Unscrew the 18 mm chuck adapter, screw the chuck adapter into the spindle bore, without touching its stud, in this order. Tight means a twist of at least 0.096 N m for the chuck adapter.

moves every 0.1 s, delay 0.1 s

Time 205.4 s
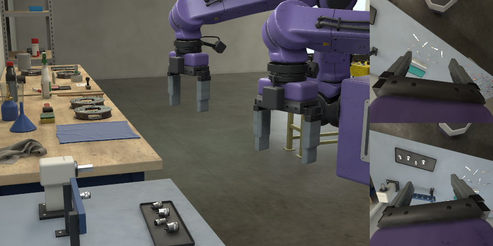C513 R502561552500600500562500422094e585494548 L542565464500600500562500422094e622518439

hold
B502500495
B507500481
R500500501 B513500462
L497501501 B519499445
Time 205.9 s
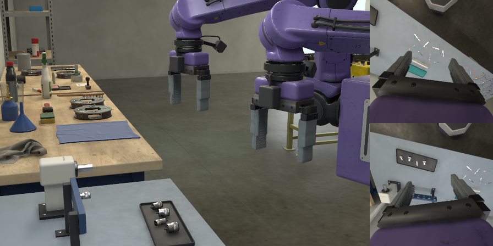C513 R502561555500600500560500420094e584494549 L539564466500600500560500420094e619518439

R497502502 L496501502 B523499435
B524498432
B522499436
B519499446
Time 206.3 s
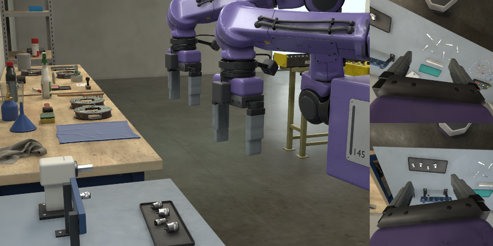C513 R499561575500600500545500411094e581493553 L520565481500600500545500411094e597518439

B513499463
B507500481
R501499498 L502499498
hold
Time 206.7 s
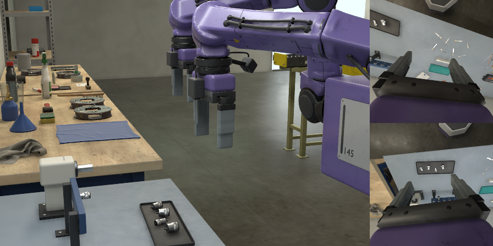C513 R500561586500600500537500407094e579493557 L512565490500600500537500407094e581518442

hold
hold
hold
hold
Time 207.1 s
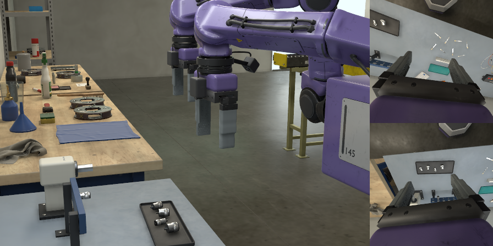C513 R500561585500600500537500407094e578493557 L513565489500600500537500407094e582518442

hold
L501500499
hold
hold
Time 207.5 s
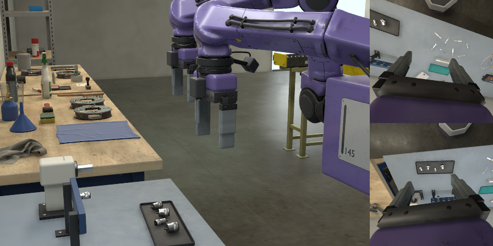C513 R500561585500600500537500407094e578494557 L513565489500600500537500407094e582518442

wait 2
R500501500
R498503500501501501500
R494507501501503502500e497500501
R490511501502505503500e494500502
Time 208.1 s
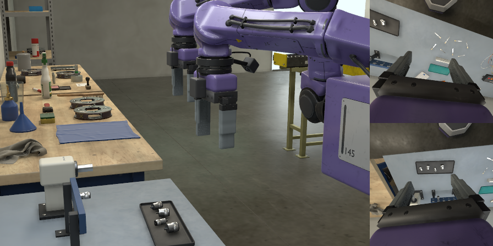C513 R500561585500600500537500407094e578494557 L513565489500600500537500407094e582518442

R485516502502507504500e492500504
R481521503503509505500e490501505
R477526504504510507500e488502505
R473531504505512509500e486502506
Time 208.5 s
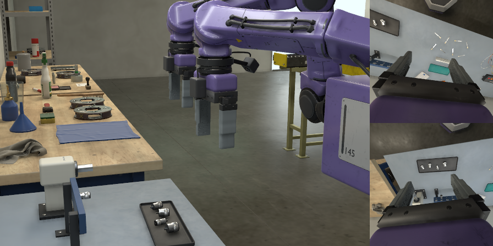C513 R496565585497600502531503405094e576494558 L513565489500600500537500407094e582518442

R470535503505513511500e484502506
R467538503505513513500e482503507
R464540502504513516500e480504508
R462542500503513518500e479505508
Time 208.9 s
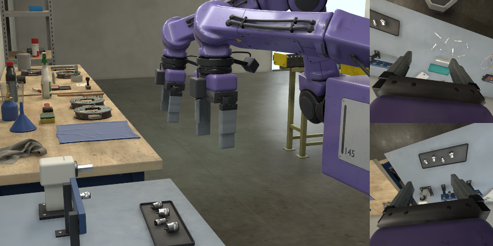C513 R488575587488599508518510402094e571494560 L513565489500600500537500407094e582518442

R460543497502512520500e477506509
R459543493500511522500e476507510
R458541487498510524500e475508511
R459540481495509526500e474509512
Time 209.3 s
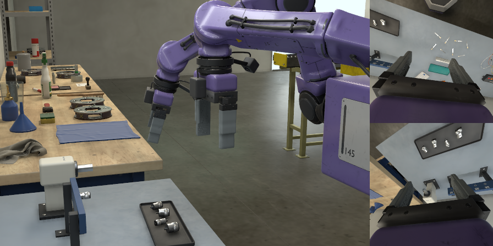C513 R476588587472595514503515401094e564496562 L513565489500600500537500407094e582518442

R460537474491507528500e474510513
R463534467487506529500e473511513
R467530459482504529500
R472525453477503529500
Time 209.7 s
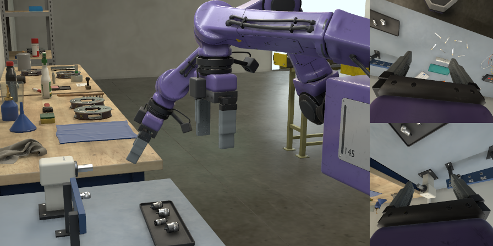C513 R464600581449585512490508401094e556499566 L513565489500600500537500407094e582518442

R478522454473504528500e473516514
R484518460469507526500e472519513
R489515468465508524500e471521512
R493512474461509522500e471523514
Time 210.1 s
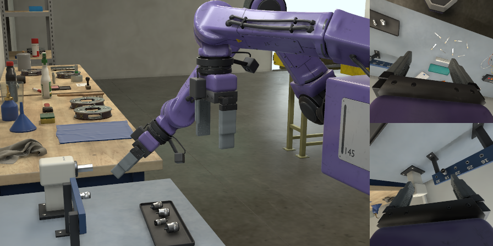C513 R456607568427568497487481403094e548504570 L513565489500600500537500407094e582518442

R498510480457509519500e471524516
R502508488455509517500e472526516
R507507494454509514500e473527515
R511506499454508511500e475527514
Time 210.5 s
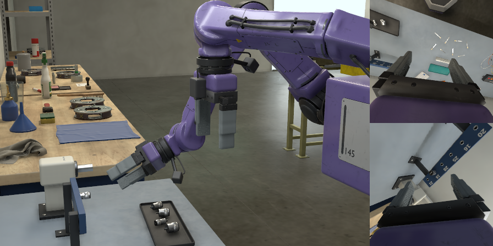C513 R454611561413546481486442420094e540510574 L513565489500600500537500407094e582518442

R515505503454508509500e477527513
R517504506455507507500e479526513
R519502508457506505500e482525512
R519501510459505504500e484523511
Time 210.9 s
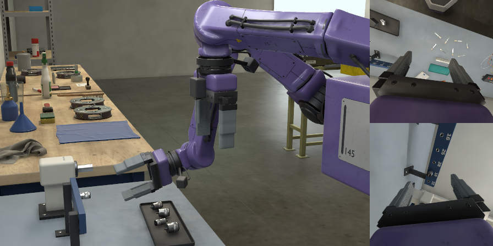C513 R458613561407525472489411457094e533518578 L513565489500600500537500407094e582518442

R518501511462504503500e486521510
R517501512466504502500e488520509
R515501512470504502500e490518508
R513501511475503501500e492515506
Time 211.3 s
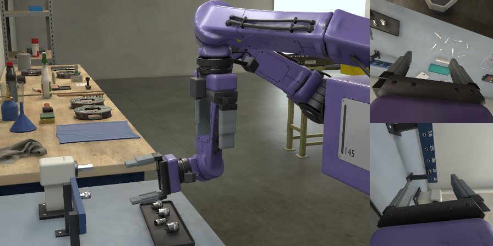C513 R463613564405510470491400496094e528525581 L513565489500600500537500407094e582518442

R511501510479503501500e494512505
R509501508484502500500e495509504
R506500506489501500500e497506503
hold
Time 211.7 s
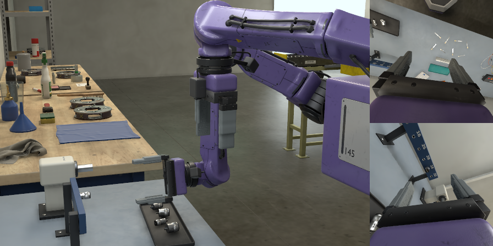C513 R467613567404502472492402521094e526529583 L513565489500600500537500407094e582518442

hold
hold
hold
R490503497502500501460
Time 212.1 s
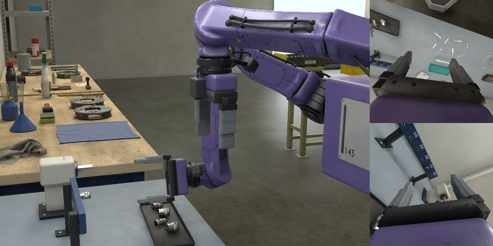C513 R468613568404500472492404526094e526529583 L513565489500600500537500407094e582518442

R479507493505500502460
R465511489508499503460
R455513486510499503478
R450513484511499503500
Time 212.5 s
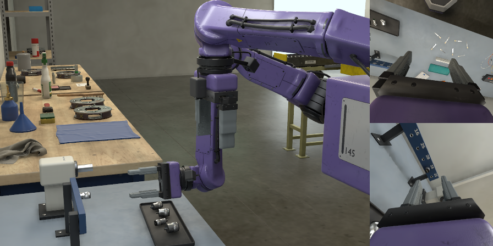C513 R461615566404500472494402521037e525531582 L513565489500600500537500407094e582518442

R448511484511499503500
R450508484511499503500
R453505485510499503500
R459503488509499502500
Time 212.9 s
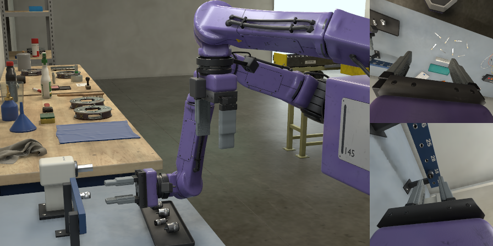C513 R446619561404499470498401510036e522538579 L513565489500600500537500407094e582518442

R466501490508499502500
R474500492
R482499494504500501500
R489500496
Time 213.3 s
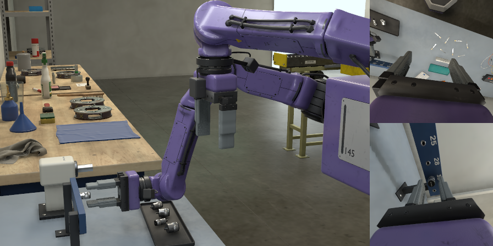C513 R436619558405499469500400502036e521542577 L513565489500600500537500407094e582518442

R494500498502500500500
hold
hold
hold
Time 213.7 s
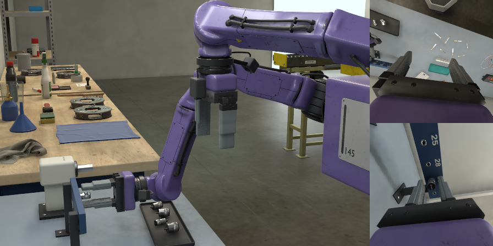C513 R433619558405500469500400500036e520543577 L513565489500600500537500407094e582518442

hold
R500499499
hold
R499499499
R499500499
R499500499500500500464
hold
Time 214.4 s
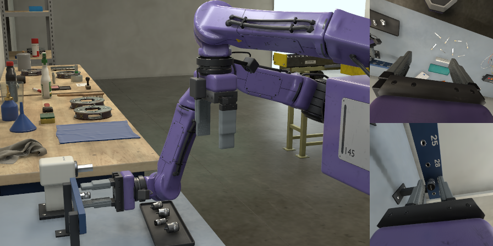C513 R433619557405500469500400500036e520543577 L513565489500600500537500407094e582518442

hold
hold
R500500499503500501500
R500500500521500506500
R500500500542500512500
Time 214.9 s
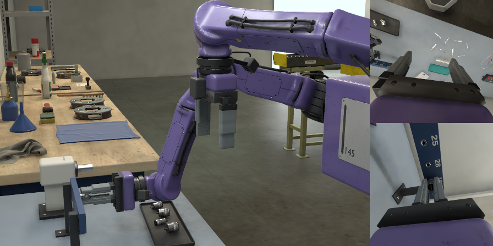C513 R433619557405500470500400499017e520543577 L513565489500600500537500407094e582518442

R500500500560500518500
R500500500569500520500e507502449
R500500500572500521500
R500500500573500521500
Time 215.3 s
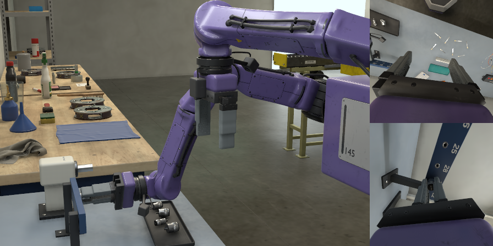C513 R433619557405502470516418445017e521543567 L513565489500600500537500407094e582518442

R500500500574500521500
R500500500574500521500
R500500500574500521500
R500500500573500521500e515520460
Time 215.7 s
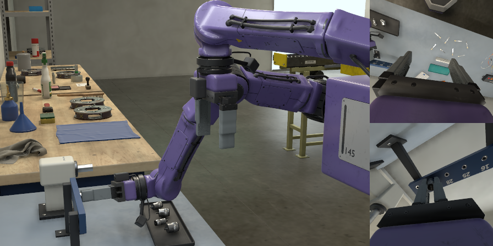C513 R433619557404503472527483405016e524546552 L513565489500600500537500407094e582518442

R500500500573500521500e510514475
R500500500573500521500e506508486
R500500500574500522500e502504495
R500500500574500522500e501504497
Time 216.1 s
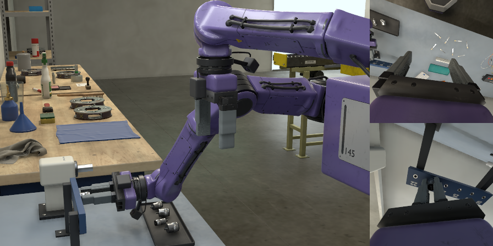C513 R433619557403503474523558421016e528551542 L513565489500600500537500407094e582518442

R500500500574500522500e500501500
R501500500573501521500e499502501
R501500500573501521500e499502501
R501500501573501522500e500502500
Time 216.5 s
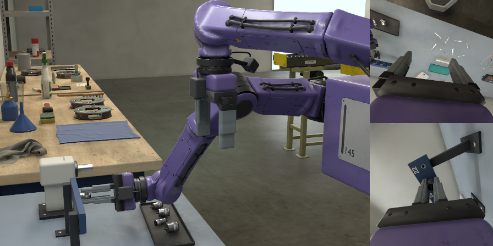C513 R433619557403500475504599485017e528552541 L513565489500600500537500407094e582518442

R502500501574500522500e500505499
R502499501570500521500e500505499
R502499501552500516500
R502499500532500509500
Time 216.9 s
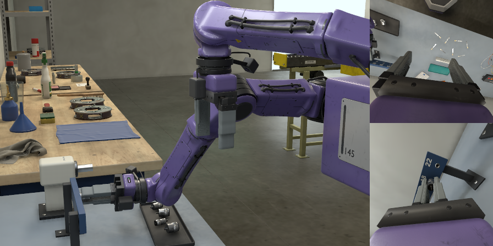C513 R433619557403498475484582556017e528553541 L513565489500600500537500407094e582518442

hold
R502499500505500502500
hold
hold
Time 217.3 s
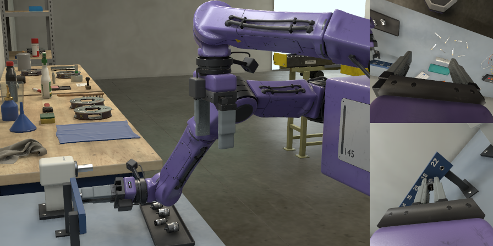C513 R433619557403498475480568570017e528554541 L513565489500600500537500407094e582518442

hold
R502500501478500494514
R502500501456500487500
R502500501436500481500e486474537
R500499500427500479500
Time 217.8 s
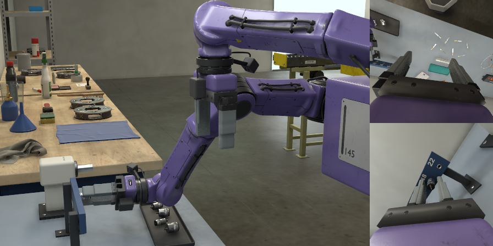C513 R434619558403498475485584553031e527553543 L513565489500600500537500407094e582518442

R499499500425500478500
R499499499424500478500e488477555
R499499499424499478500
R500499499424499478500
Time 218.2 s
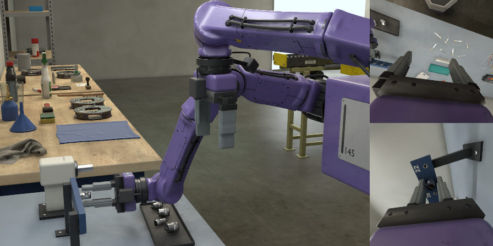C513 R434620558403501477506597478031e523545556 L513565489500600500537500407094e582518442

R500499499424499478500
R500499499424499477500
R500499499424499477500
R500500499424499478500e501506560
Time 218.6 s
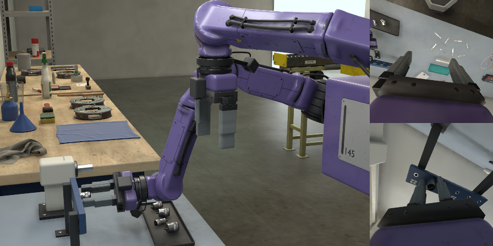C513 R433619557403503474525541412031e521541578 L513565489500600500537500407094e582518442

R500499500424499478500
R500499500424500478500
R500499501424499478500
R500500500424499478500
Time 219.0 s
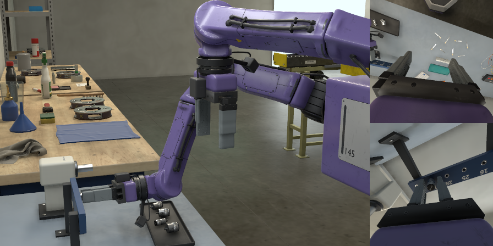C513 R433619557404503472526470408031e521543590 L513565489500600500537500407094e582518442

R500500500424499478500
R500500500424499478500
R500499501424500478500
R500500501424499478500
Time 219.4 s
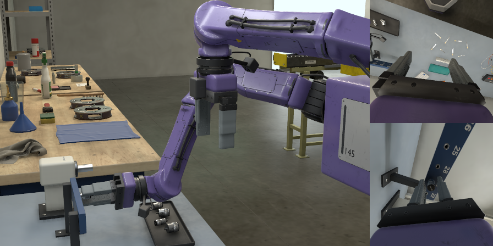C513 R433619557405501470512410458031e524549603 L513565489500600500537500407094e582518442

R500499501424499478500
R500500500424499478500
R500499500424500478500
R500500500424500478500
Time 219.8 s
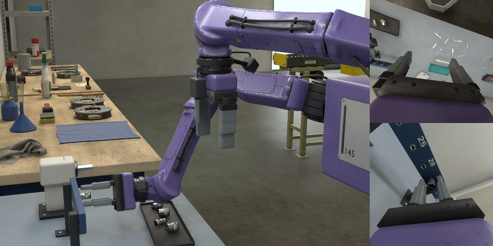C513 R433619557405499470490407535031e526555610 L513565489500600500537500407094e582518442

R500499500424500478500
R500500501424500478500
R500499500423500478500
R500500501427500479500
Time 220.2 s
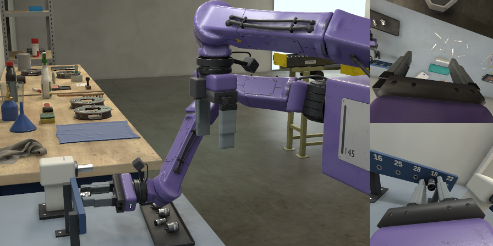C513 R433619557404497472475463590031e527560613 L513565489500600500537500407094e582518442

R500500500445499484500
R500500500471499492470
R500500500507500502500
R500499499538500511500e499496498
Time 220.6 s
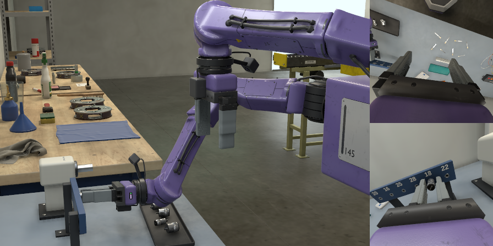C513 R433619557404497473473519594017e529563616 L513565489500600500537500407094e582518442

R500499500560500518500
R500499500571500521500
R500499500575500522500
R500499500576500522500
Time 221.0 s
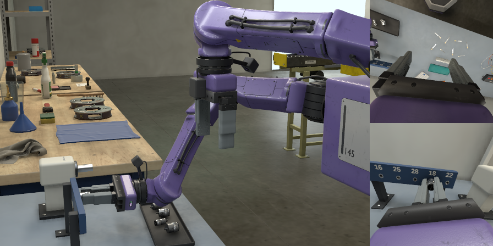C513 R433619557404497471475461589017e528561615 L513565489500600500537500407094e582518442

R500500499576500522500
R500500499576500522500
R500500499576500522500
R500500499577500522500
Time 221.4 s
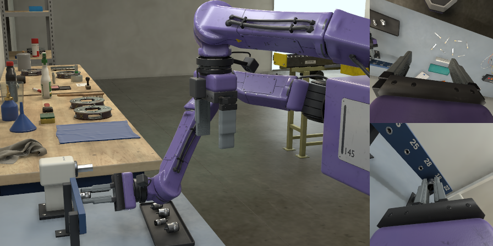C513 R433619557405499470491406533017e526557611 L513565489500600500537500407094e582518442

R500500499577500522500e493480478
R500500500577500522500
R500500500576500522500
R500500500576500522500
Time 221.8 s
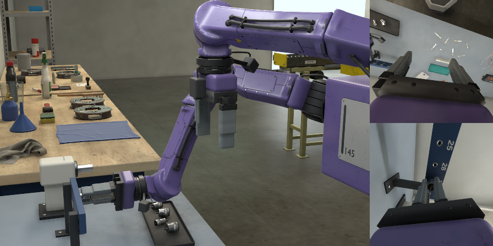C513 R433619557405501470513411456017e524551605 L513565489500600500537500407094e582518442

R500500500576500522500
R500500500577500522500
R500500500577500522500e495484453
R500500500577500522500
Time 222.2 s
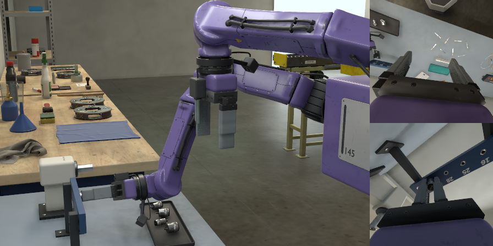C513 R433619557404503472527473408017e522544594 L513565489500600500537500407094e582518442

R500500500576500522500
R500500500576500522500
R500500500576500523500e501502443
R500500500576500523500
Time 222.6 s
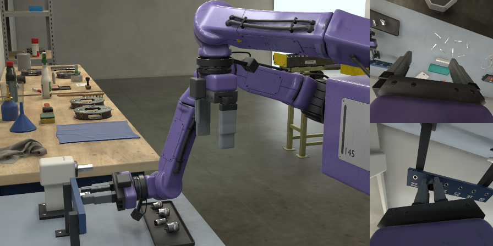C513 R433619557403503474524552418017e521541578 L513565489500600500537500407094e582518442

R500500500576500523500
R501500501576500522500
R501500501576500522500e511517445
R501500501576500523500
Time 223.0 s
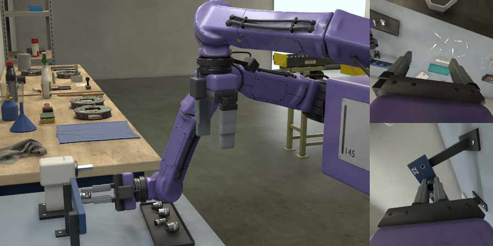C513 R433619557403501475506598481017e522543561 L513565489500600500537500407094e582518442

R502500501576500523500
R502500501573500522500e515526457
R502499500554500516500
R502499500533500510500
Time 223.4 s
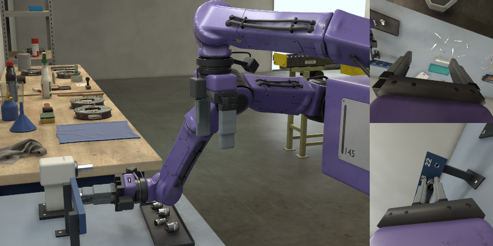C513 R433619557403498475484582555017e526550546 L513565488500600500537500407094e582518442

hold
hold
hold
hold
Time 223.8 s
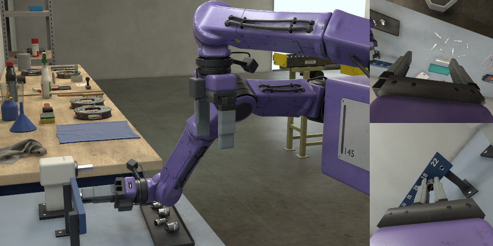C513 R433619557403498475480568571017e528553541 L513565489500600500537500407094e582518442

R502500501477500494513
R502500501455500487500
R502500501435500481500e486475539
R500500500427500478500
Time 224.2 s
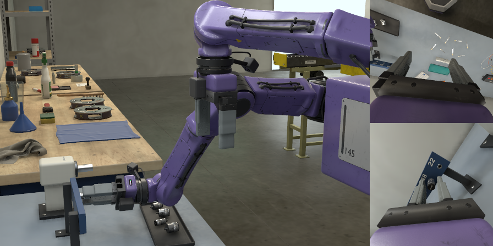C513 R434619558403498475485584553030e527552543 L513565489500600500537500407094e582518442

R499500500425500478500
R499499499424500478500
R500499499424499478500
R500499499424499478500e492488561
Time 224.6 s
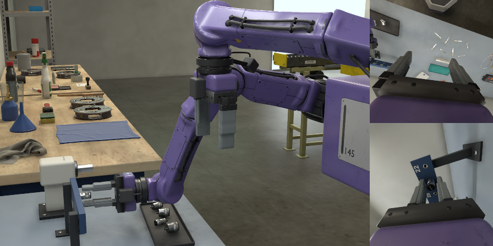C513 R434619558403501477506597478030e523544557 L513565489500600500537500407094e582518442

R500499499424499478500
R500500499424499478500
R500499499424499478500
R500499499424499478500
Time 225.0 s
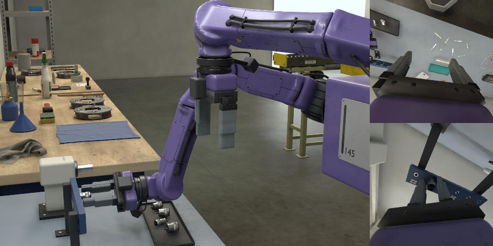C513 R434620558403503475523550416030e521541575 L513565489500600500537500407094e582518442

R500499499424499478500
R500499500424499478500
R500499500424499478500e507517550
R500500501424499478500
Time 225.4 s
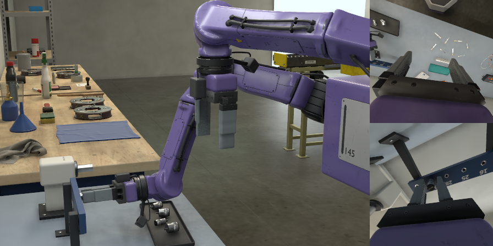C513 R434619557404503472526470408030e521544591 L513565489500600500537500407094e582518442

R500500500424499478500
R500500501424499478500
R500499500424499478500
R500499501424499478500
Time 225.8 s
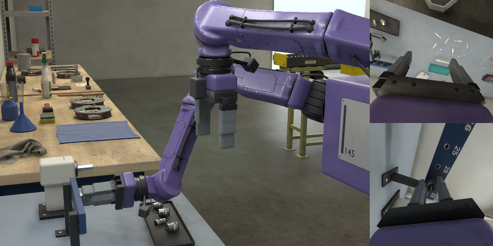C513 R433619557405501470512410458030e524550603 L513565489500600500537500407094e582518442

R500499500424499478500
R500499501424500478500
R500500501423500477500
R500500500423500477500
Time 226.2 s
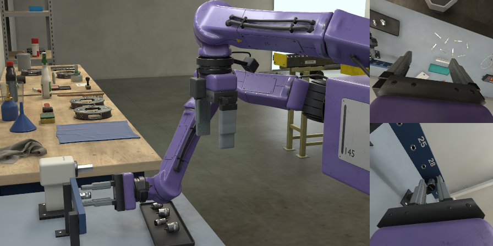C513 R433619557405499470490407535030e526555610 L513565489500600500537500407094e582518442

R500500500423500478500
R500499500424500478500
R500500500424500478500
R500500500428499479500
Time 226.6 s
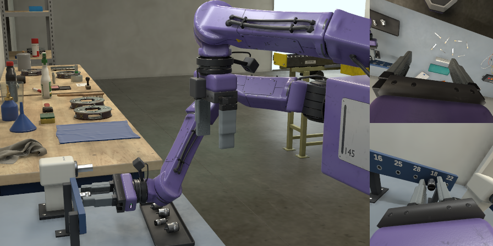C513 R433619557404497472475464590030e528560614 L513565489500600500537500407094e582518442

R500500500446500485500
R500499501471500492470
R501500500507500502500
R500499500538500511500e499496498
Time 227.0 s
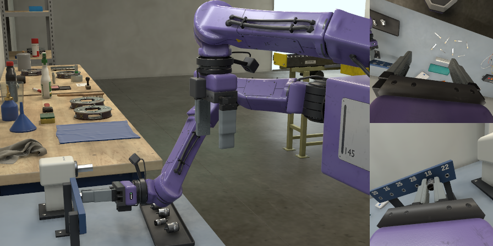C513 R433619557404497473473519595017e529563616 L513565489500600500537500407094e582518442

R500499500560500518500
R500499500571500521500
R500499500575500522500
R501499499576500522500
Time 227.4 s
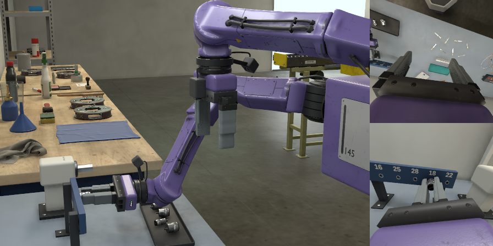C513 R433619558404497472475461589017e528561615 L513565489500600500537500407094e582518442

R501499499576500522500
R501500499576500522500
R501500499576500522500
R501500499576500522500e494482483
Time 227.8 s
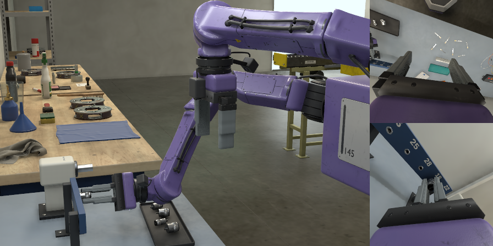C513 R433619558405499470491406533017e526557611 L513565489500600500537500407094e582518442

R501500499577500522500
R501500499577500522500
R501500499577500522500
R501500500576500522500
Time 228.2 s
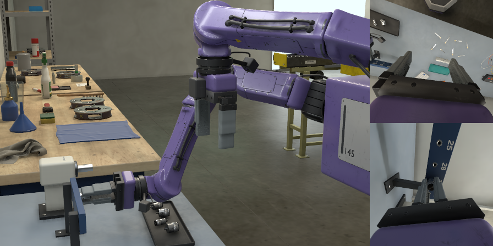C513 R433619558405501470513411456017e524551606 L513565489500600500537500407094e582518442

R501500500576500522500
R500501500576500522500
R500501500577500522500e494485454
R500501500577500522500
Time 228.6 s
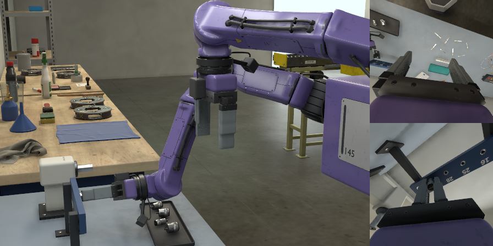C513 R433619558404503471527472408017e522545595 L513565489500600500537500407094e582518442

R500501500577500522500
R500501500576500522500
R500501500576500522500
R500500500576501522500e503504442
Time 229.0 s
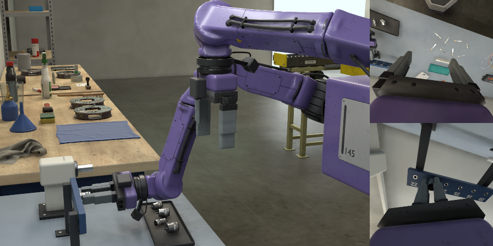C513 R433619557404503474524552418017e521541580 L513565489500600500537500407094e582518442

R501500501577501522500
R501500501577500523500
R501500501576500523500
R502500501576500523500e512521448
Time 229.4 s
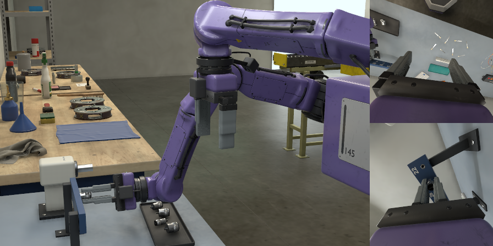C513 R433619557403501475506598481017e522543562 L513565489500600500537500407094e582518442

R502500501576500522500
R502500501572500521500
R502499501554500516500
R502499501532500510500
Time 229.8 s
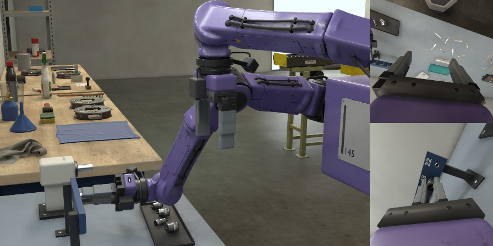C513 R433619557403498475484582555017e525549547 L513565489500600500537500407094e582518442

hold
R502499501505500502500
hold
hold
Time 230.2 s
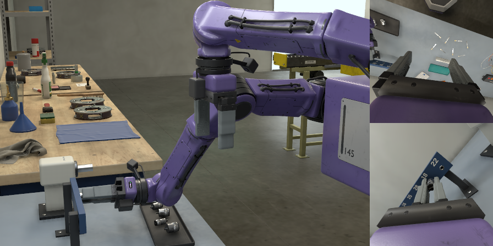C513 R433619558403498475480568570017e527553542 L513565489500600500537500407094e582518442

hold
R502499501477500494513
R502500501455500487500e490481527
R502500501436500481500
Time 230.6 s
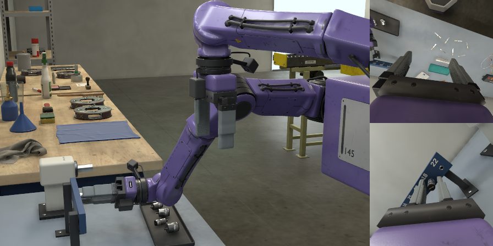C513 R434619558403498475481574565030e527553542 L513565489500600500537500407094e582518442

R500500500427500479500
R499500499425500478500
R499500499424500478500e489479555
R500500499424499478500
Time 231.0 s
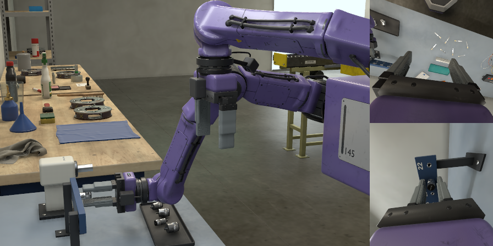C513 R434619558403500477500600498030e523546554 L513565489500600500537500407094e582518442

R500499499424499478500
R500499499424499478500
R500499499424499477500e498497561
R500499499424499477500
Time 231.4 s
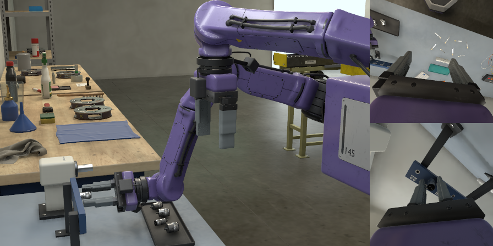C513 R434619558403502476520567428030e521541571 L513565489500600500537500407094e582518442

R500499500424499478500
R500499500424499478500
R500500500424499478500
R500500500424499478500
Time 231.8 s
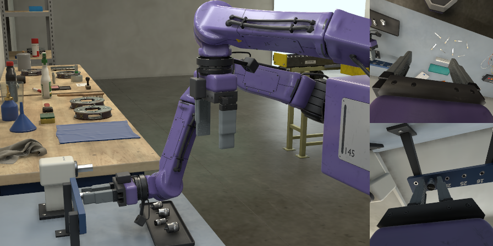C513 R434619558404503473527491404030e521543588 L513565489500600500537500407094e582518442

R500500500424500478500
R500499500424500478500e509522541
R500500500424499477500
R500499501424499478500
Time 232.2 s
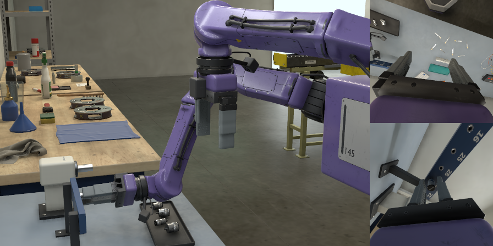C513 R434619557404502471516421441030e523548601 L513565489500600500537500407094e582518442

R500499501424499478500
R500499501424500478500
R500499500424500478500
R500500500423500478500
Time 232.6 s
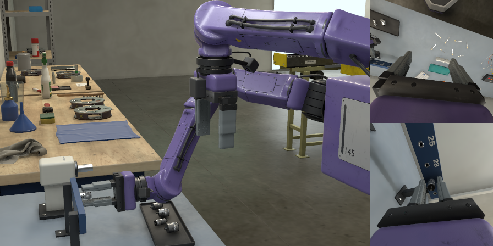C513 R434619557405500470495401516030e526554610 L513565489500600500537500407094e582518442

R500500500423500478500
R500500501423500478500
R500499500424500478500
R500499501424500478500
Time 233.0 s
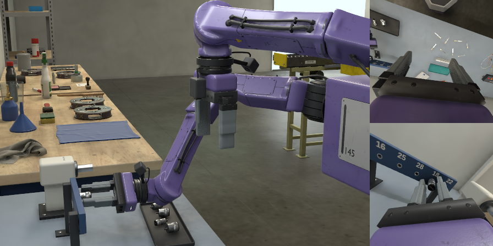C513 R433619557404497471477446581030e527560614 L513565489500600500537500407094e582518442

R500499500428500479500
R500500500446500484500
R500500500470500492470
R501500500507500502500
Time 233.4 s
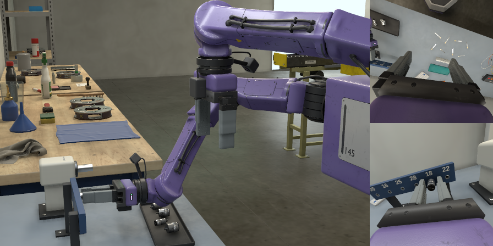C513 R433619558404497473473515595028e529563616 L513565489500600500537500407094e582518442

R501500500538500511500
R501500500560500518500e497493495
R501500500571500521500
R501500500575500522500
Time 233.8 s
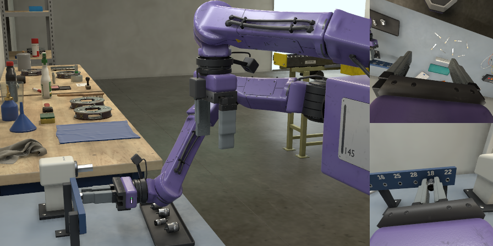C513 R433619557404497472473480594017e529562615 L513565489500600500537500407094e582518442

R501500500576500522500
R501500500576500522500
R501500500576500522500
R501500500576500522500
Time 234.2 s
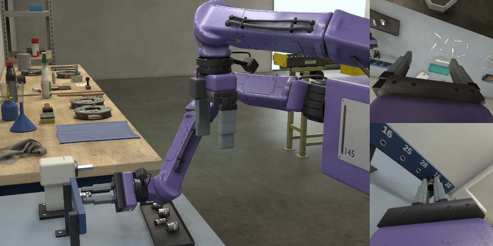C513 R433619557405498470486415551017e527558613 L513565489500600500537500407094e582518442

R501500500576500522500e494483484
R501500500577500522500
R501500500577500522500
R501500500577500522500
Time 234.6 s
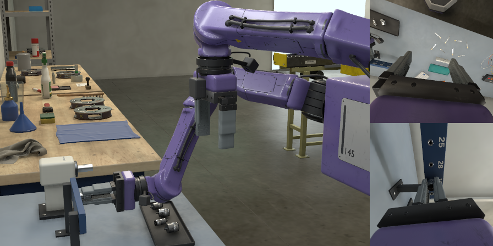C513 R434619557405501470507403475017e525553608 L513565489500600500537500407094e582518442

R501500500576500522500
R501500500576500522500
R501500500576500522500
R501500500577500522500e494483455
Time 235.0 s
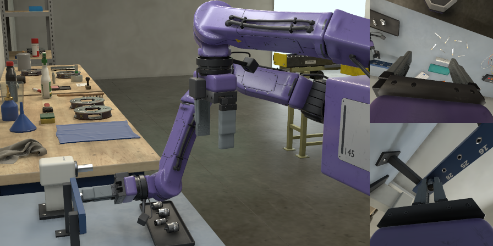C513 R434619557404503471524453415017e523547599 L513565489500600500537500407094e582518442

R501500500577500522500
R501500500577500522500
R501500500576500522500
R501500500576500522500
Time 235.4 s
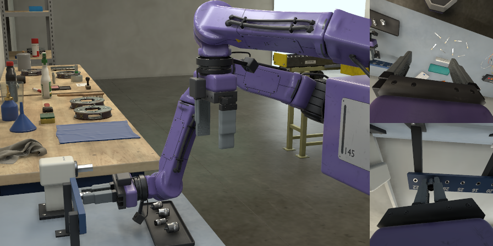C513 R434619558404503473526534409017e521542585 L513565489500600500537500407094e582518442

R501500500576500522500e503502443
R501500500576500522500
R501500500576500522500
R502500500576500523500
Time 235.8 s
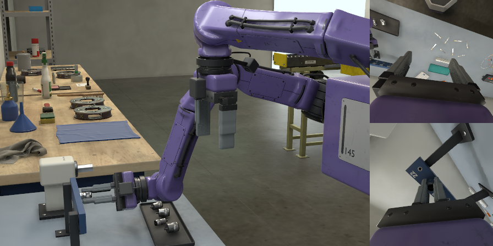C513 R434619558403501475511592462017e521542568 L513565489500600500537500407094e582518442

R502500500576500523500e512520446
R502500500576500523500
R503500500573500521500
R503500500554500516500
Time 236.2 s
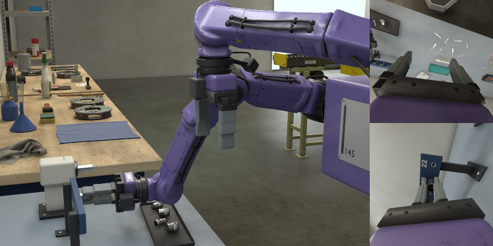C513 R434619558403499475489591539017e524547551 L513565489500600500537500407094e582518442

R503500500533500510500
hold
hold
hold
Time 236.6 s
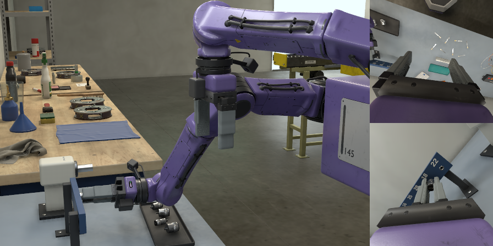C513 R434619558403498475480569570017e527552543 L513565489500600500537500407094e582518442

hold
R503500501477500494513e494490515
R502500501455500487500
R502500501435500481500
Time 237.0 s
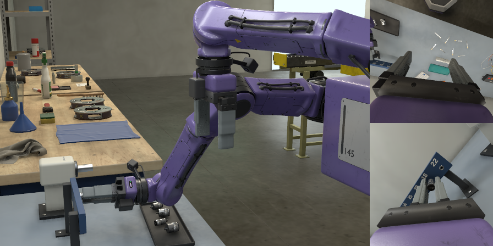C513 R434619558403498475481574565030e527552543 L513565489500600500537500407094e582518442

R500500500427500479500
R499501499425500478500e488477552
R499500499424500478500
R500499498424499478500
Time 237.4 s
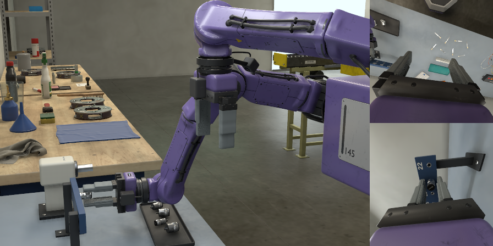C513 R434620558403500477500600498030e523545555 L513565489500600500537500407094e582518442

R501499499424499478500
R501499499424499478500e496494561
R500499499424499478500
R499499499424499478500
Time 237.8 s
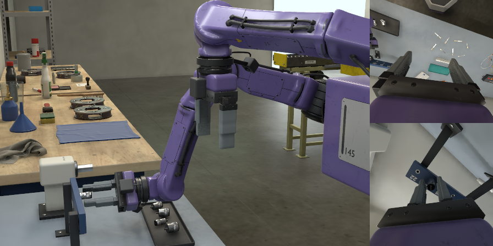C513 R434619558403502476520566428030e521541572 L513565489500600500537500407094e582518442

R499499499424499478500
R499499500424499478500
R500499500424499478500
R500499500424499478500
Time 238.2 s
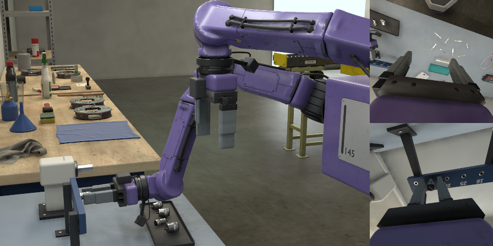C513 R434619557404503473527490404030e521543589 L513565489500600500537500407094e582518442

R500499500424499478500
R500500500424499478500e509523540
R500500501424499478500
R500500501424499478500
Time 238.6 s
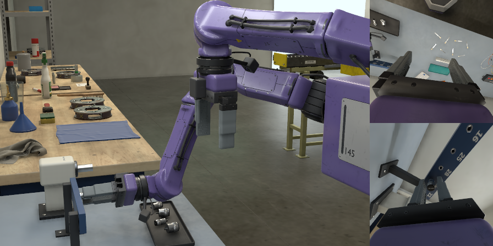C513 R434619557404502470516421442030e523548602 L513565489500600500537500407094e582518442

R500499501424500478500
R500499501424500477500
R500499500424500478500
R500500500424499478500
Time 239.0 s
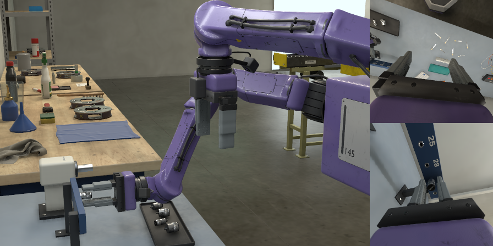C513 R434619557405500470495401516030e526555610 L513565489500600500537500407094e582518442

R500500500423500478500
R500500501423500478500
R500499500423500478500
R500499500424500478500
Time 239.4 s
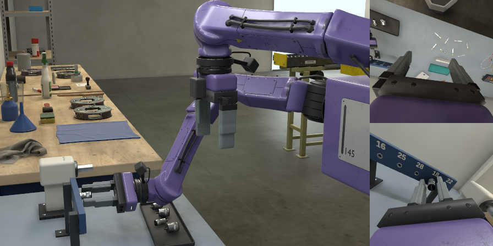C513 R434619558404497471477446581030e528560614 L513565489500600500537500407094e582518442

R500499500428500479500
R500500500446500484500
R500500500471500492470
R500500500507500503500
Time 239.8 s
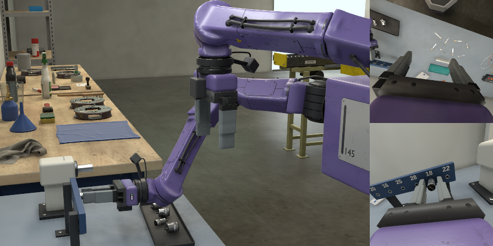C513 R434619558404497473473515595025e529563616 L513565489500600500537500407094e582518442

R501500500538500512500
R501500500560500518500e498494497
R501500500571500521500
R501500500574500522500
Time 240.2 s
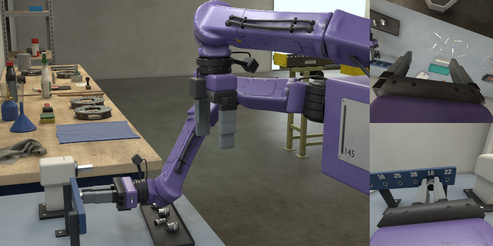C513 R434619558404497472473480594017e529562616 L513565489500600500537500407094e582518442

R501500500576500522500
R501500500576500522500
R501500500576500522500
R501500500576500522500
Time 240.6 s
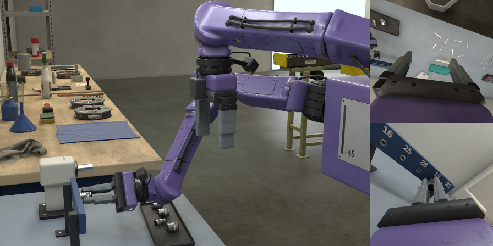C513 R434619558405498470486415551017e528559614 L513565489500600500537500407094e582518442

R501500500576500522500
R501500500577500522500
R501500500577500522500
R500500500577500522500
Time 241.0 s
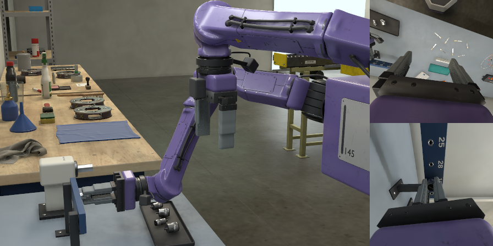C513 R434619558405501470507403475016e526553609 L513565489500600500537500407094e582518442

R500500500576500522500
R500500500576500522500e492480463
R500500500576500522500
R501500500576500522500
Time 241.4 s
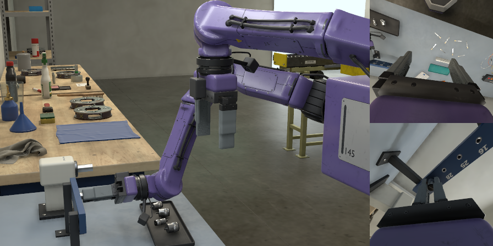C513 R434619558404503471524454415016e523547599 L513565489500600500537500407094e582518442

R501500500577500522500e495485452
R501500500577500522500
R500500500577500522500
R500500500576500522500
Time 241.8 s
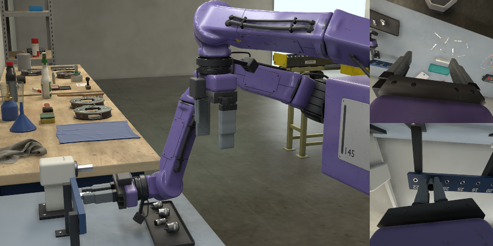C513 R434619558404503474526534409016e521542586 L513565489500600500537500407094e582518442

R501500500576500522500e502502442
R501500500576500522500
R501500500576500522500
R502500500576500523500e509515444
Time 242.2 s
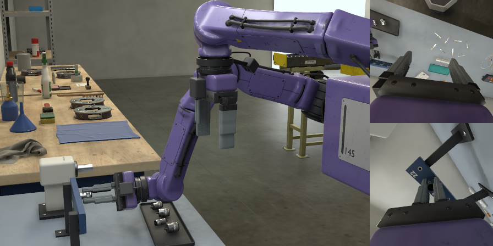C513 R434619558403501475511592462016e521542569 L513565489500600500537500407094e582518442

R502500500576500523500
R502500500576500522500
R503500500573500521500
R503500500554500516500
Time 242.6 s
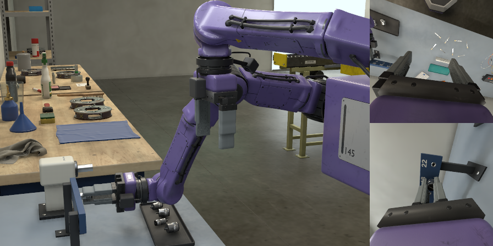C513 R434619558403499475489591539016e524547552 L513565489500600500537500407094e582518442

R502500500533500510500
hold
hold
hold
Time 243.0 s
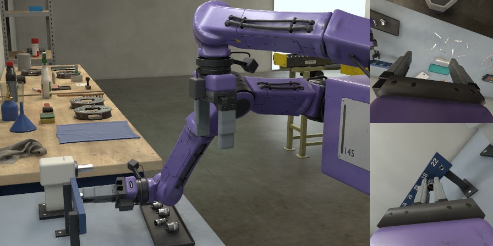C513 R434619558403498475480569570016e527552543 L513565489500600500537500407094e582518442

hold
R502500501477500493514e494489516
R502500501455500487500
R502500501436500481500
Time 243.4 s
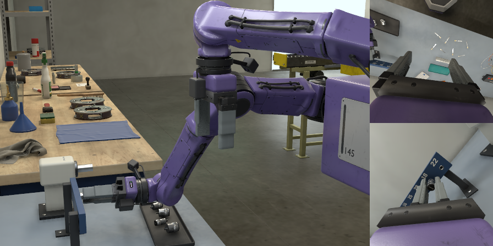C513 R434619558403498475482574565031e527552543 L513565489500600500537500407094e582518442

R501500500427500479500
R500500499425500478500e488478553
R500500499424500478500
R500499499424499478500
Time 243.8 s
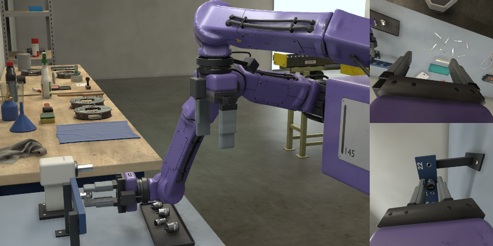C513 R434620558403500477501600498030e523545556 L513565489500600500537500407094e582518442

R500499499424499478500
R500499499424499478500e497495561
R499499499424499478500
R499499499424499478500
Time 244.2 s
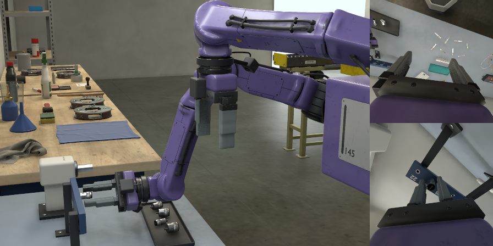C513 R434620558403502475520567428030e521541573 L513565489500600500537500407094e582518442

R499499499424499478500
R500499500424499478500
R500499500424499478500
R500500500424499478500e508519548
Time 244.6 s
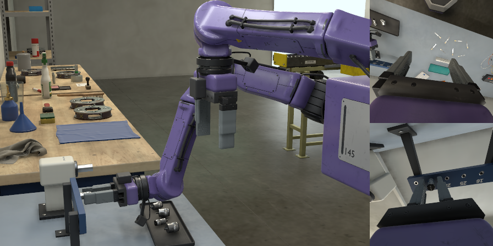C513 R434619558404503473527491404030e521543590 L513565489500600500537500407094e582518442

R500500500424499478500
R500499500424499478500
R500500501424499477500
R500499500424499477500
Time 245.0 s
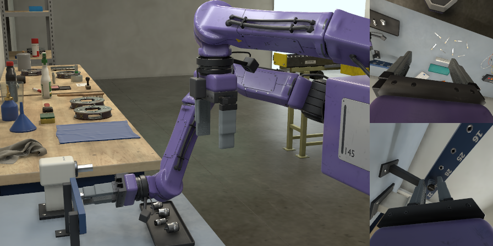C513 R434619557405502470517421441030e524549603 L513565489500600500537500407094e582518442

R500500501424500477500
R500499501423500478500
R500499501424500478500
R500499501423500478500
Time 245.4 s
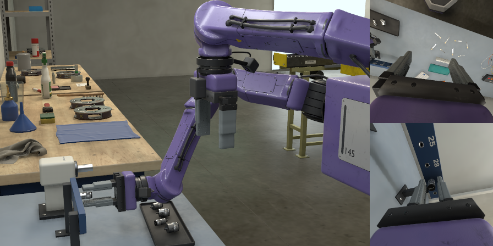C513 R434619557405500470495401516030e526555611 L513565489500600500537500407094e582518442

R500500500424500478500
R500500500424500478500
R500500500424500478500
R500499500424500478500
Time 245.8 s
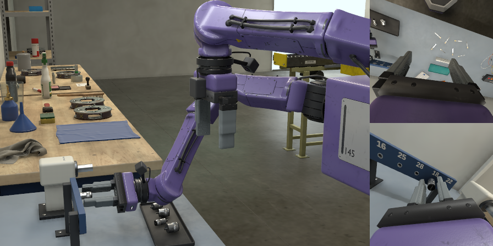C513 R434619558404497471476454585030e528561615 L513565489500600500537500407094e582518442

R500500500427500479500
R500500500445500484500
R500500500470500492470
R500499500507500502500
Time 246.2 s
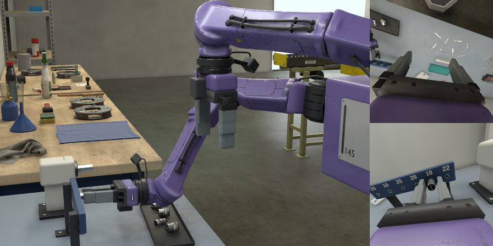C513 R434619558404497473473515595030e529563616 L513565489500600500537500407094e582518442

R500500500538500511500e499497498
R501500500561500518500
R501500500571500521500
R501500500575500522500
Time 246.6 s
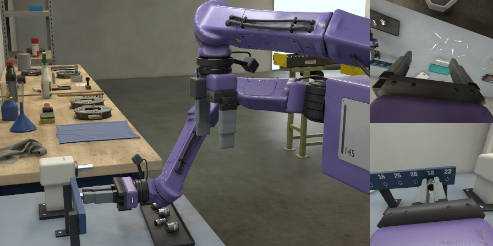C513 R434619558404497472473480594017e529563616 L513565489500600500537500407094e582518442

R501500499576500522500
R501500499576500522500
R501500499576500522500
R501500499576500522500
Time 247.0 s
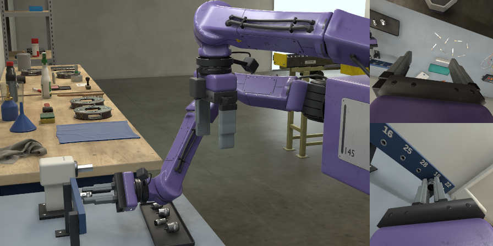C513 R434619558405498470486415551017e528559614 L513565489500600500537500407094e582518442

R501500499577500522500e494483485
R501500500577500522500
R501500500577500522500
R501500500576500522500
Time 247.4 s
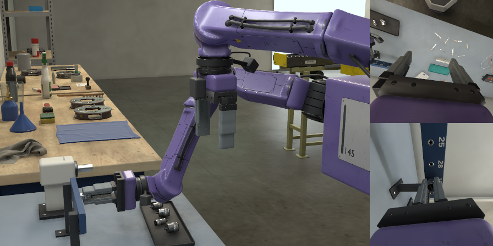C513 R434619558405501470507404475016e526553609 L513565489500600500537500407094e582518442

R501500500576500522500
R501500500576500522500
R500500500577500522500
R500500500577500522500
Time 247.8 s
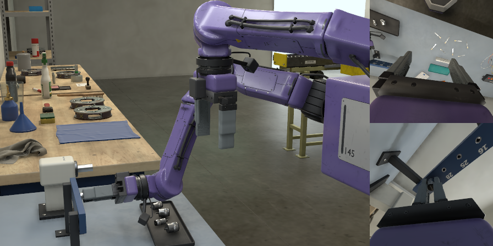C513 R434619558404503471524453415016e523547601 L513565489500600500537500407094e582518442

R500500500577500522500e494485452
R500500500577500522500
R500500500576500522500
R500500500576500522500
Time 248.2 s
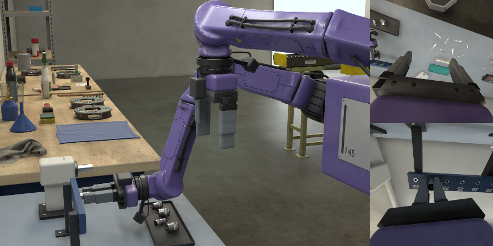C513 R434619558404503474526534409016e521542587 L513565489500600500537500407094e582518442

R500500500576500522500e502501442
R501500500576500522500
R501500500576500522500
R501500501576500523500e508515444
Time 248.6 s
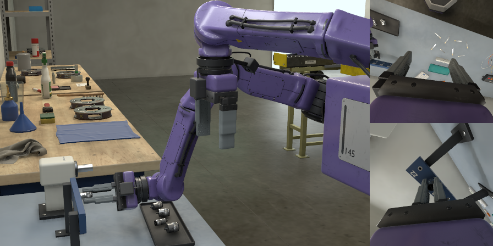C513 R434619558403501475511592462016e521541570 L513565489500600500537500407094e582518442

R502500501576500523500
R502500501576500523500
R502500501573500521500
R502500500554500516500
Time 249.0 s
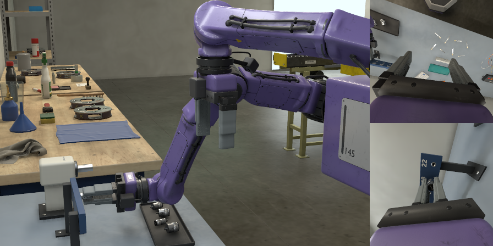C513 R434619558403499475489591539016e524546553 L513565488500600500537500407094e582518442

R502500500533500510500
hold
hold
hold
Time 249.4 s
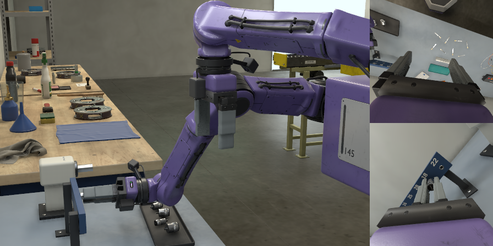C513 R434619558403498475480569570016e526551544 L513565489500600500537500407094e582518442

hold
R502500501480500494514e495490514
R502500501460500488500
R501500501443500483500
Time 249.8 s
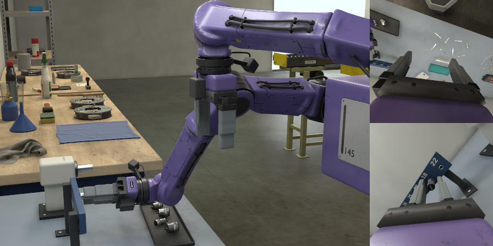C513 R434619558403498475481573566030e526551544 L513565489500600500537500407094e582518442

R500500500436500481500e488478544
R499500499433500480500
R499499499433500480500
R500499499432500480500
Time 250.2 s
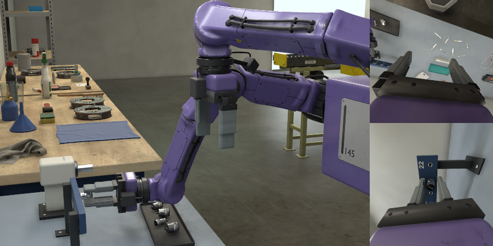C513 R434620558403500476498600507030e523545556 L513565489500600500537500407094e582518442

R500499499433500481500e494490553
R500499499432499481500
R499499499433499481500
R499499500433499480500
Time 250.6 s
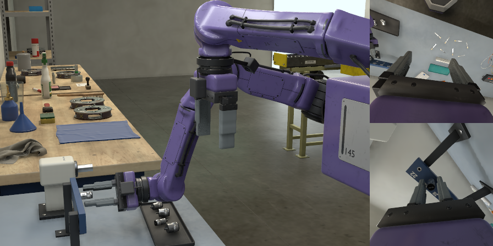C513 R434619558403502476516579441030e521541571 L513565489500600500537500407094e582518442

R500499500433499480500
R500499500432500480500
R500500499432500480500
R500500499433500480500e505515547
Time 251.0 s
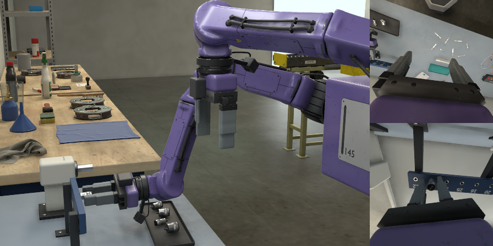C513 R434619558404504474526518405030e521542586 L513565489500600500537500407094e582518442

R500500500436499482500
R500499501452499487500
R500499501474499493470
R500500500507499502500
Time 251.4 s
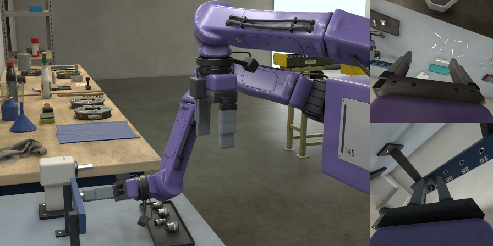C513 R434619558404503472524455414030e523546599 L513565489500600500537500407094e582518442

R500500499534500510500
R500500500554500515500
R500500500563500518500
R500500500567500519500
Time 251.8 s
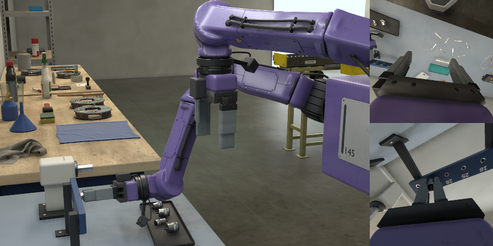C513 R434619558404503472527485405017e522545596 L513565489500600500537500407094e582518442

R500500500568500520500
R500500500568500520500e498494452
R500500500568500520500
R500500500568500520500
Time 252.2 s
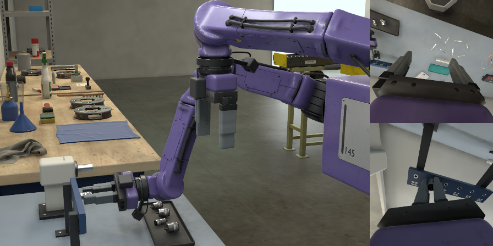C513 R434619558403502474523554419017e521541582 L513565489500600500537500407094e582518442

R500500500569501520500
R501500500569501520500
R501500500569501520500e507510449
R501500500568500520500
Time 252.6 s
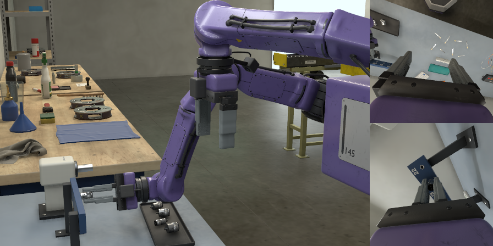C513 R434619558403501475507596474017e521542567 L513565489500600500537500407094e582518442

R502500500568500520500
R502500500568500520500
R502500500565500519500
R502500500549500515500
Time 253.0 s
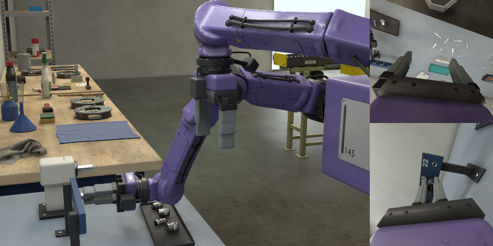C513 R434619558403499475488590542017e524547552 L513565489500600500537500407094e582518442

R502500500530500509500
hold
hold
hold
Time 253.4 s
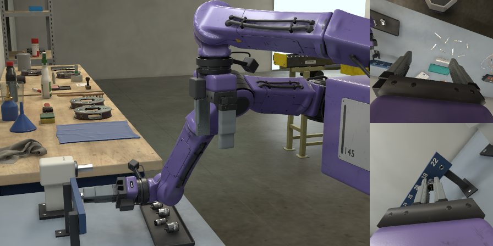C513 R434619558403497475480569569017e526551544 L513565489500600500537500407094e582518442

hold
R502500501481500494514e495490514
R502500501461500489500
R501499501444500484500
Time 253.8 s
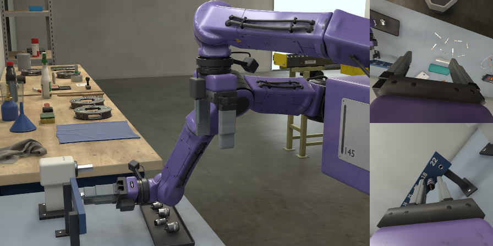C513 R435619558403498475482574565030e526551544 L513565489500600500537500407094e582518442

R500500500436500481500
R499500499434500480500e489479549
R499499499433500480500
R500499499433500480500
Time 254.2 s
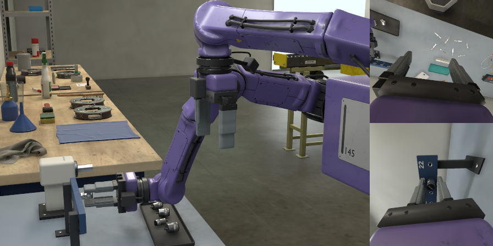C513 R435620558403500476498600507031e523545556 L513565489500600500537500407094e582518442

R500499499433499481500
R500499499433499481500
R499499499432499481500
R499499500432499480500e500501554
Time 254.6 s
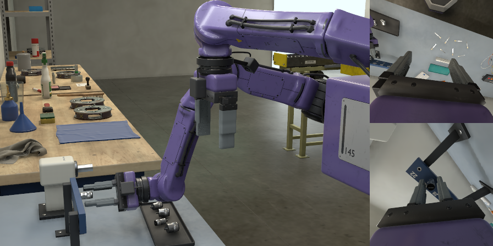C513 R435619558403502476516579441031e521541571 L513565489500600500537500407094e582518442

R499499500432499480500
R500499500433499480500
R500499500433500480500
R500500500433500480500
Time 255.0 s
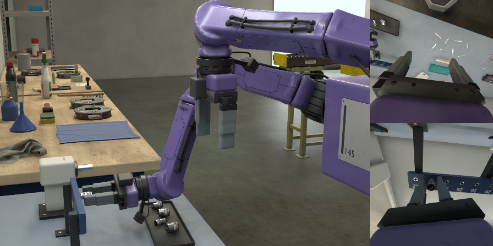C513 R434619558404503473527509404031e521543590 L513565489500600500537500407094e582518442

R500500500436500481500
R500500500452500486500
Re504508520
R500499500
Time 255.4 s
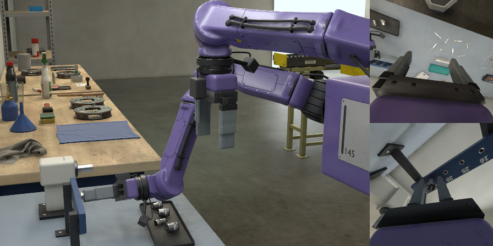C513 R434619558404503472524455414031e523546598 L513565489500600500537500407094e582518442

R500499500496499499470
hold
hold
hold
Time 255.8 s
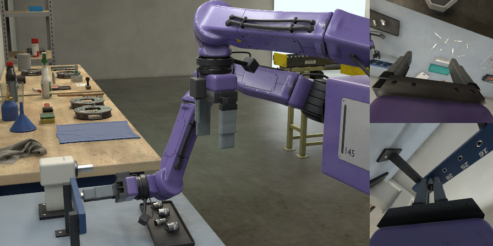C513 R434619558404503471523449417017e523547601 L513565489500600500537500407094e582518442

R500500500503500501500
R500500500519500506500
R500500500538500512500
R500500500555500516500
R500500500563500518500
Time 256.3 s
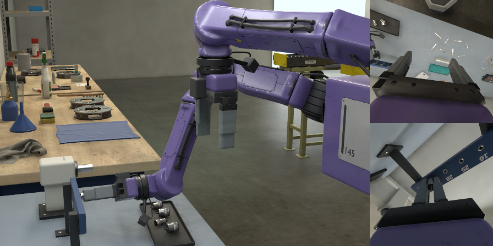C513 R434619558404503471525462411017e523546599 L513565489500600500537500407094e582518442

R500500500566500519500
R500500500567500520500
R500500500568500520500e498493451
R500500500568500520500
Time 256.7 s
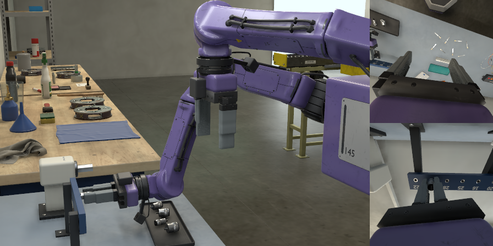C513 R434619558404503473526529408016e521542586 L513565489500600500537500407094e582518442

R500500500568500520500
R500500500568500520500
R501500500568500520500e505507449
R501500500568500520500
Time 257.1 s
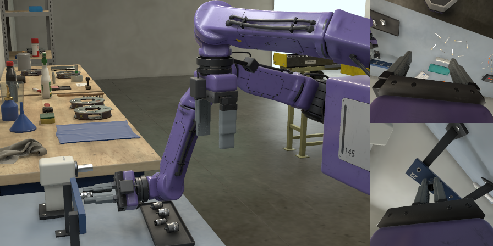C513 R434619558403502475514586450016e521541571 L513565489500600500537500407094e582518442

R501500501568500520500
R502500501568500520500
R502500501567500520500e511520455
R502500501564500519500
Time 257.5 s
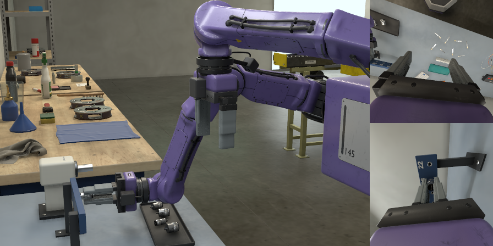C513 R434619558403499476495598518016e523545555 L513565489500600500537500407094e582518442

R502499500548500514500
hold
hold
hold
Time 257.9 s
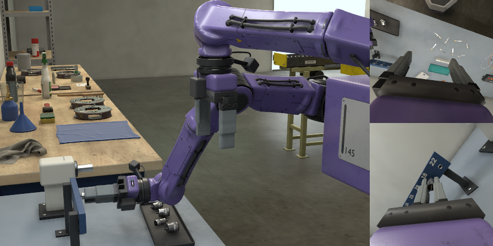C513 R435619558403498475481571568016e526550545 L513565489500600500537500407094e582518442

hold
R500500500
R501500500
R504500501500500501500
R509500503501500501500
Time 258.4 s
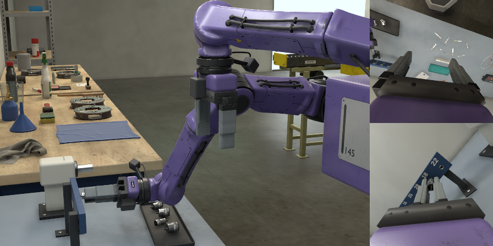C513 R435619558403498475480569570016e526551545 L513565489500600500537500407094e582518442

R518500506503500501500
R528499510504500501500
R540499517505500502500
R546499527507500502500e505499492
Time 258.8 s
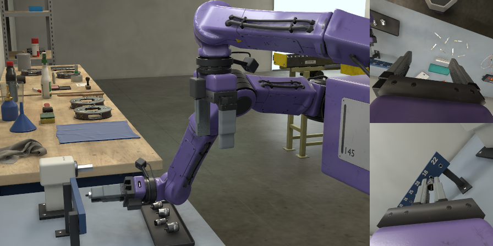C513 R440619560403498475480567572016e527550543 L513565489500600500537500407094e582518442

R544499539508500503500e499502501
R535498552508500503500e493509509
R521498561508500503500e488518517
R509498566508500503500e487528518
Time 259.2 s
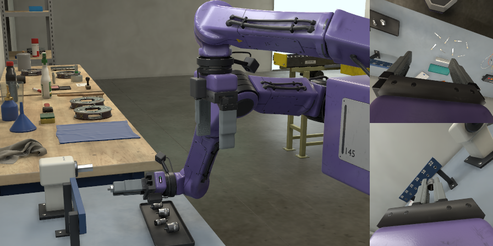C513 R453619571403498475478560577016e528551541 L513565489500600500537500407094e582518442

R499497567508500503500e486531522
R493497567508500503500
R487496567508500503500
R484497565508501502500
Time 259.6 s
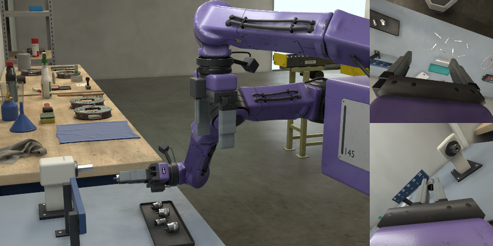C513 R453618591404497474476553581016e524559547 L513565489500600500537500407094e582518442

R481497558508501502500
R481498548507501502500
R484499533
R487498521504501501500
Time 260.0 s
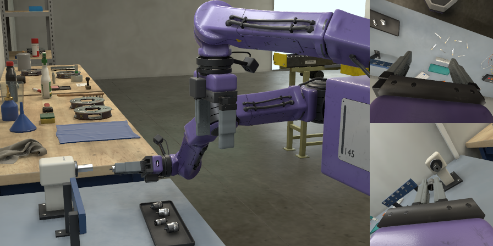C513 R448617608404497474475546585016e520567558 L513565489500600500537500407094e582518442

R491499510
hold
R498499501500500500500
hold
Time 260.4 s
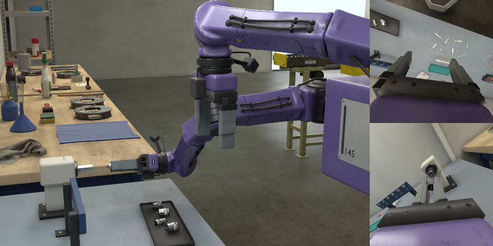C513 R445617612403497474476543587016e519568563 L513565489500600500537500407094e582518442

hold
R500500500
Re499497504
hold
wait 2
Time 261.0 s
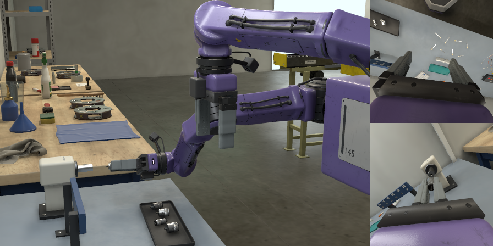C513 R445617612404497474475544586016e519567563 L513565489500600500537500407094e582518442

hold
R495499499
R490498497
R485498496
R484499496
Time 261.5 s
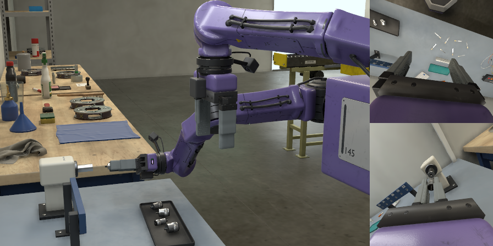C513 R444617612404497474475544586016e519567564 L513565489500600500537500407094e582518442

R485499496
R487499496
R489499496
R491499497
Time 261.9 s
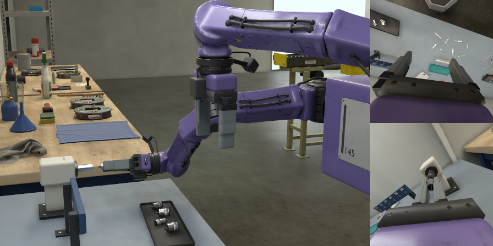C513 R439617611404497474475544586016e519566565 L513565489500600500537500407094e582518442

R493499498
R494500498
R495500499
R496500499
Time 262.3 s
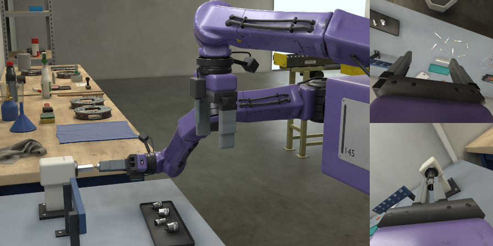C513 R437617610403497474475544586016e519565566 L513565489500600500537500407094e582518442

R496499499
R497499499
hold
R499500500
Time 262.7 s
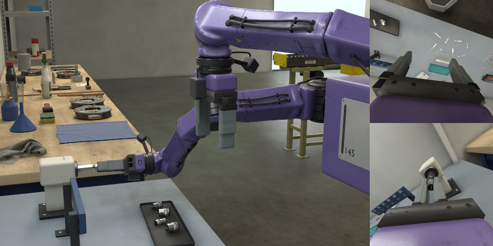C513 R435617609403497474475544586017e518565566 L513565489500600500537500407094e582518442

hold
hold
hold
R499500500478500494500
R499500500456500487500
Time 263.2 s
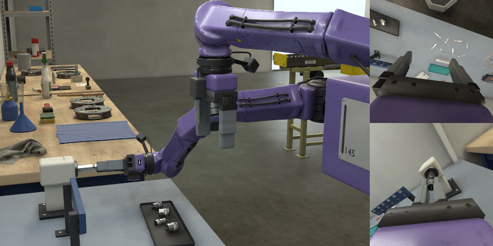C513 R435617609404497474475544586016e518565566 L513565489500600500537500407094e582518442

R498500500437500481500
R498500500428500479500e499465531
R498501500425500478500
R498501500423500477500
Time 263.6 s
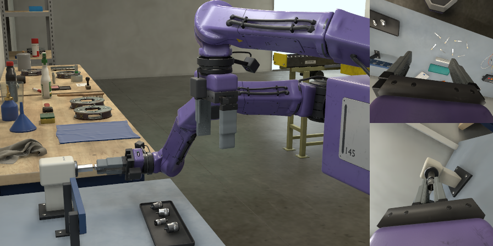C513 R435617609403498475487588545016e518559571 L513565489500600500537500407094e582518442

R498501500423500477500
R498501500423500477500
R498501500423500477500
R498501500423500477500
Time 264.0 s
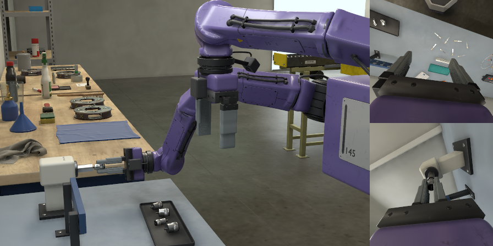C513 R435617609403501475509595469016e519550582 L513565489500600500537500407094e582518442

R498501500423500477500e510485539
R498501500423500477500
R498501500423500477500
R498501499423500477500
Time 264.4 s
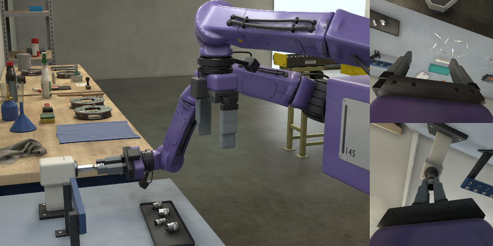C513 R435617609404503474525541412016e521545593 L513565489500600500537500407094e582518442

R498501499423500477500
R498501499423500477500
R498501499424500477500
R498501499424500477500
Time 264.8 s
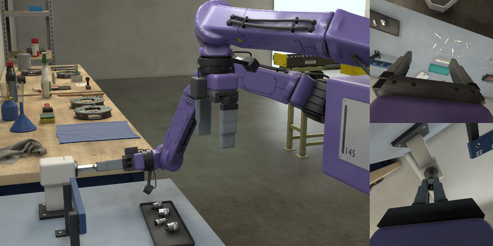C513 R435617609404503471525460412016e525543602 L513565489500600500537500407094e582518442

R498501499424500477500
R498501499423500477500
R499500499423500477500
R499500499423500477500
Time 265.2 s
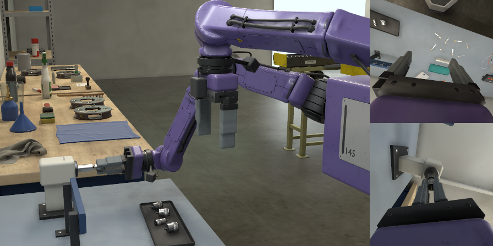C513 R435617609405501469509406468016e528544609 L513565489500600500537500407094e582518442

R500500499423500477500
R500500500424500478500e510508520
R500500500424500478500
R501500500424500478500
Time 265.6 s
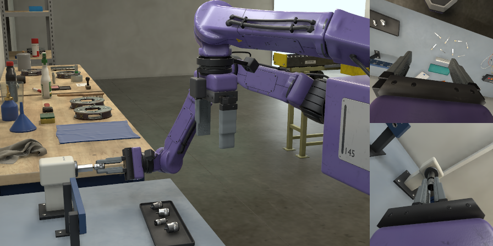C513 R435617609405498470487412545016e530546615 L513565489500600500537500407094e582518442

R501500500424500477500
R502500500427500479500
R502500500446500484500
R502500500467500490500
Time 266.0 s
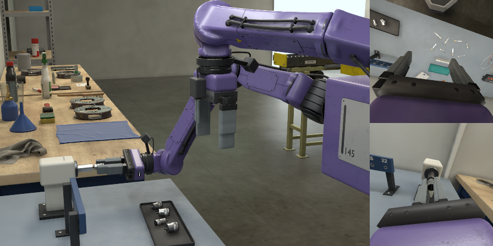C513 R435617609404497472474472592016e533548619 L513565489500600500537500407094e582518442

hold
hold
hold
hold
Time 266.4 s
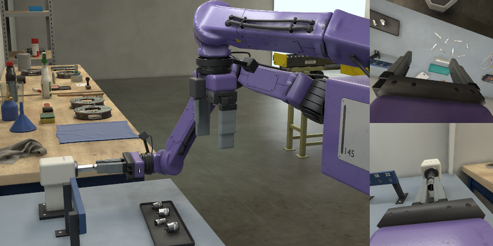C513 R435617609404497472473493596016e534548621 L513565489500600500537500407094e582518442

R502500500522500507514
R502500500544500513500
R502500500564500519500
R502500500573500521500
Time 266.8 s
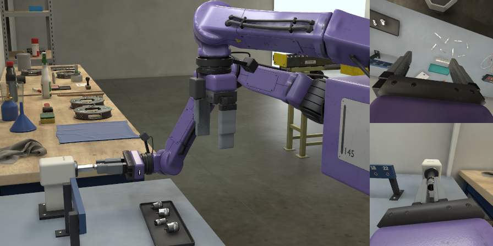C513 R435617609404497472474471592016e533548620 L513565489500600500537500407094e582518442

R501500500577500522500e493495488
R500499500577500523500
R499500500577500523500
R499500500576500523500
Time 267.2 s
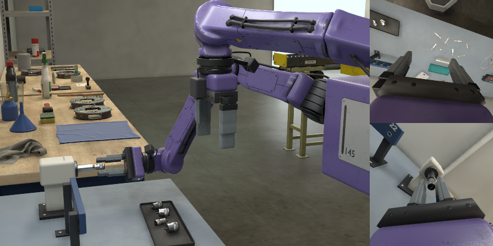C513 R435617609405499470490406533030e531546615 L513565489500600500537500407094e582518442

R500500500576500523500
R500500499576500522500
R501500500577500522500
R500500500577500522500
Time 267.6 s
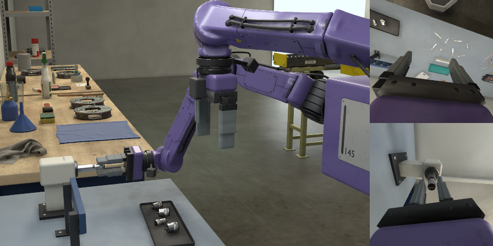C513 R435617609405501469510406466030e529545611 L513565489500600500537500407094e582518442

R500500500577500522500
R500500500576500523500
R500500500576500523500e491499476
R500500500576500523500
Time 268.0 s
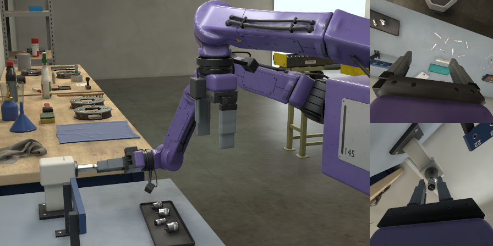C513 R435617609404503471526463411030e526543604 L513565489500600500537500407094e582518442

R499499500576500523500
R499500500576500523500
R499499500576501523500
R500500499576501523500
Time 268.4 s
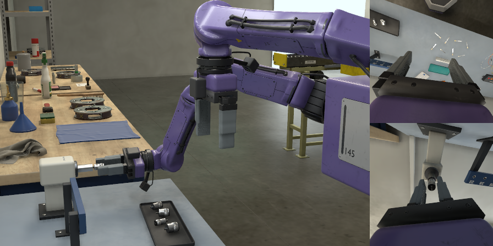C513 R435617609404503473526543413030e523544596 L513565489500600500537500407094e582518442

R500500499576501523500
R500500499576501522500
R500499500577501522500e493519465
R500499500577500523500
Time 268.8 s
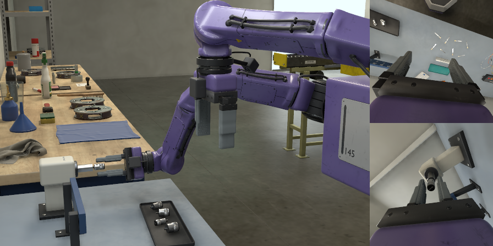C513 R435617609403501476509595471030e520548585 L513565489500600500537500407094e582518442

R500499500577500523500
R500500499576500523500
R500499499576500523500
R500499498572500522500e502533471
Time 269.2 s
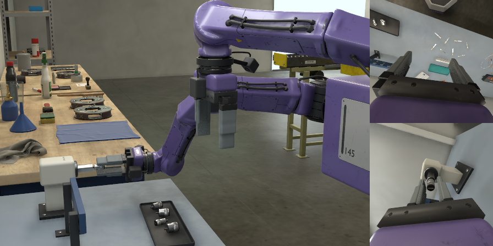C513 R435617610403499475487587548030e518555575 L513565489500600500537500407094e582518442

R500499498554500516500
R500499499529500509470
R500500500492500498500
R500500501461500489500
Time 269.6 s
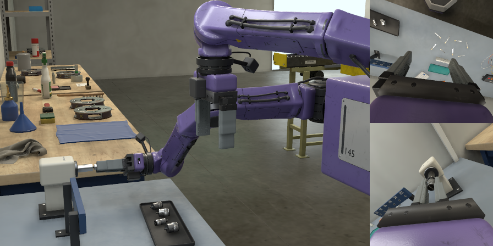C513 R435617609404498474476547585017e518563567 L513565489500600500537500407094e582518442

R500500501440501483500e499470525
R500500501429501479500
R500500501425501478500
R500501500423501478500
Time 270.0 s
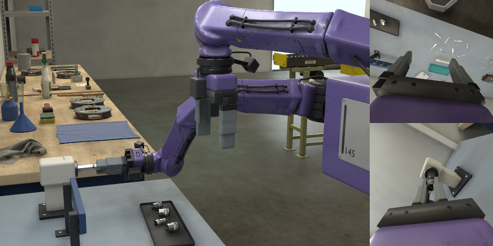C513 R435617609403499475487588546017e518557573 L513565489500600500537500407094e582518442

R500501500423501478500
R500501500423501477500
R500501500423500477500
R500501500424500477500e510482539
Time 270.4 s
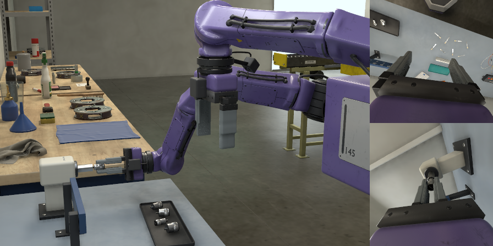C513 R435617609403501475509595469017e519549583 L513565489500600500537500407094e582518442

R500501500424500477500
R500501500424500477500
R500501500423500477500
R500501500423500477500
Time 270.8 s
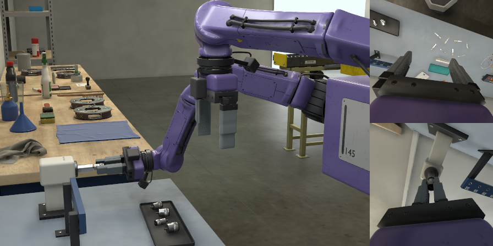C513 R435617609404503474525541412017e522544594 L513565489500600500537500407094e582518442

R500501500424500477500
R500501500424500477500
R500501500424500477500
R500501500424500477500
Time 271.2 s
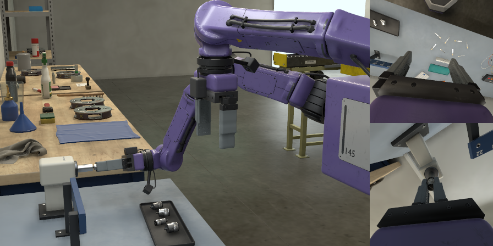C513 R435617609404503471525460412017e525543603 L513565489500600500537500407094e582518442

R500501500424500477500
R500501500424500477500
R500500500424500477500
R500500500424500478500
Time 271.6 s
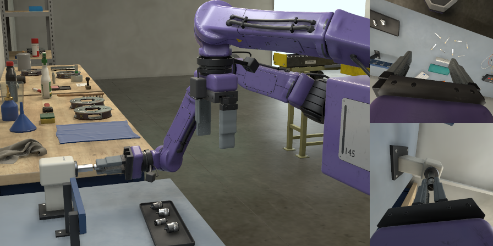C513 R435617609405501470509406468017e528544610 L513565489500600500537500407094e582518442

R500500500424500478500
R500500500424500478500e509509519
R500500500423500477500
R500500500423500477500
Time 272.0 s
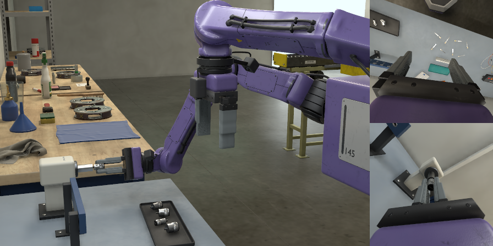C513 R435617609405498470487411544017e531546615 L513565489500600500537500407094e582518442

R500500500423500478500
R500500500427500479500
R500500500446500484500
R500500500467500491500
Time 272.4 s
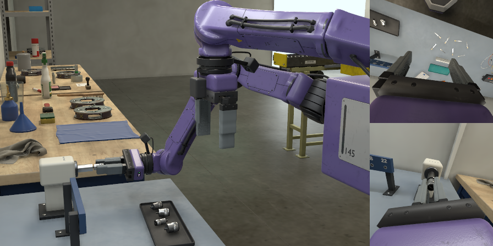C513 R435617609404497472474472592017e533548620 L513565489500600500537500407094e582518442

hold
hold
hold
R500500500500500500500
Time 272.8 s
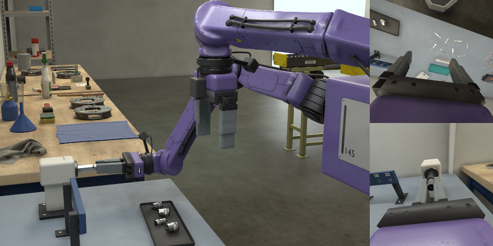C513 R435617609404497472473493596017e534549621 L513565489500600500537500407094e582518442

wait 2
R500500500522500507513
R500500500544500513500
R500500500563500519500
R500500500572500521500
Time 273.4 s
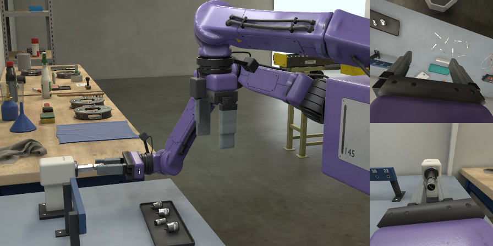C513 R435617609404497472473477594030e533549620 L513565489500600500537500407094e582518442

R501500499575500522500e494494489
R500500499576500522500
R500500499576500523500
R500500500576500523500
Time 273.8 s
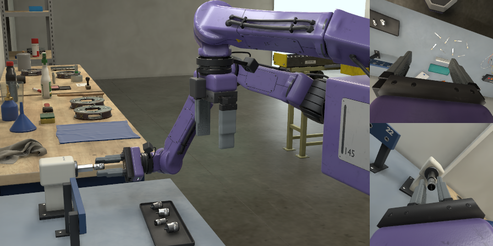C513 R435617609405498470485415551030e531547617 L513565489500600500537500407094e582518442

R500500500576500523500
R500500500576500522500
R500500500576500522500
R500499500576500522500
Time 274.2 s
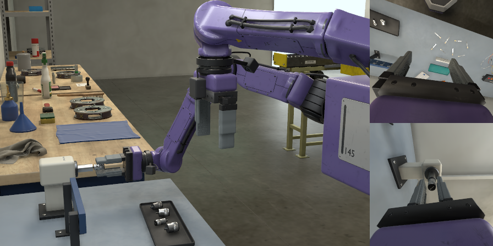C513 R435617609405501469507403475030e529545612 L513565489500600500537500407094e582518442

R500499500576500523500
R500500500577500523500
R500500500577500523500
R500500500577501523500e491500475
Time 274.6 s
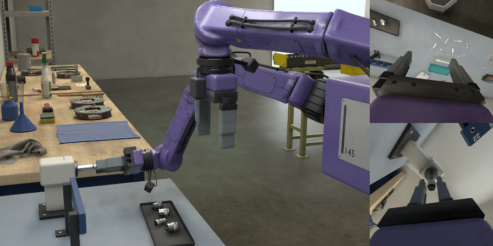C513 R435617609404503471525453415030e526544605 L513565489500600500537500407094e582518442

R500500500576501523500
R500500500576501522500
R500499500576500522500
R500499500576500522500
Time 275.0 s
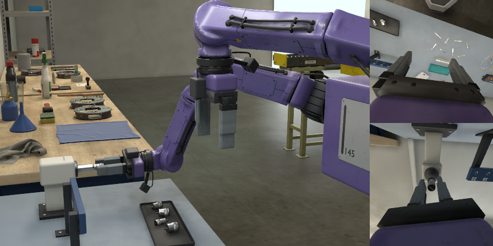C513 R435617609404503474526533409030e523544597 L513565489500600500537500407094e582518442

R500499500576500523500
R500500499576500523500
R500500499576500523500
R500500499576500523500e494523465
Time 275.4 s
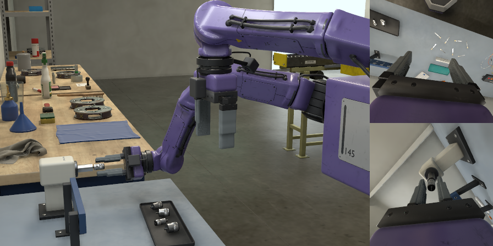C513 R435617609403502475511592462030e520547586 L513565489500600500537500407094e582518442

R500499499576500523500
R500499499576500523500
R500499499576500523500
R500500499573501522500e500531471
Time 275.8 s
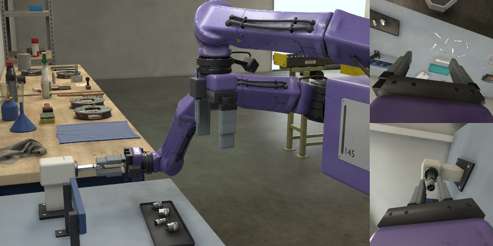C513 R435617609403499475489592539030e518555576 L513565489500600500537500407094e582518442

R500500499554501517500
R501500499529500509470
R501500500492500498500
R500499500462500489500
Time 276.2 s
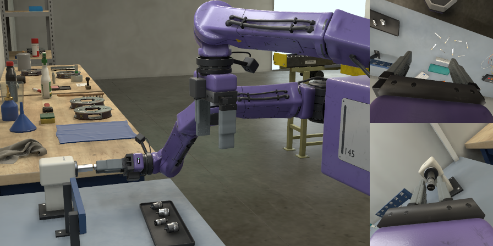C513 R435617609403497474476548584025e518562569 L513565489500600500537500407094e582518442

R500500501440500483500
R500500501429500479500e500470533
R500500501425500478500
R500500501424500477500
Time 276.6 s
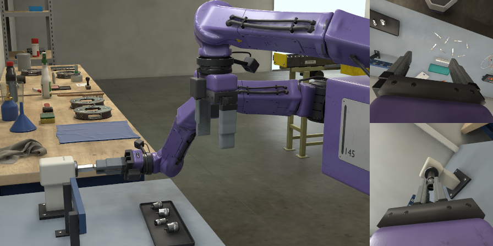C513 R435617609403498475484583554016e518557574 L513565489500600500537500407094e582518442

R500500501423501477500
R500501501423501477500
R500501501423500477500
R500501501423500477500e510484539
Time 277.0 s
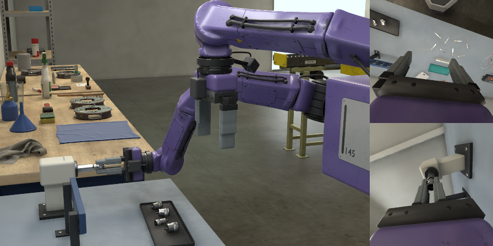C513 R435617609403501476506597479016e519549584 L513565489500600500537500407094e582518442

R500501501423500477500
R500501501423500477500
R500501501424500477500
R500501501424500477500
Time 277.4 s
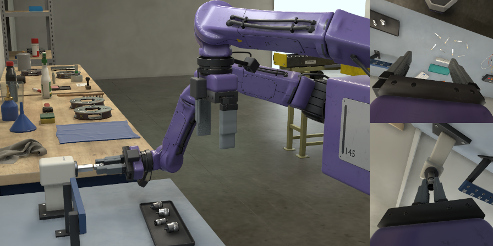C513 R435617609404503474524550417016e522544595 L513565489500600500537500407094e582518442

R500501500424500477500
R500501500423500477500
R500501500423500477500
R501501500423500477500
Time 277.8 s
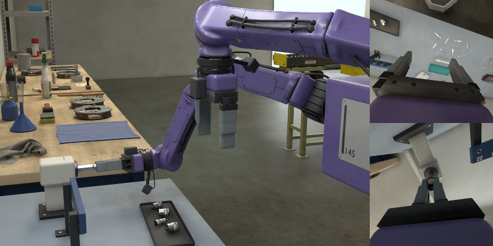C513 R434617609404503472526471408016e525543604 L513565489500600500537500407094e582518442

R501501500424500477500
R501501500424500477500
R501501500424500477500e510507522
R501501500424500478500
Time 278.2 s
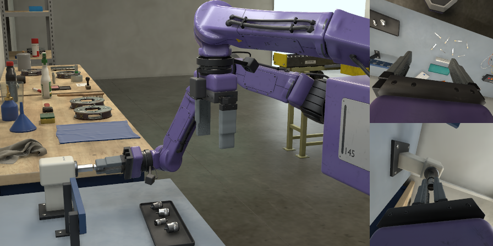C513 R434617609405501470512410459016e528544611 L513565489500600500537500407094e582518442

R501500500424500478500
R501500500424500478500
R501500500424500478500
R500500500423500478500
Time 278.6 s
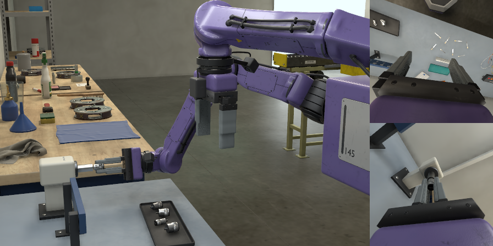C513 R434617609405499470490407535016e531547616 L513565489500600500537500407094e582518442

R500500500423500478500
R500500500427500479500
R500500500445500484500
hold
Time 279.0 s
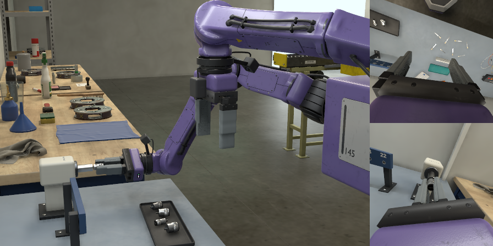C513 R434617609404497471474463589016e533548620 L513565489500600500537500407094e582518442

hold
hold
hold
hold
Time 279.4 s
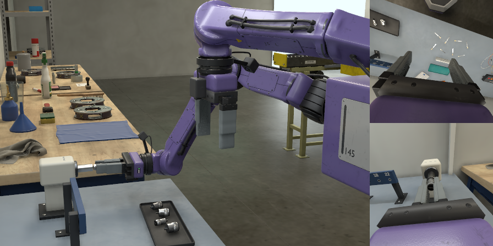C513 R434617609404497472473492596016e534549621 L513565489500600500537500407094e582518442

R500500500522500506514
R500500500544500513500e497499496
R500500500563500519500
R501500500571500521500
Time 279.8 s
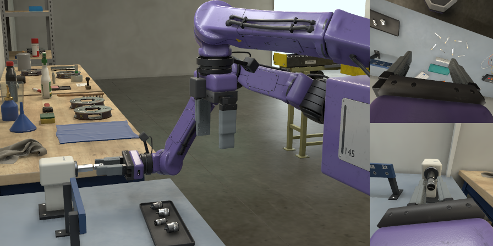C513 R434617609404497471474469591030e533549620 L513565489500600500537500407094e582518442

R501500500574500522500
R501500499576500522500
R500499499576500523500
R500499499577500523500
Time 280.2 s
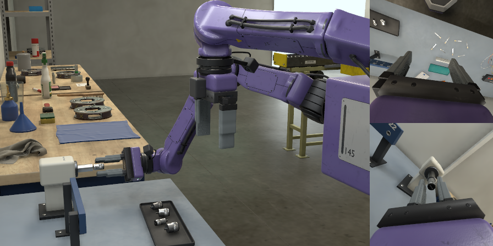C513 R435617609405499470488410542030e532547617 L513565489500600500537500407094e582518442

R500500500576500523500
R500500500576500522500
R500500500576500522500
R500500500577500522500e492494481
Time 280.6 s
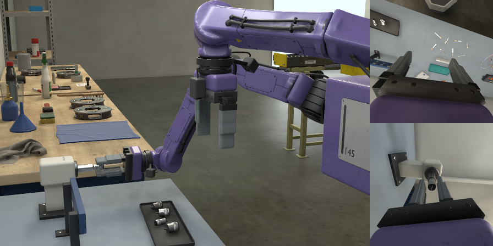C513 R435617609405501469510407466030e529545612 L513565489500600500537500407094e582518442

R500499500577500523500
R500500500576500523500
R500500500576500523500
R500500500576500522500
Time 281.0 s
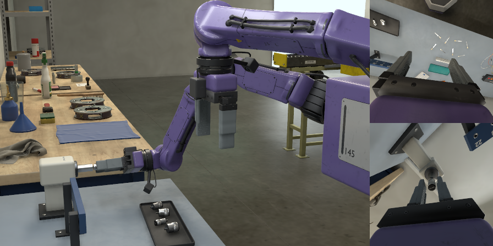C513 R435617609404503471526463411030e526544606 L513565489500600500537500407094e582518442

R500500500576501522500
R500499500576501523500
R500499500576500523500
R500499500577500523500
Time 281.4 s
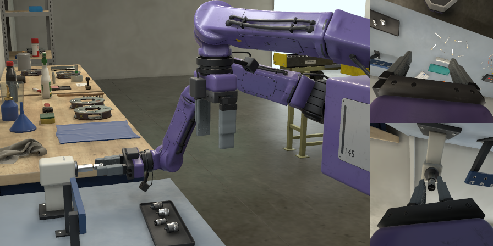C513 R435617609404503474525543413030e523544597 L513565489500600500537500407094e582518442

R500500500577500523500e491512467
R500500499576501523500
R500500499576501523500
R500499499576500523500
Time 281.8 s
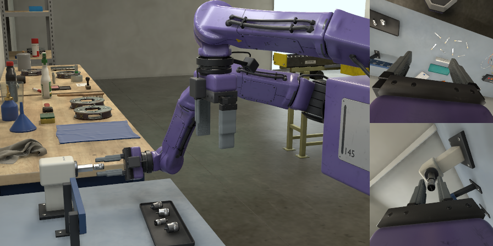C513 R435617609403501475508595471030e520547587 L513565489500600500537500407094e582518442

R500499499576500523500
R500499499576500523500e497526466
R500499499576500523500
R500500499572501522500
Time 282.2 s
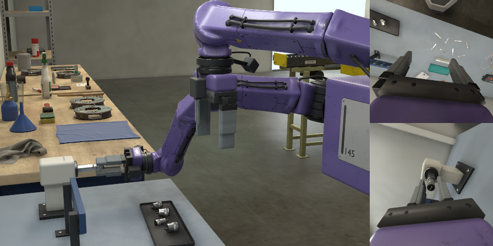C513 R434617609403499475487587548030e518554577 L513565489500600500537500407094e582518442

R500500499554500516500
R500500499529500509470
R500499500493500498500
R500500500462501489500
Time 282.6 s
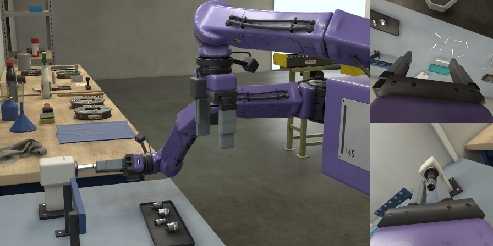C513 R434617609404498474476547585017e518562569 L513565489500600500537500407094e582518442

R500500501440501483500e500471527
R500500501429501480500
R500500501424501478500
R500500501423500478500
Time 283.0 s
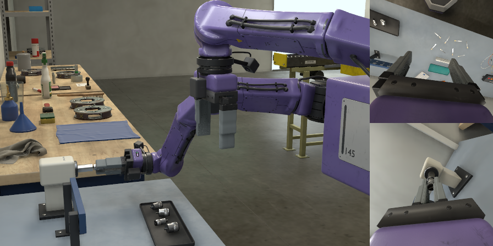C513 R434617609403499475487588546016e518556575 L513565489500600500537500407094e582518442

R500500501423500477500
R500500501423500477500
R500501501423501477500
R500501501423501477500
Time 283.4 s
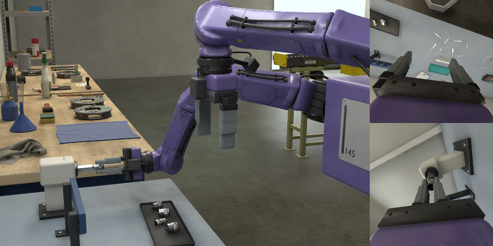C513 R434617609403501475509595469016e519548585 L513565489500600500537500407094e582518442

R500501501423501477500e511487538
R500501501423500477500
R500501501423500477500
R500501500423500477500
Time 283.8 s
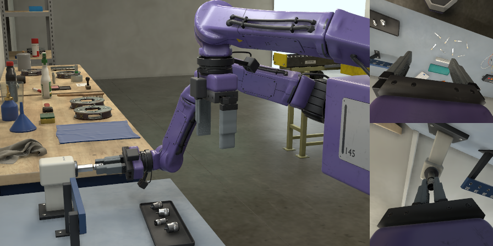C513 R434617609404503474525541412016e522544596 L513565489500600500537500407094e582518442

R500501500423500477500
R500501500423500477500
R500501500423500477500
R500501500423500477500
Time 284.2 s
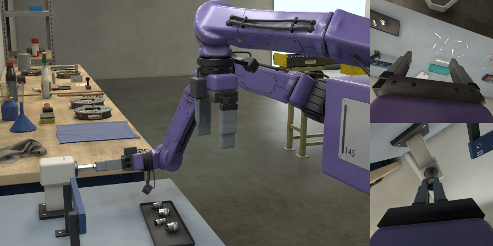C513 R434617609404503471525461412016e526543605 L513565489500600500537500407094e582518442

R500501500423500477500
R500501500424500477500
R500501500424500478500
R500501500424500478500
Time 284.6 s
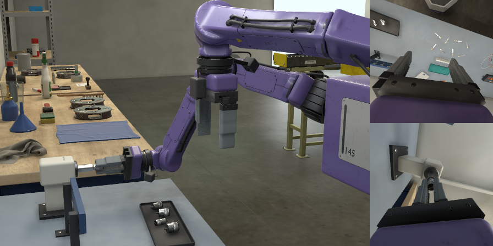C513 R434617609405501470509406468016e529545611 L513565489500600500537500407094e582518442

R500500500424500478500e510508519
R500500500424500478500
R500500500424500478500
R500500500423500478500
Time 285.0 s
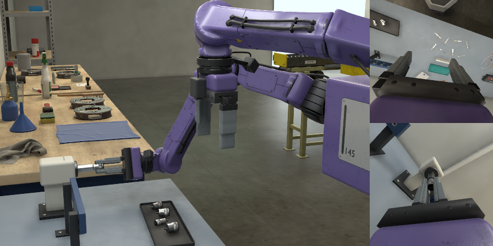C513 R434617609405499470487411544016e531547617 L513565489500600500537500407094e582518442

R500500500423500478500
R500500500427500479500
R500500500445500484500
hold
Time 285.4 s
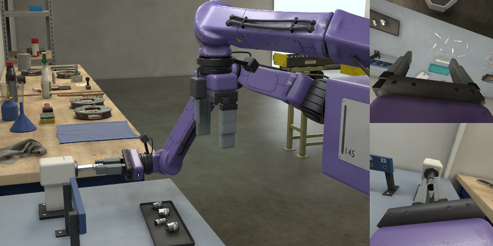C513 R434617609404497472474472592016e533549620 L513565489500600500537500407094e582518442

hold
hold
hold
hold
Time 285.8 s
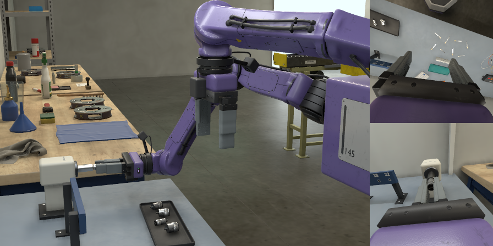C513 R434617609404497472473492596016e534549621 L513565489500600500537500407094e582518442

R500500500522500507514
R500500500544500513500
R500500500563500519500e495496492
R500499499572500521500
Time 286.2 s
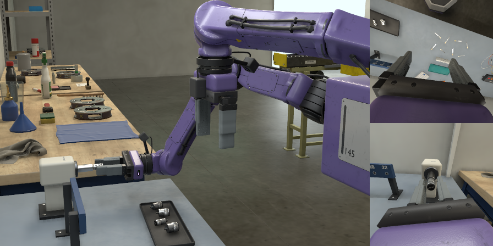C513 R434617609404497472474469591030e534549621 L513565489500600500537500407094e582518442

R501499499574500522500
R501500499576500522500
R500500500576500522500
R500500500576500522500
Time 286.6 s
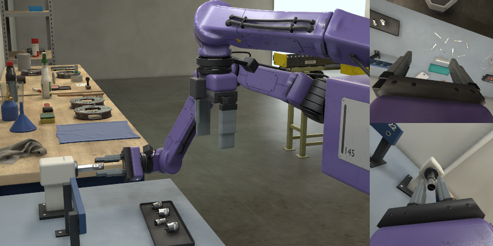C513 R434617609405499470488410542030e532547618 L513565489500600500537500407094e582518442

R500500500576500523500
R500500500576500523500
R500500499577500523500
R500500500576500522500e492494481
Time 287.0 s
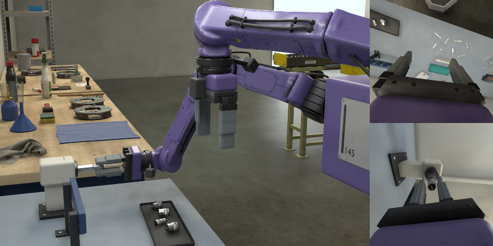C513 R434617609405501469510407466030e529545613 L513565489500600500537500407094e582518442

R500500500577500522500
R500500500576500522500
R500499500576500523500
R500500500576500523500
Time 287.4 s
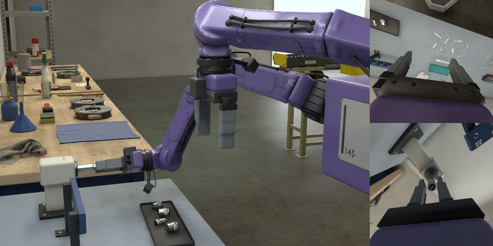C513 R434617609404503471526463411030e527544607 L513565489500600500537500407094e582518442

R500500500576500523500
R500500500576501523500
R500500500577501522500e490505470
R500499500577501523500
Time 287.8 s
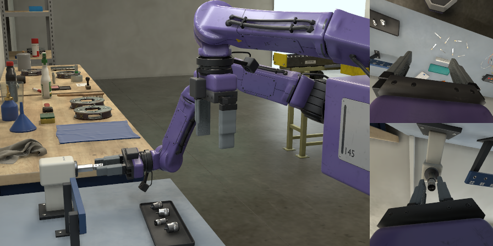C513 R434617609403503474524552418030e522544596 L513565489500600500537500407094e582518442

R500499499576500523500
R500499500576500523500
R500499499576500523500
R500499499576501523500
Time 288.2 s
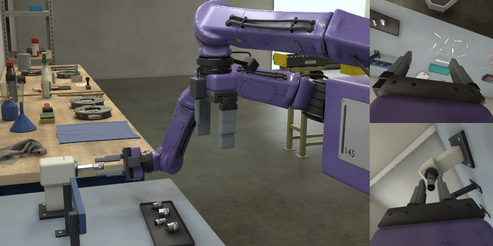C513 R434617609403501475509595471030e520547589 L513565489500600500537500407094e582518442

R500499499576501523500e495522465
R500499499576501523500
R500499500576500523500
R500500499573500522500
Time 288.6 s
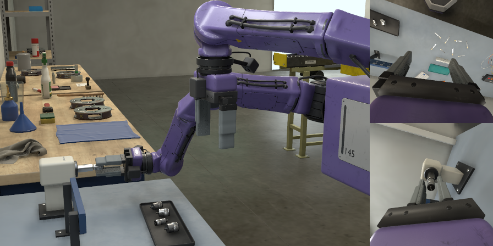C513 R434617609403498475487587548030e518553578 L513565489500600500537500407094e582518442

R500500499554500516500
R500500499529500509470
R500499499492500498500e500493505
R500500501462501489500
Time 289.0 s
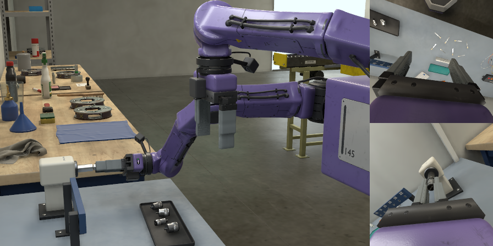C513 R434617609403497474476547585017e518561570 L513565489500600500537500407094e582518442

R500500501440500483500
R500500501429500479500
R500500501425500478500
R500500500423501477500e505473537
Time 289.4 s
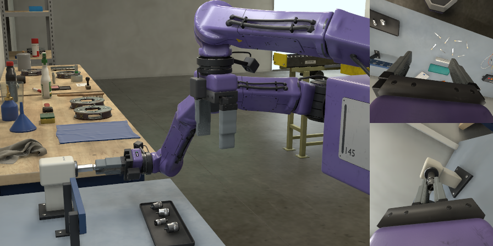C513 R434617609403499475487588546017e518555576 L513565489500600500537500407094e582518441

R500501500423501477500
R500501500423501477500
R500501500423500477500
R500501500423500477500
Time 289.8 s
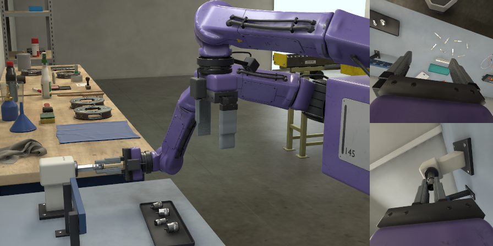C513 R434617609403501475509595469017e520548586 L513565489500600500537500407094e582518442

R500501500423500477500
R500501500423500477500
R500501500424500477500e512494534
R500501500424500477500
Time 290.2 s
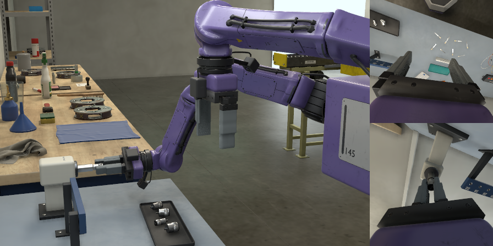C513 R434617609404503474525540412017e523544596 L513565489500600500537500407094e582518442

R500501500424500477500
R500501500424500477500
R500501500424500477500
R500501500424500477500
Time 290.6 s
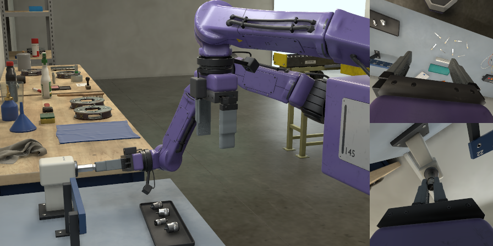C513 R434617609404503471525461412017e526543605 L513565489500600500537500407094e582518442

R500501500424500477500
R500501500423500477500
R500500500424500477500
R500500500424500477500
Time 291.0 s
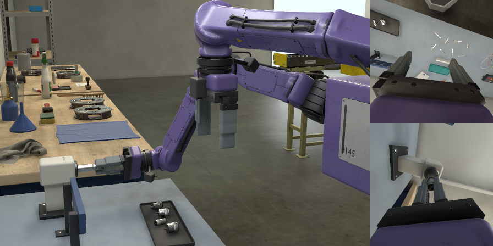C513 R434617609405501470509406468017e529545612 L513565489500600500537500407094e582518442

R500500500424500478500e509508518
R500500500424500478500
R500500500423500478500
R500500500423500477500
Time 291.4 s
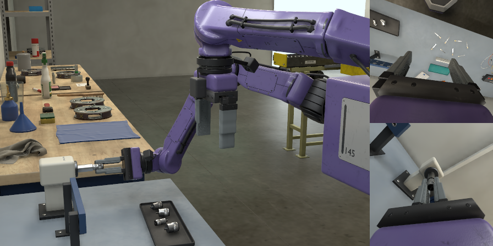C513 R434617609405498470487411544017e531547617 L513565489500600500537500407094e582518442

R500500500423500477500
R500500500427500479500
R500500500446500484500
R500500500467500491500
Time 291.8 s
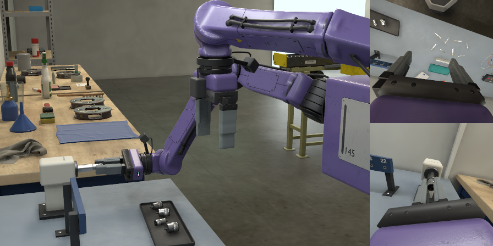C513 R434617609404497472474472592017e534549621 L513565489500600500537500407094e582518442

hold
hold
hold
hold
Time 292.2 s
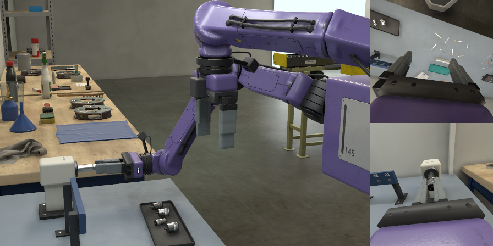C513 R434617609404497472473493596017e534549622 L513565489500600500537500407094e582518442

R500500500522500507513
R500500500544500513500e497499496
R500500500563500519500
R500500500572500521500
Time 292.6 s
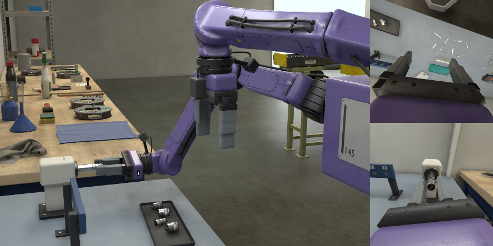C513 R434617609404497472474469591030e534549621 L513565489500600500537500407094e582518442

R500500499575500522500
R500499499576500522500
R500499499576500523500
R500500500576500523500
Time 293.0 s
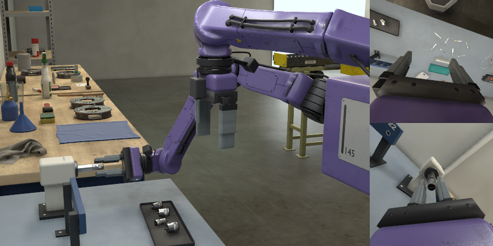C513 R434617609405499470488410542030e532548618 L513565489500600500537500407094e582518442

R501500500576500523500
R500500500576500522500
R500500500577500522500e493493484
R500500500577500522500
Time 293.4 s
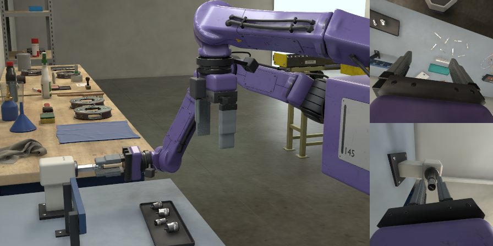C513 R434617609405501469510407466030e529545613 L513565489500600500537500407094e582518442

R500500500577500523500
R500499500576500523500
R500500500576500523500
R500500500576500522500
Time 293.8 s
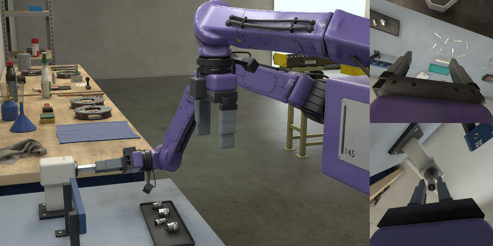C513 R434617609404503471526463411030e527544607 L513565489500600500537500407094e582518442

R500500500576501522500
R500499500576501523500
R500499500576501523500
R500499500576500523500e490508469
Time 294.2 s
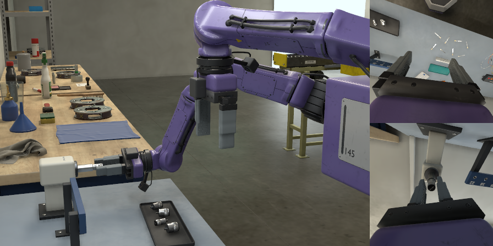C513 R434617609404503474525543413030e524544599 L513565489500600500537500407094e582518442

R500500500577500522500
R500500500577500522500
R500499499576500523500
R500499499576500523500
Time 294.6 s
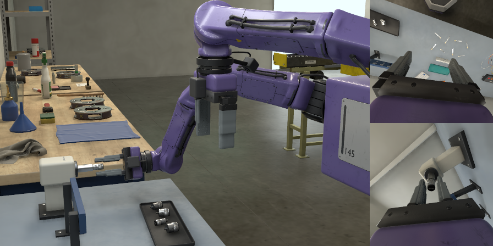C513 R434617609403502475509595471030e520546589 L513565489500600500537500407094e582518442

R500499499576500523500e494522466
R500500499576500523500
R500500499576500523500
R500500499572500522500
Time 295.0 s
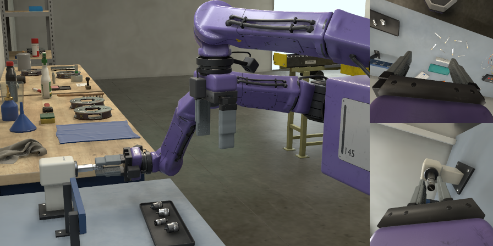C513 R434617609403499475487587548030e518553579 L513565489500600500537500407094e582518442

R500499499554500517500
R500499499529500510470
R500499500493500499500e500495506
R500500501462501489500
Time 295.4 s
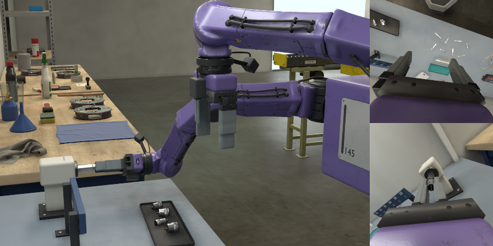C513 R434617609404497474476547585017e518560571 L513565489500600500537500407094e582518442

R500500501439501482500
R500500501429501479500
R500500501425500478500
R500500500424501478500
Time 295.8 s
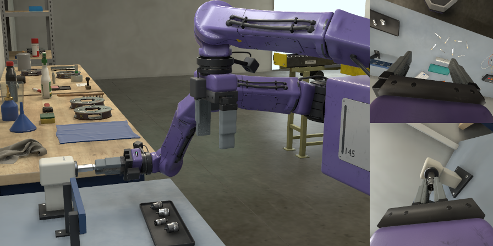C513 R434617609403499475487588546017e518555577 L513565489500600500537500407094e582518442

R500501500423501477500e507477538
R500501500423501477500
R500501500423500477500
R500501500423500477500
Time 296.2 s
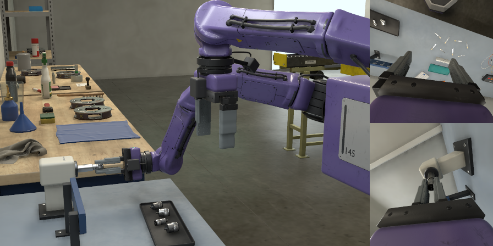C513 R434617609403501475509595469017e520548587 L513565489500600500537500407094e582518442

R500501500423500477500
R500501500423500477500
R500501500423500477500
R500501500424500477500e513497533
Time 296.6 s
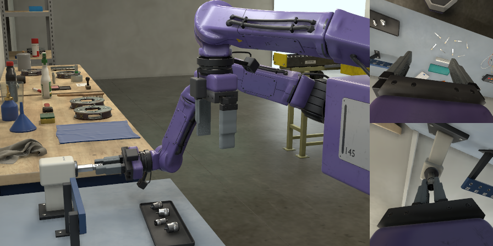C513 R434617609404503474525541412017e523544597 L513565489500600500537500407094e582518442

R500501500424500477500
R500501500424500477500
R500501500424500477500
R500501500424500477500
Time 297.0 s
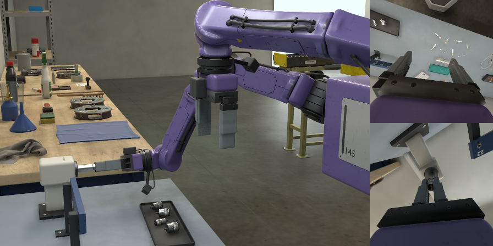C513 R434617609404503471525461412017e526544606 L513565489500600500537500407094e582518442

R500501500424500477500
R500500500424500477500
R500500500424500477500
R500500500423500478500
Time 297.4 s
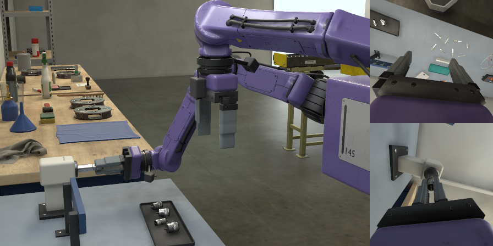C513 R434617609405501470509406467017e529545613 L513565489500600500537500407094e582518442

R500500500423500478500
R500500500423500478500
R500500500424500478500
R500500500424500478500
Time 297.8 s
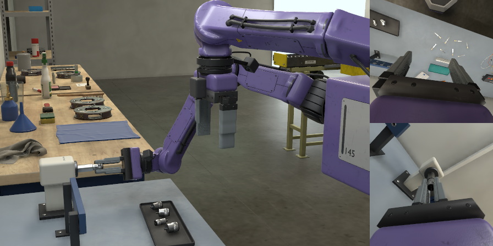C513 R434617609405498470487411545017e532547617 L513565489500600500537500407094e582518442

R500500500424500478500e508508514
R500500500427500479500
R500500500445500484500
hold
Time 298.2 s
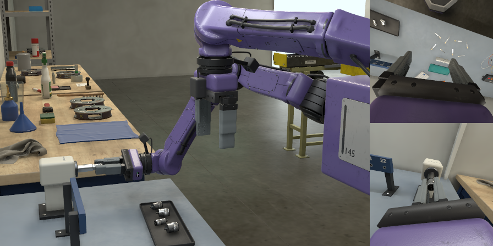C513 R434617609404497472474472592017e534549621 L513565489500600500537500407094e582518442

R500500500485500496500
hold
hold
hold
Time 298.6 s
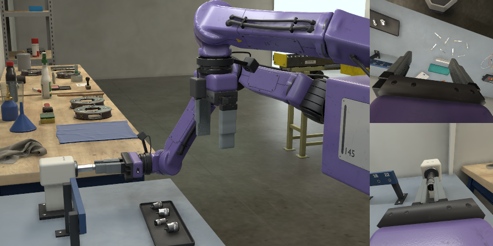C513 R434617609404497472473493596017e535550622 L513565489500600500537500407094e582518442

R500500500522500507513
R500500500544500513500
R500500500564500519500
R500500500572500521500
R500499500575500522500e494494490
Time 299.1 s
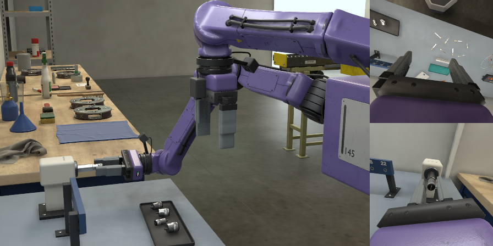C513 R434617609404497471475460588030e534549621 L513565489500600500537500407094e582518442

R500500500576500523500
R500500500576500523500
R501500499577500523500
R500500499577500522500
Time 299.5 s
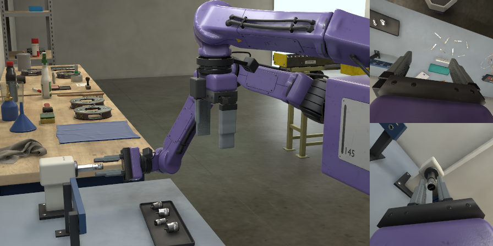C513 R434617609405499470491406533030e532547617 L513565489500600500537500407094e582518442

R500499499577500522500
R500499500577500522500
R500500500577500523500
R500500500576500523500e492495481
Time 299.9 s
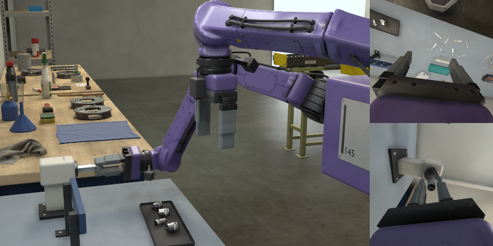C513 R434617609405502470512411456030e529545612 L513565489500600500537500407094e582518442

R500500500576500523500
R500500500576500522500
R500500500577500522500
R500500500577500522500
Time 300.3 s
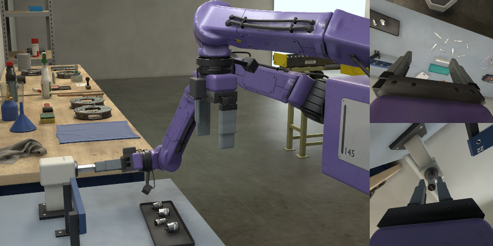C513 R434617609404503471527473407030e526544606 L513565489500600500537500407094e582518442

R500499500577500523500
R500500500577500523500
R500500500576500523500e490508470
R500500500576501523500
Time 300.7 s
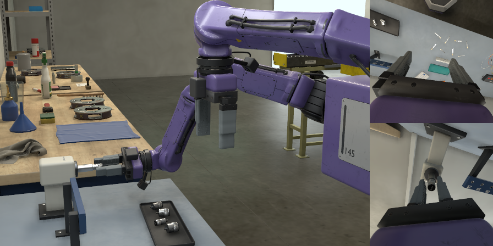C513 R434617609404503474524553419030e523544597 L513565489500600500537500407094e582518442

R500499500573501522500
R500499499555501517500
hold
hold
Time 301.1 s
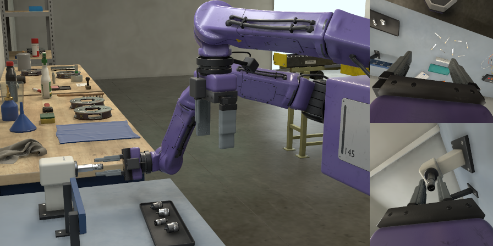C513 R434617609403501476506597478030e520547588 L513565489500600500537500407094e582518442

R500499500505500502493
hold
R501500500500500500493
R501500500500500500493
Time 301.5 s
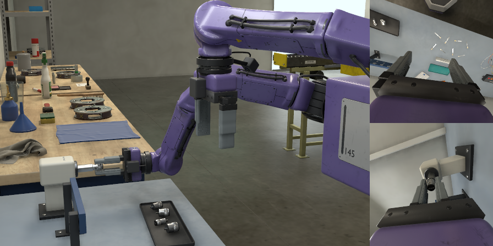C513 R434617609403500476502600491023e520548586 L513565489500600500537500407094e582518442

R500500500500500500493
hold
R500500500496500499493
R500500500479500494500
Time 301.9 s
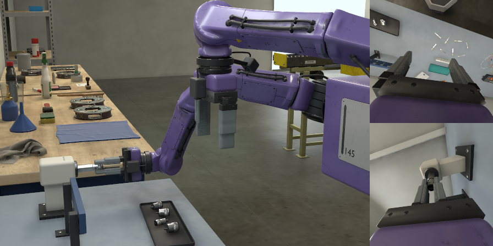C513 R434617609403500476502600491017e520548586 L513565489500600500537500407094e582518442

R500500500459500488500
R500500500442500483500
R500500500433500480500
R500500500430500479500e511489534
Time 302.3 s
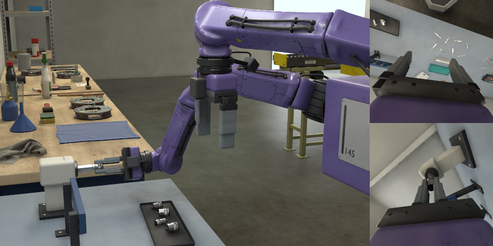C513 R434617609403502476513588454017e521546590 L513565489500600500537500407094e582518442

R500500500428500479500
R500500500428500479500
R500500500428500479500
R500500500428500479500
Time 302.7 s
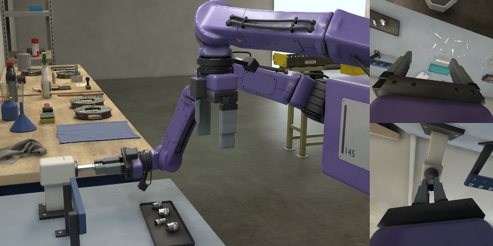C513 R434617609404503474526529408017e524543600 L513565489500600500537500407094e582518442

R500500500428500479500
R500500500428500479500
R500500500428500479500
R500500500428500479500
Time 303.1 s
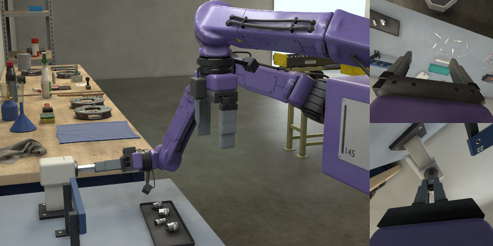C513 R434617609404503471524454415017e527544607 L513565489500600500537500407094e582518442

R500500500428500479500
R500500500428500479500
R500500500428500479500
R500500500428501479500e509508518
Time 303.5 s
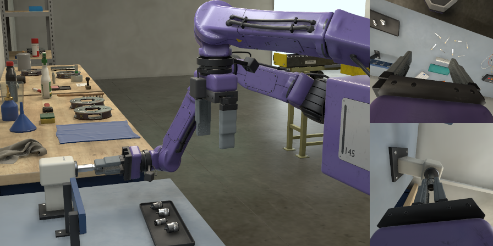C513 R434617609405501469508405470017e529545613 L513565489500600500537500407094e582518442

R500500501428500479500
R500500501428501479500
R500500501429500479500
R500500501434500480500
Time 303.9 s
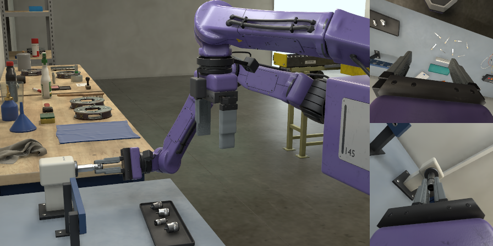C513 R434617609405499469488410542017e532548618 L513565489500600500537500407094e582518442

R500500501441500482500
R500500500449500485500
R500500500456501487500
R500500500462501489500
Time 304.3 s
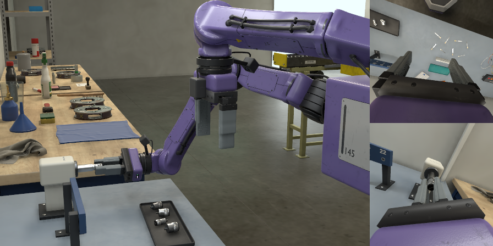C513 R434617609404497471475454585017e534549621 L513565489500600500537500407094e582518442

R500500500467500491500
R500499500475500493500
R500499500483500495500
R500500500490500497500
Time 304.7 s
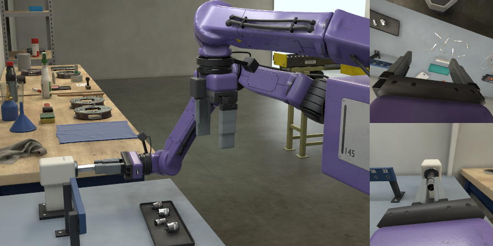C513 R434617609404497472473486595017e534550622 L513565489500600500537500407094e582518442

hold
hold
hold
hold
R500500500500500500513
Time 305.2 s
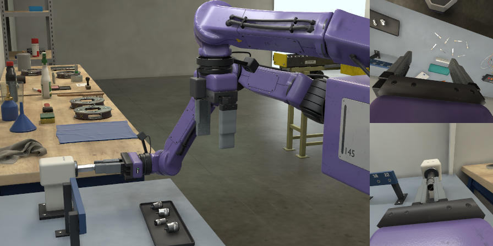C513 R434617609404497472473492596017e535550622 L513565489500600500537500407094e582518442

hold
hold
hold
R502499500500500500540
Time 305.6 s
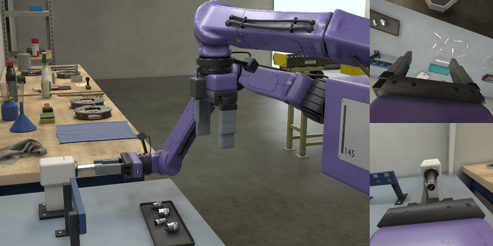C513 R434617609404497472473492596030e535550622 L513565489500600500537500407094e582518442

R508499502500500500540
R516498504500500500535
R529493508
R539486511
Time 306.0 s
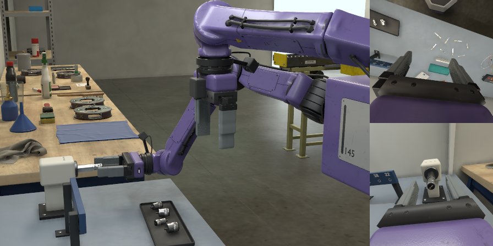C513 R435617609404497472473492596070e536549623 L513565489500600500537500407094e582518442

R546477513
R547470513
R540469511
R531472509
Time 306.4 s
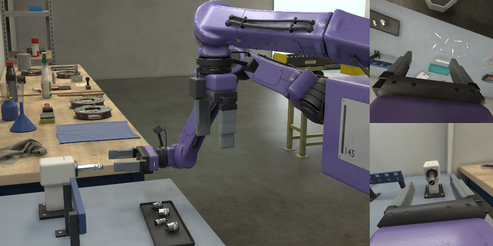C513 R447612613404497472472492596094e542540627 L513565489500600500537500407094e582518442

R519480506
hold
hold
hold
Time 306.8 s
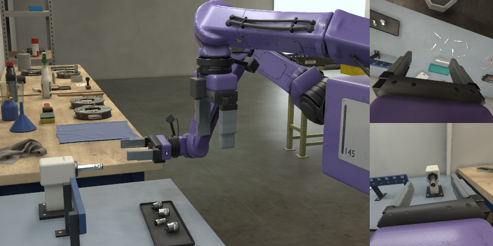C513 R455605615404497472473492596094e545531625 L513565489500600500537500407094e582518442

hold
hold
hold
hold
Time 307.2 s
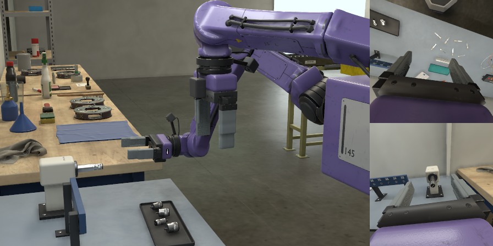C513 R455604615404497472473492596094e546531625 L513565489500600500537500407094e582518442

hold
hold
hold
hold
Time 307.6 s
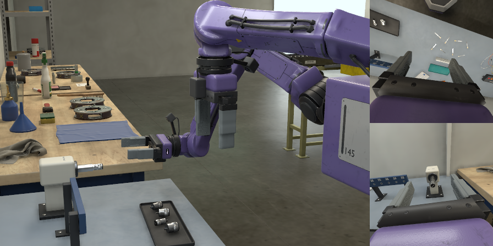C513 R455604615404497472473492596094e546531625 L513565489500600500537500407094e582518442

done
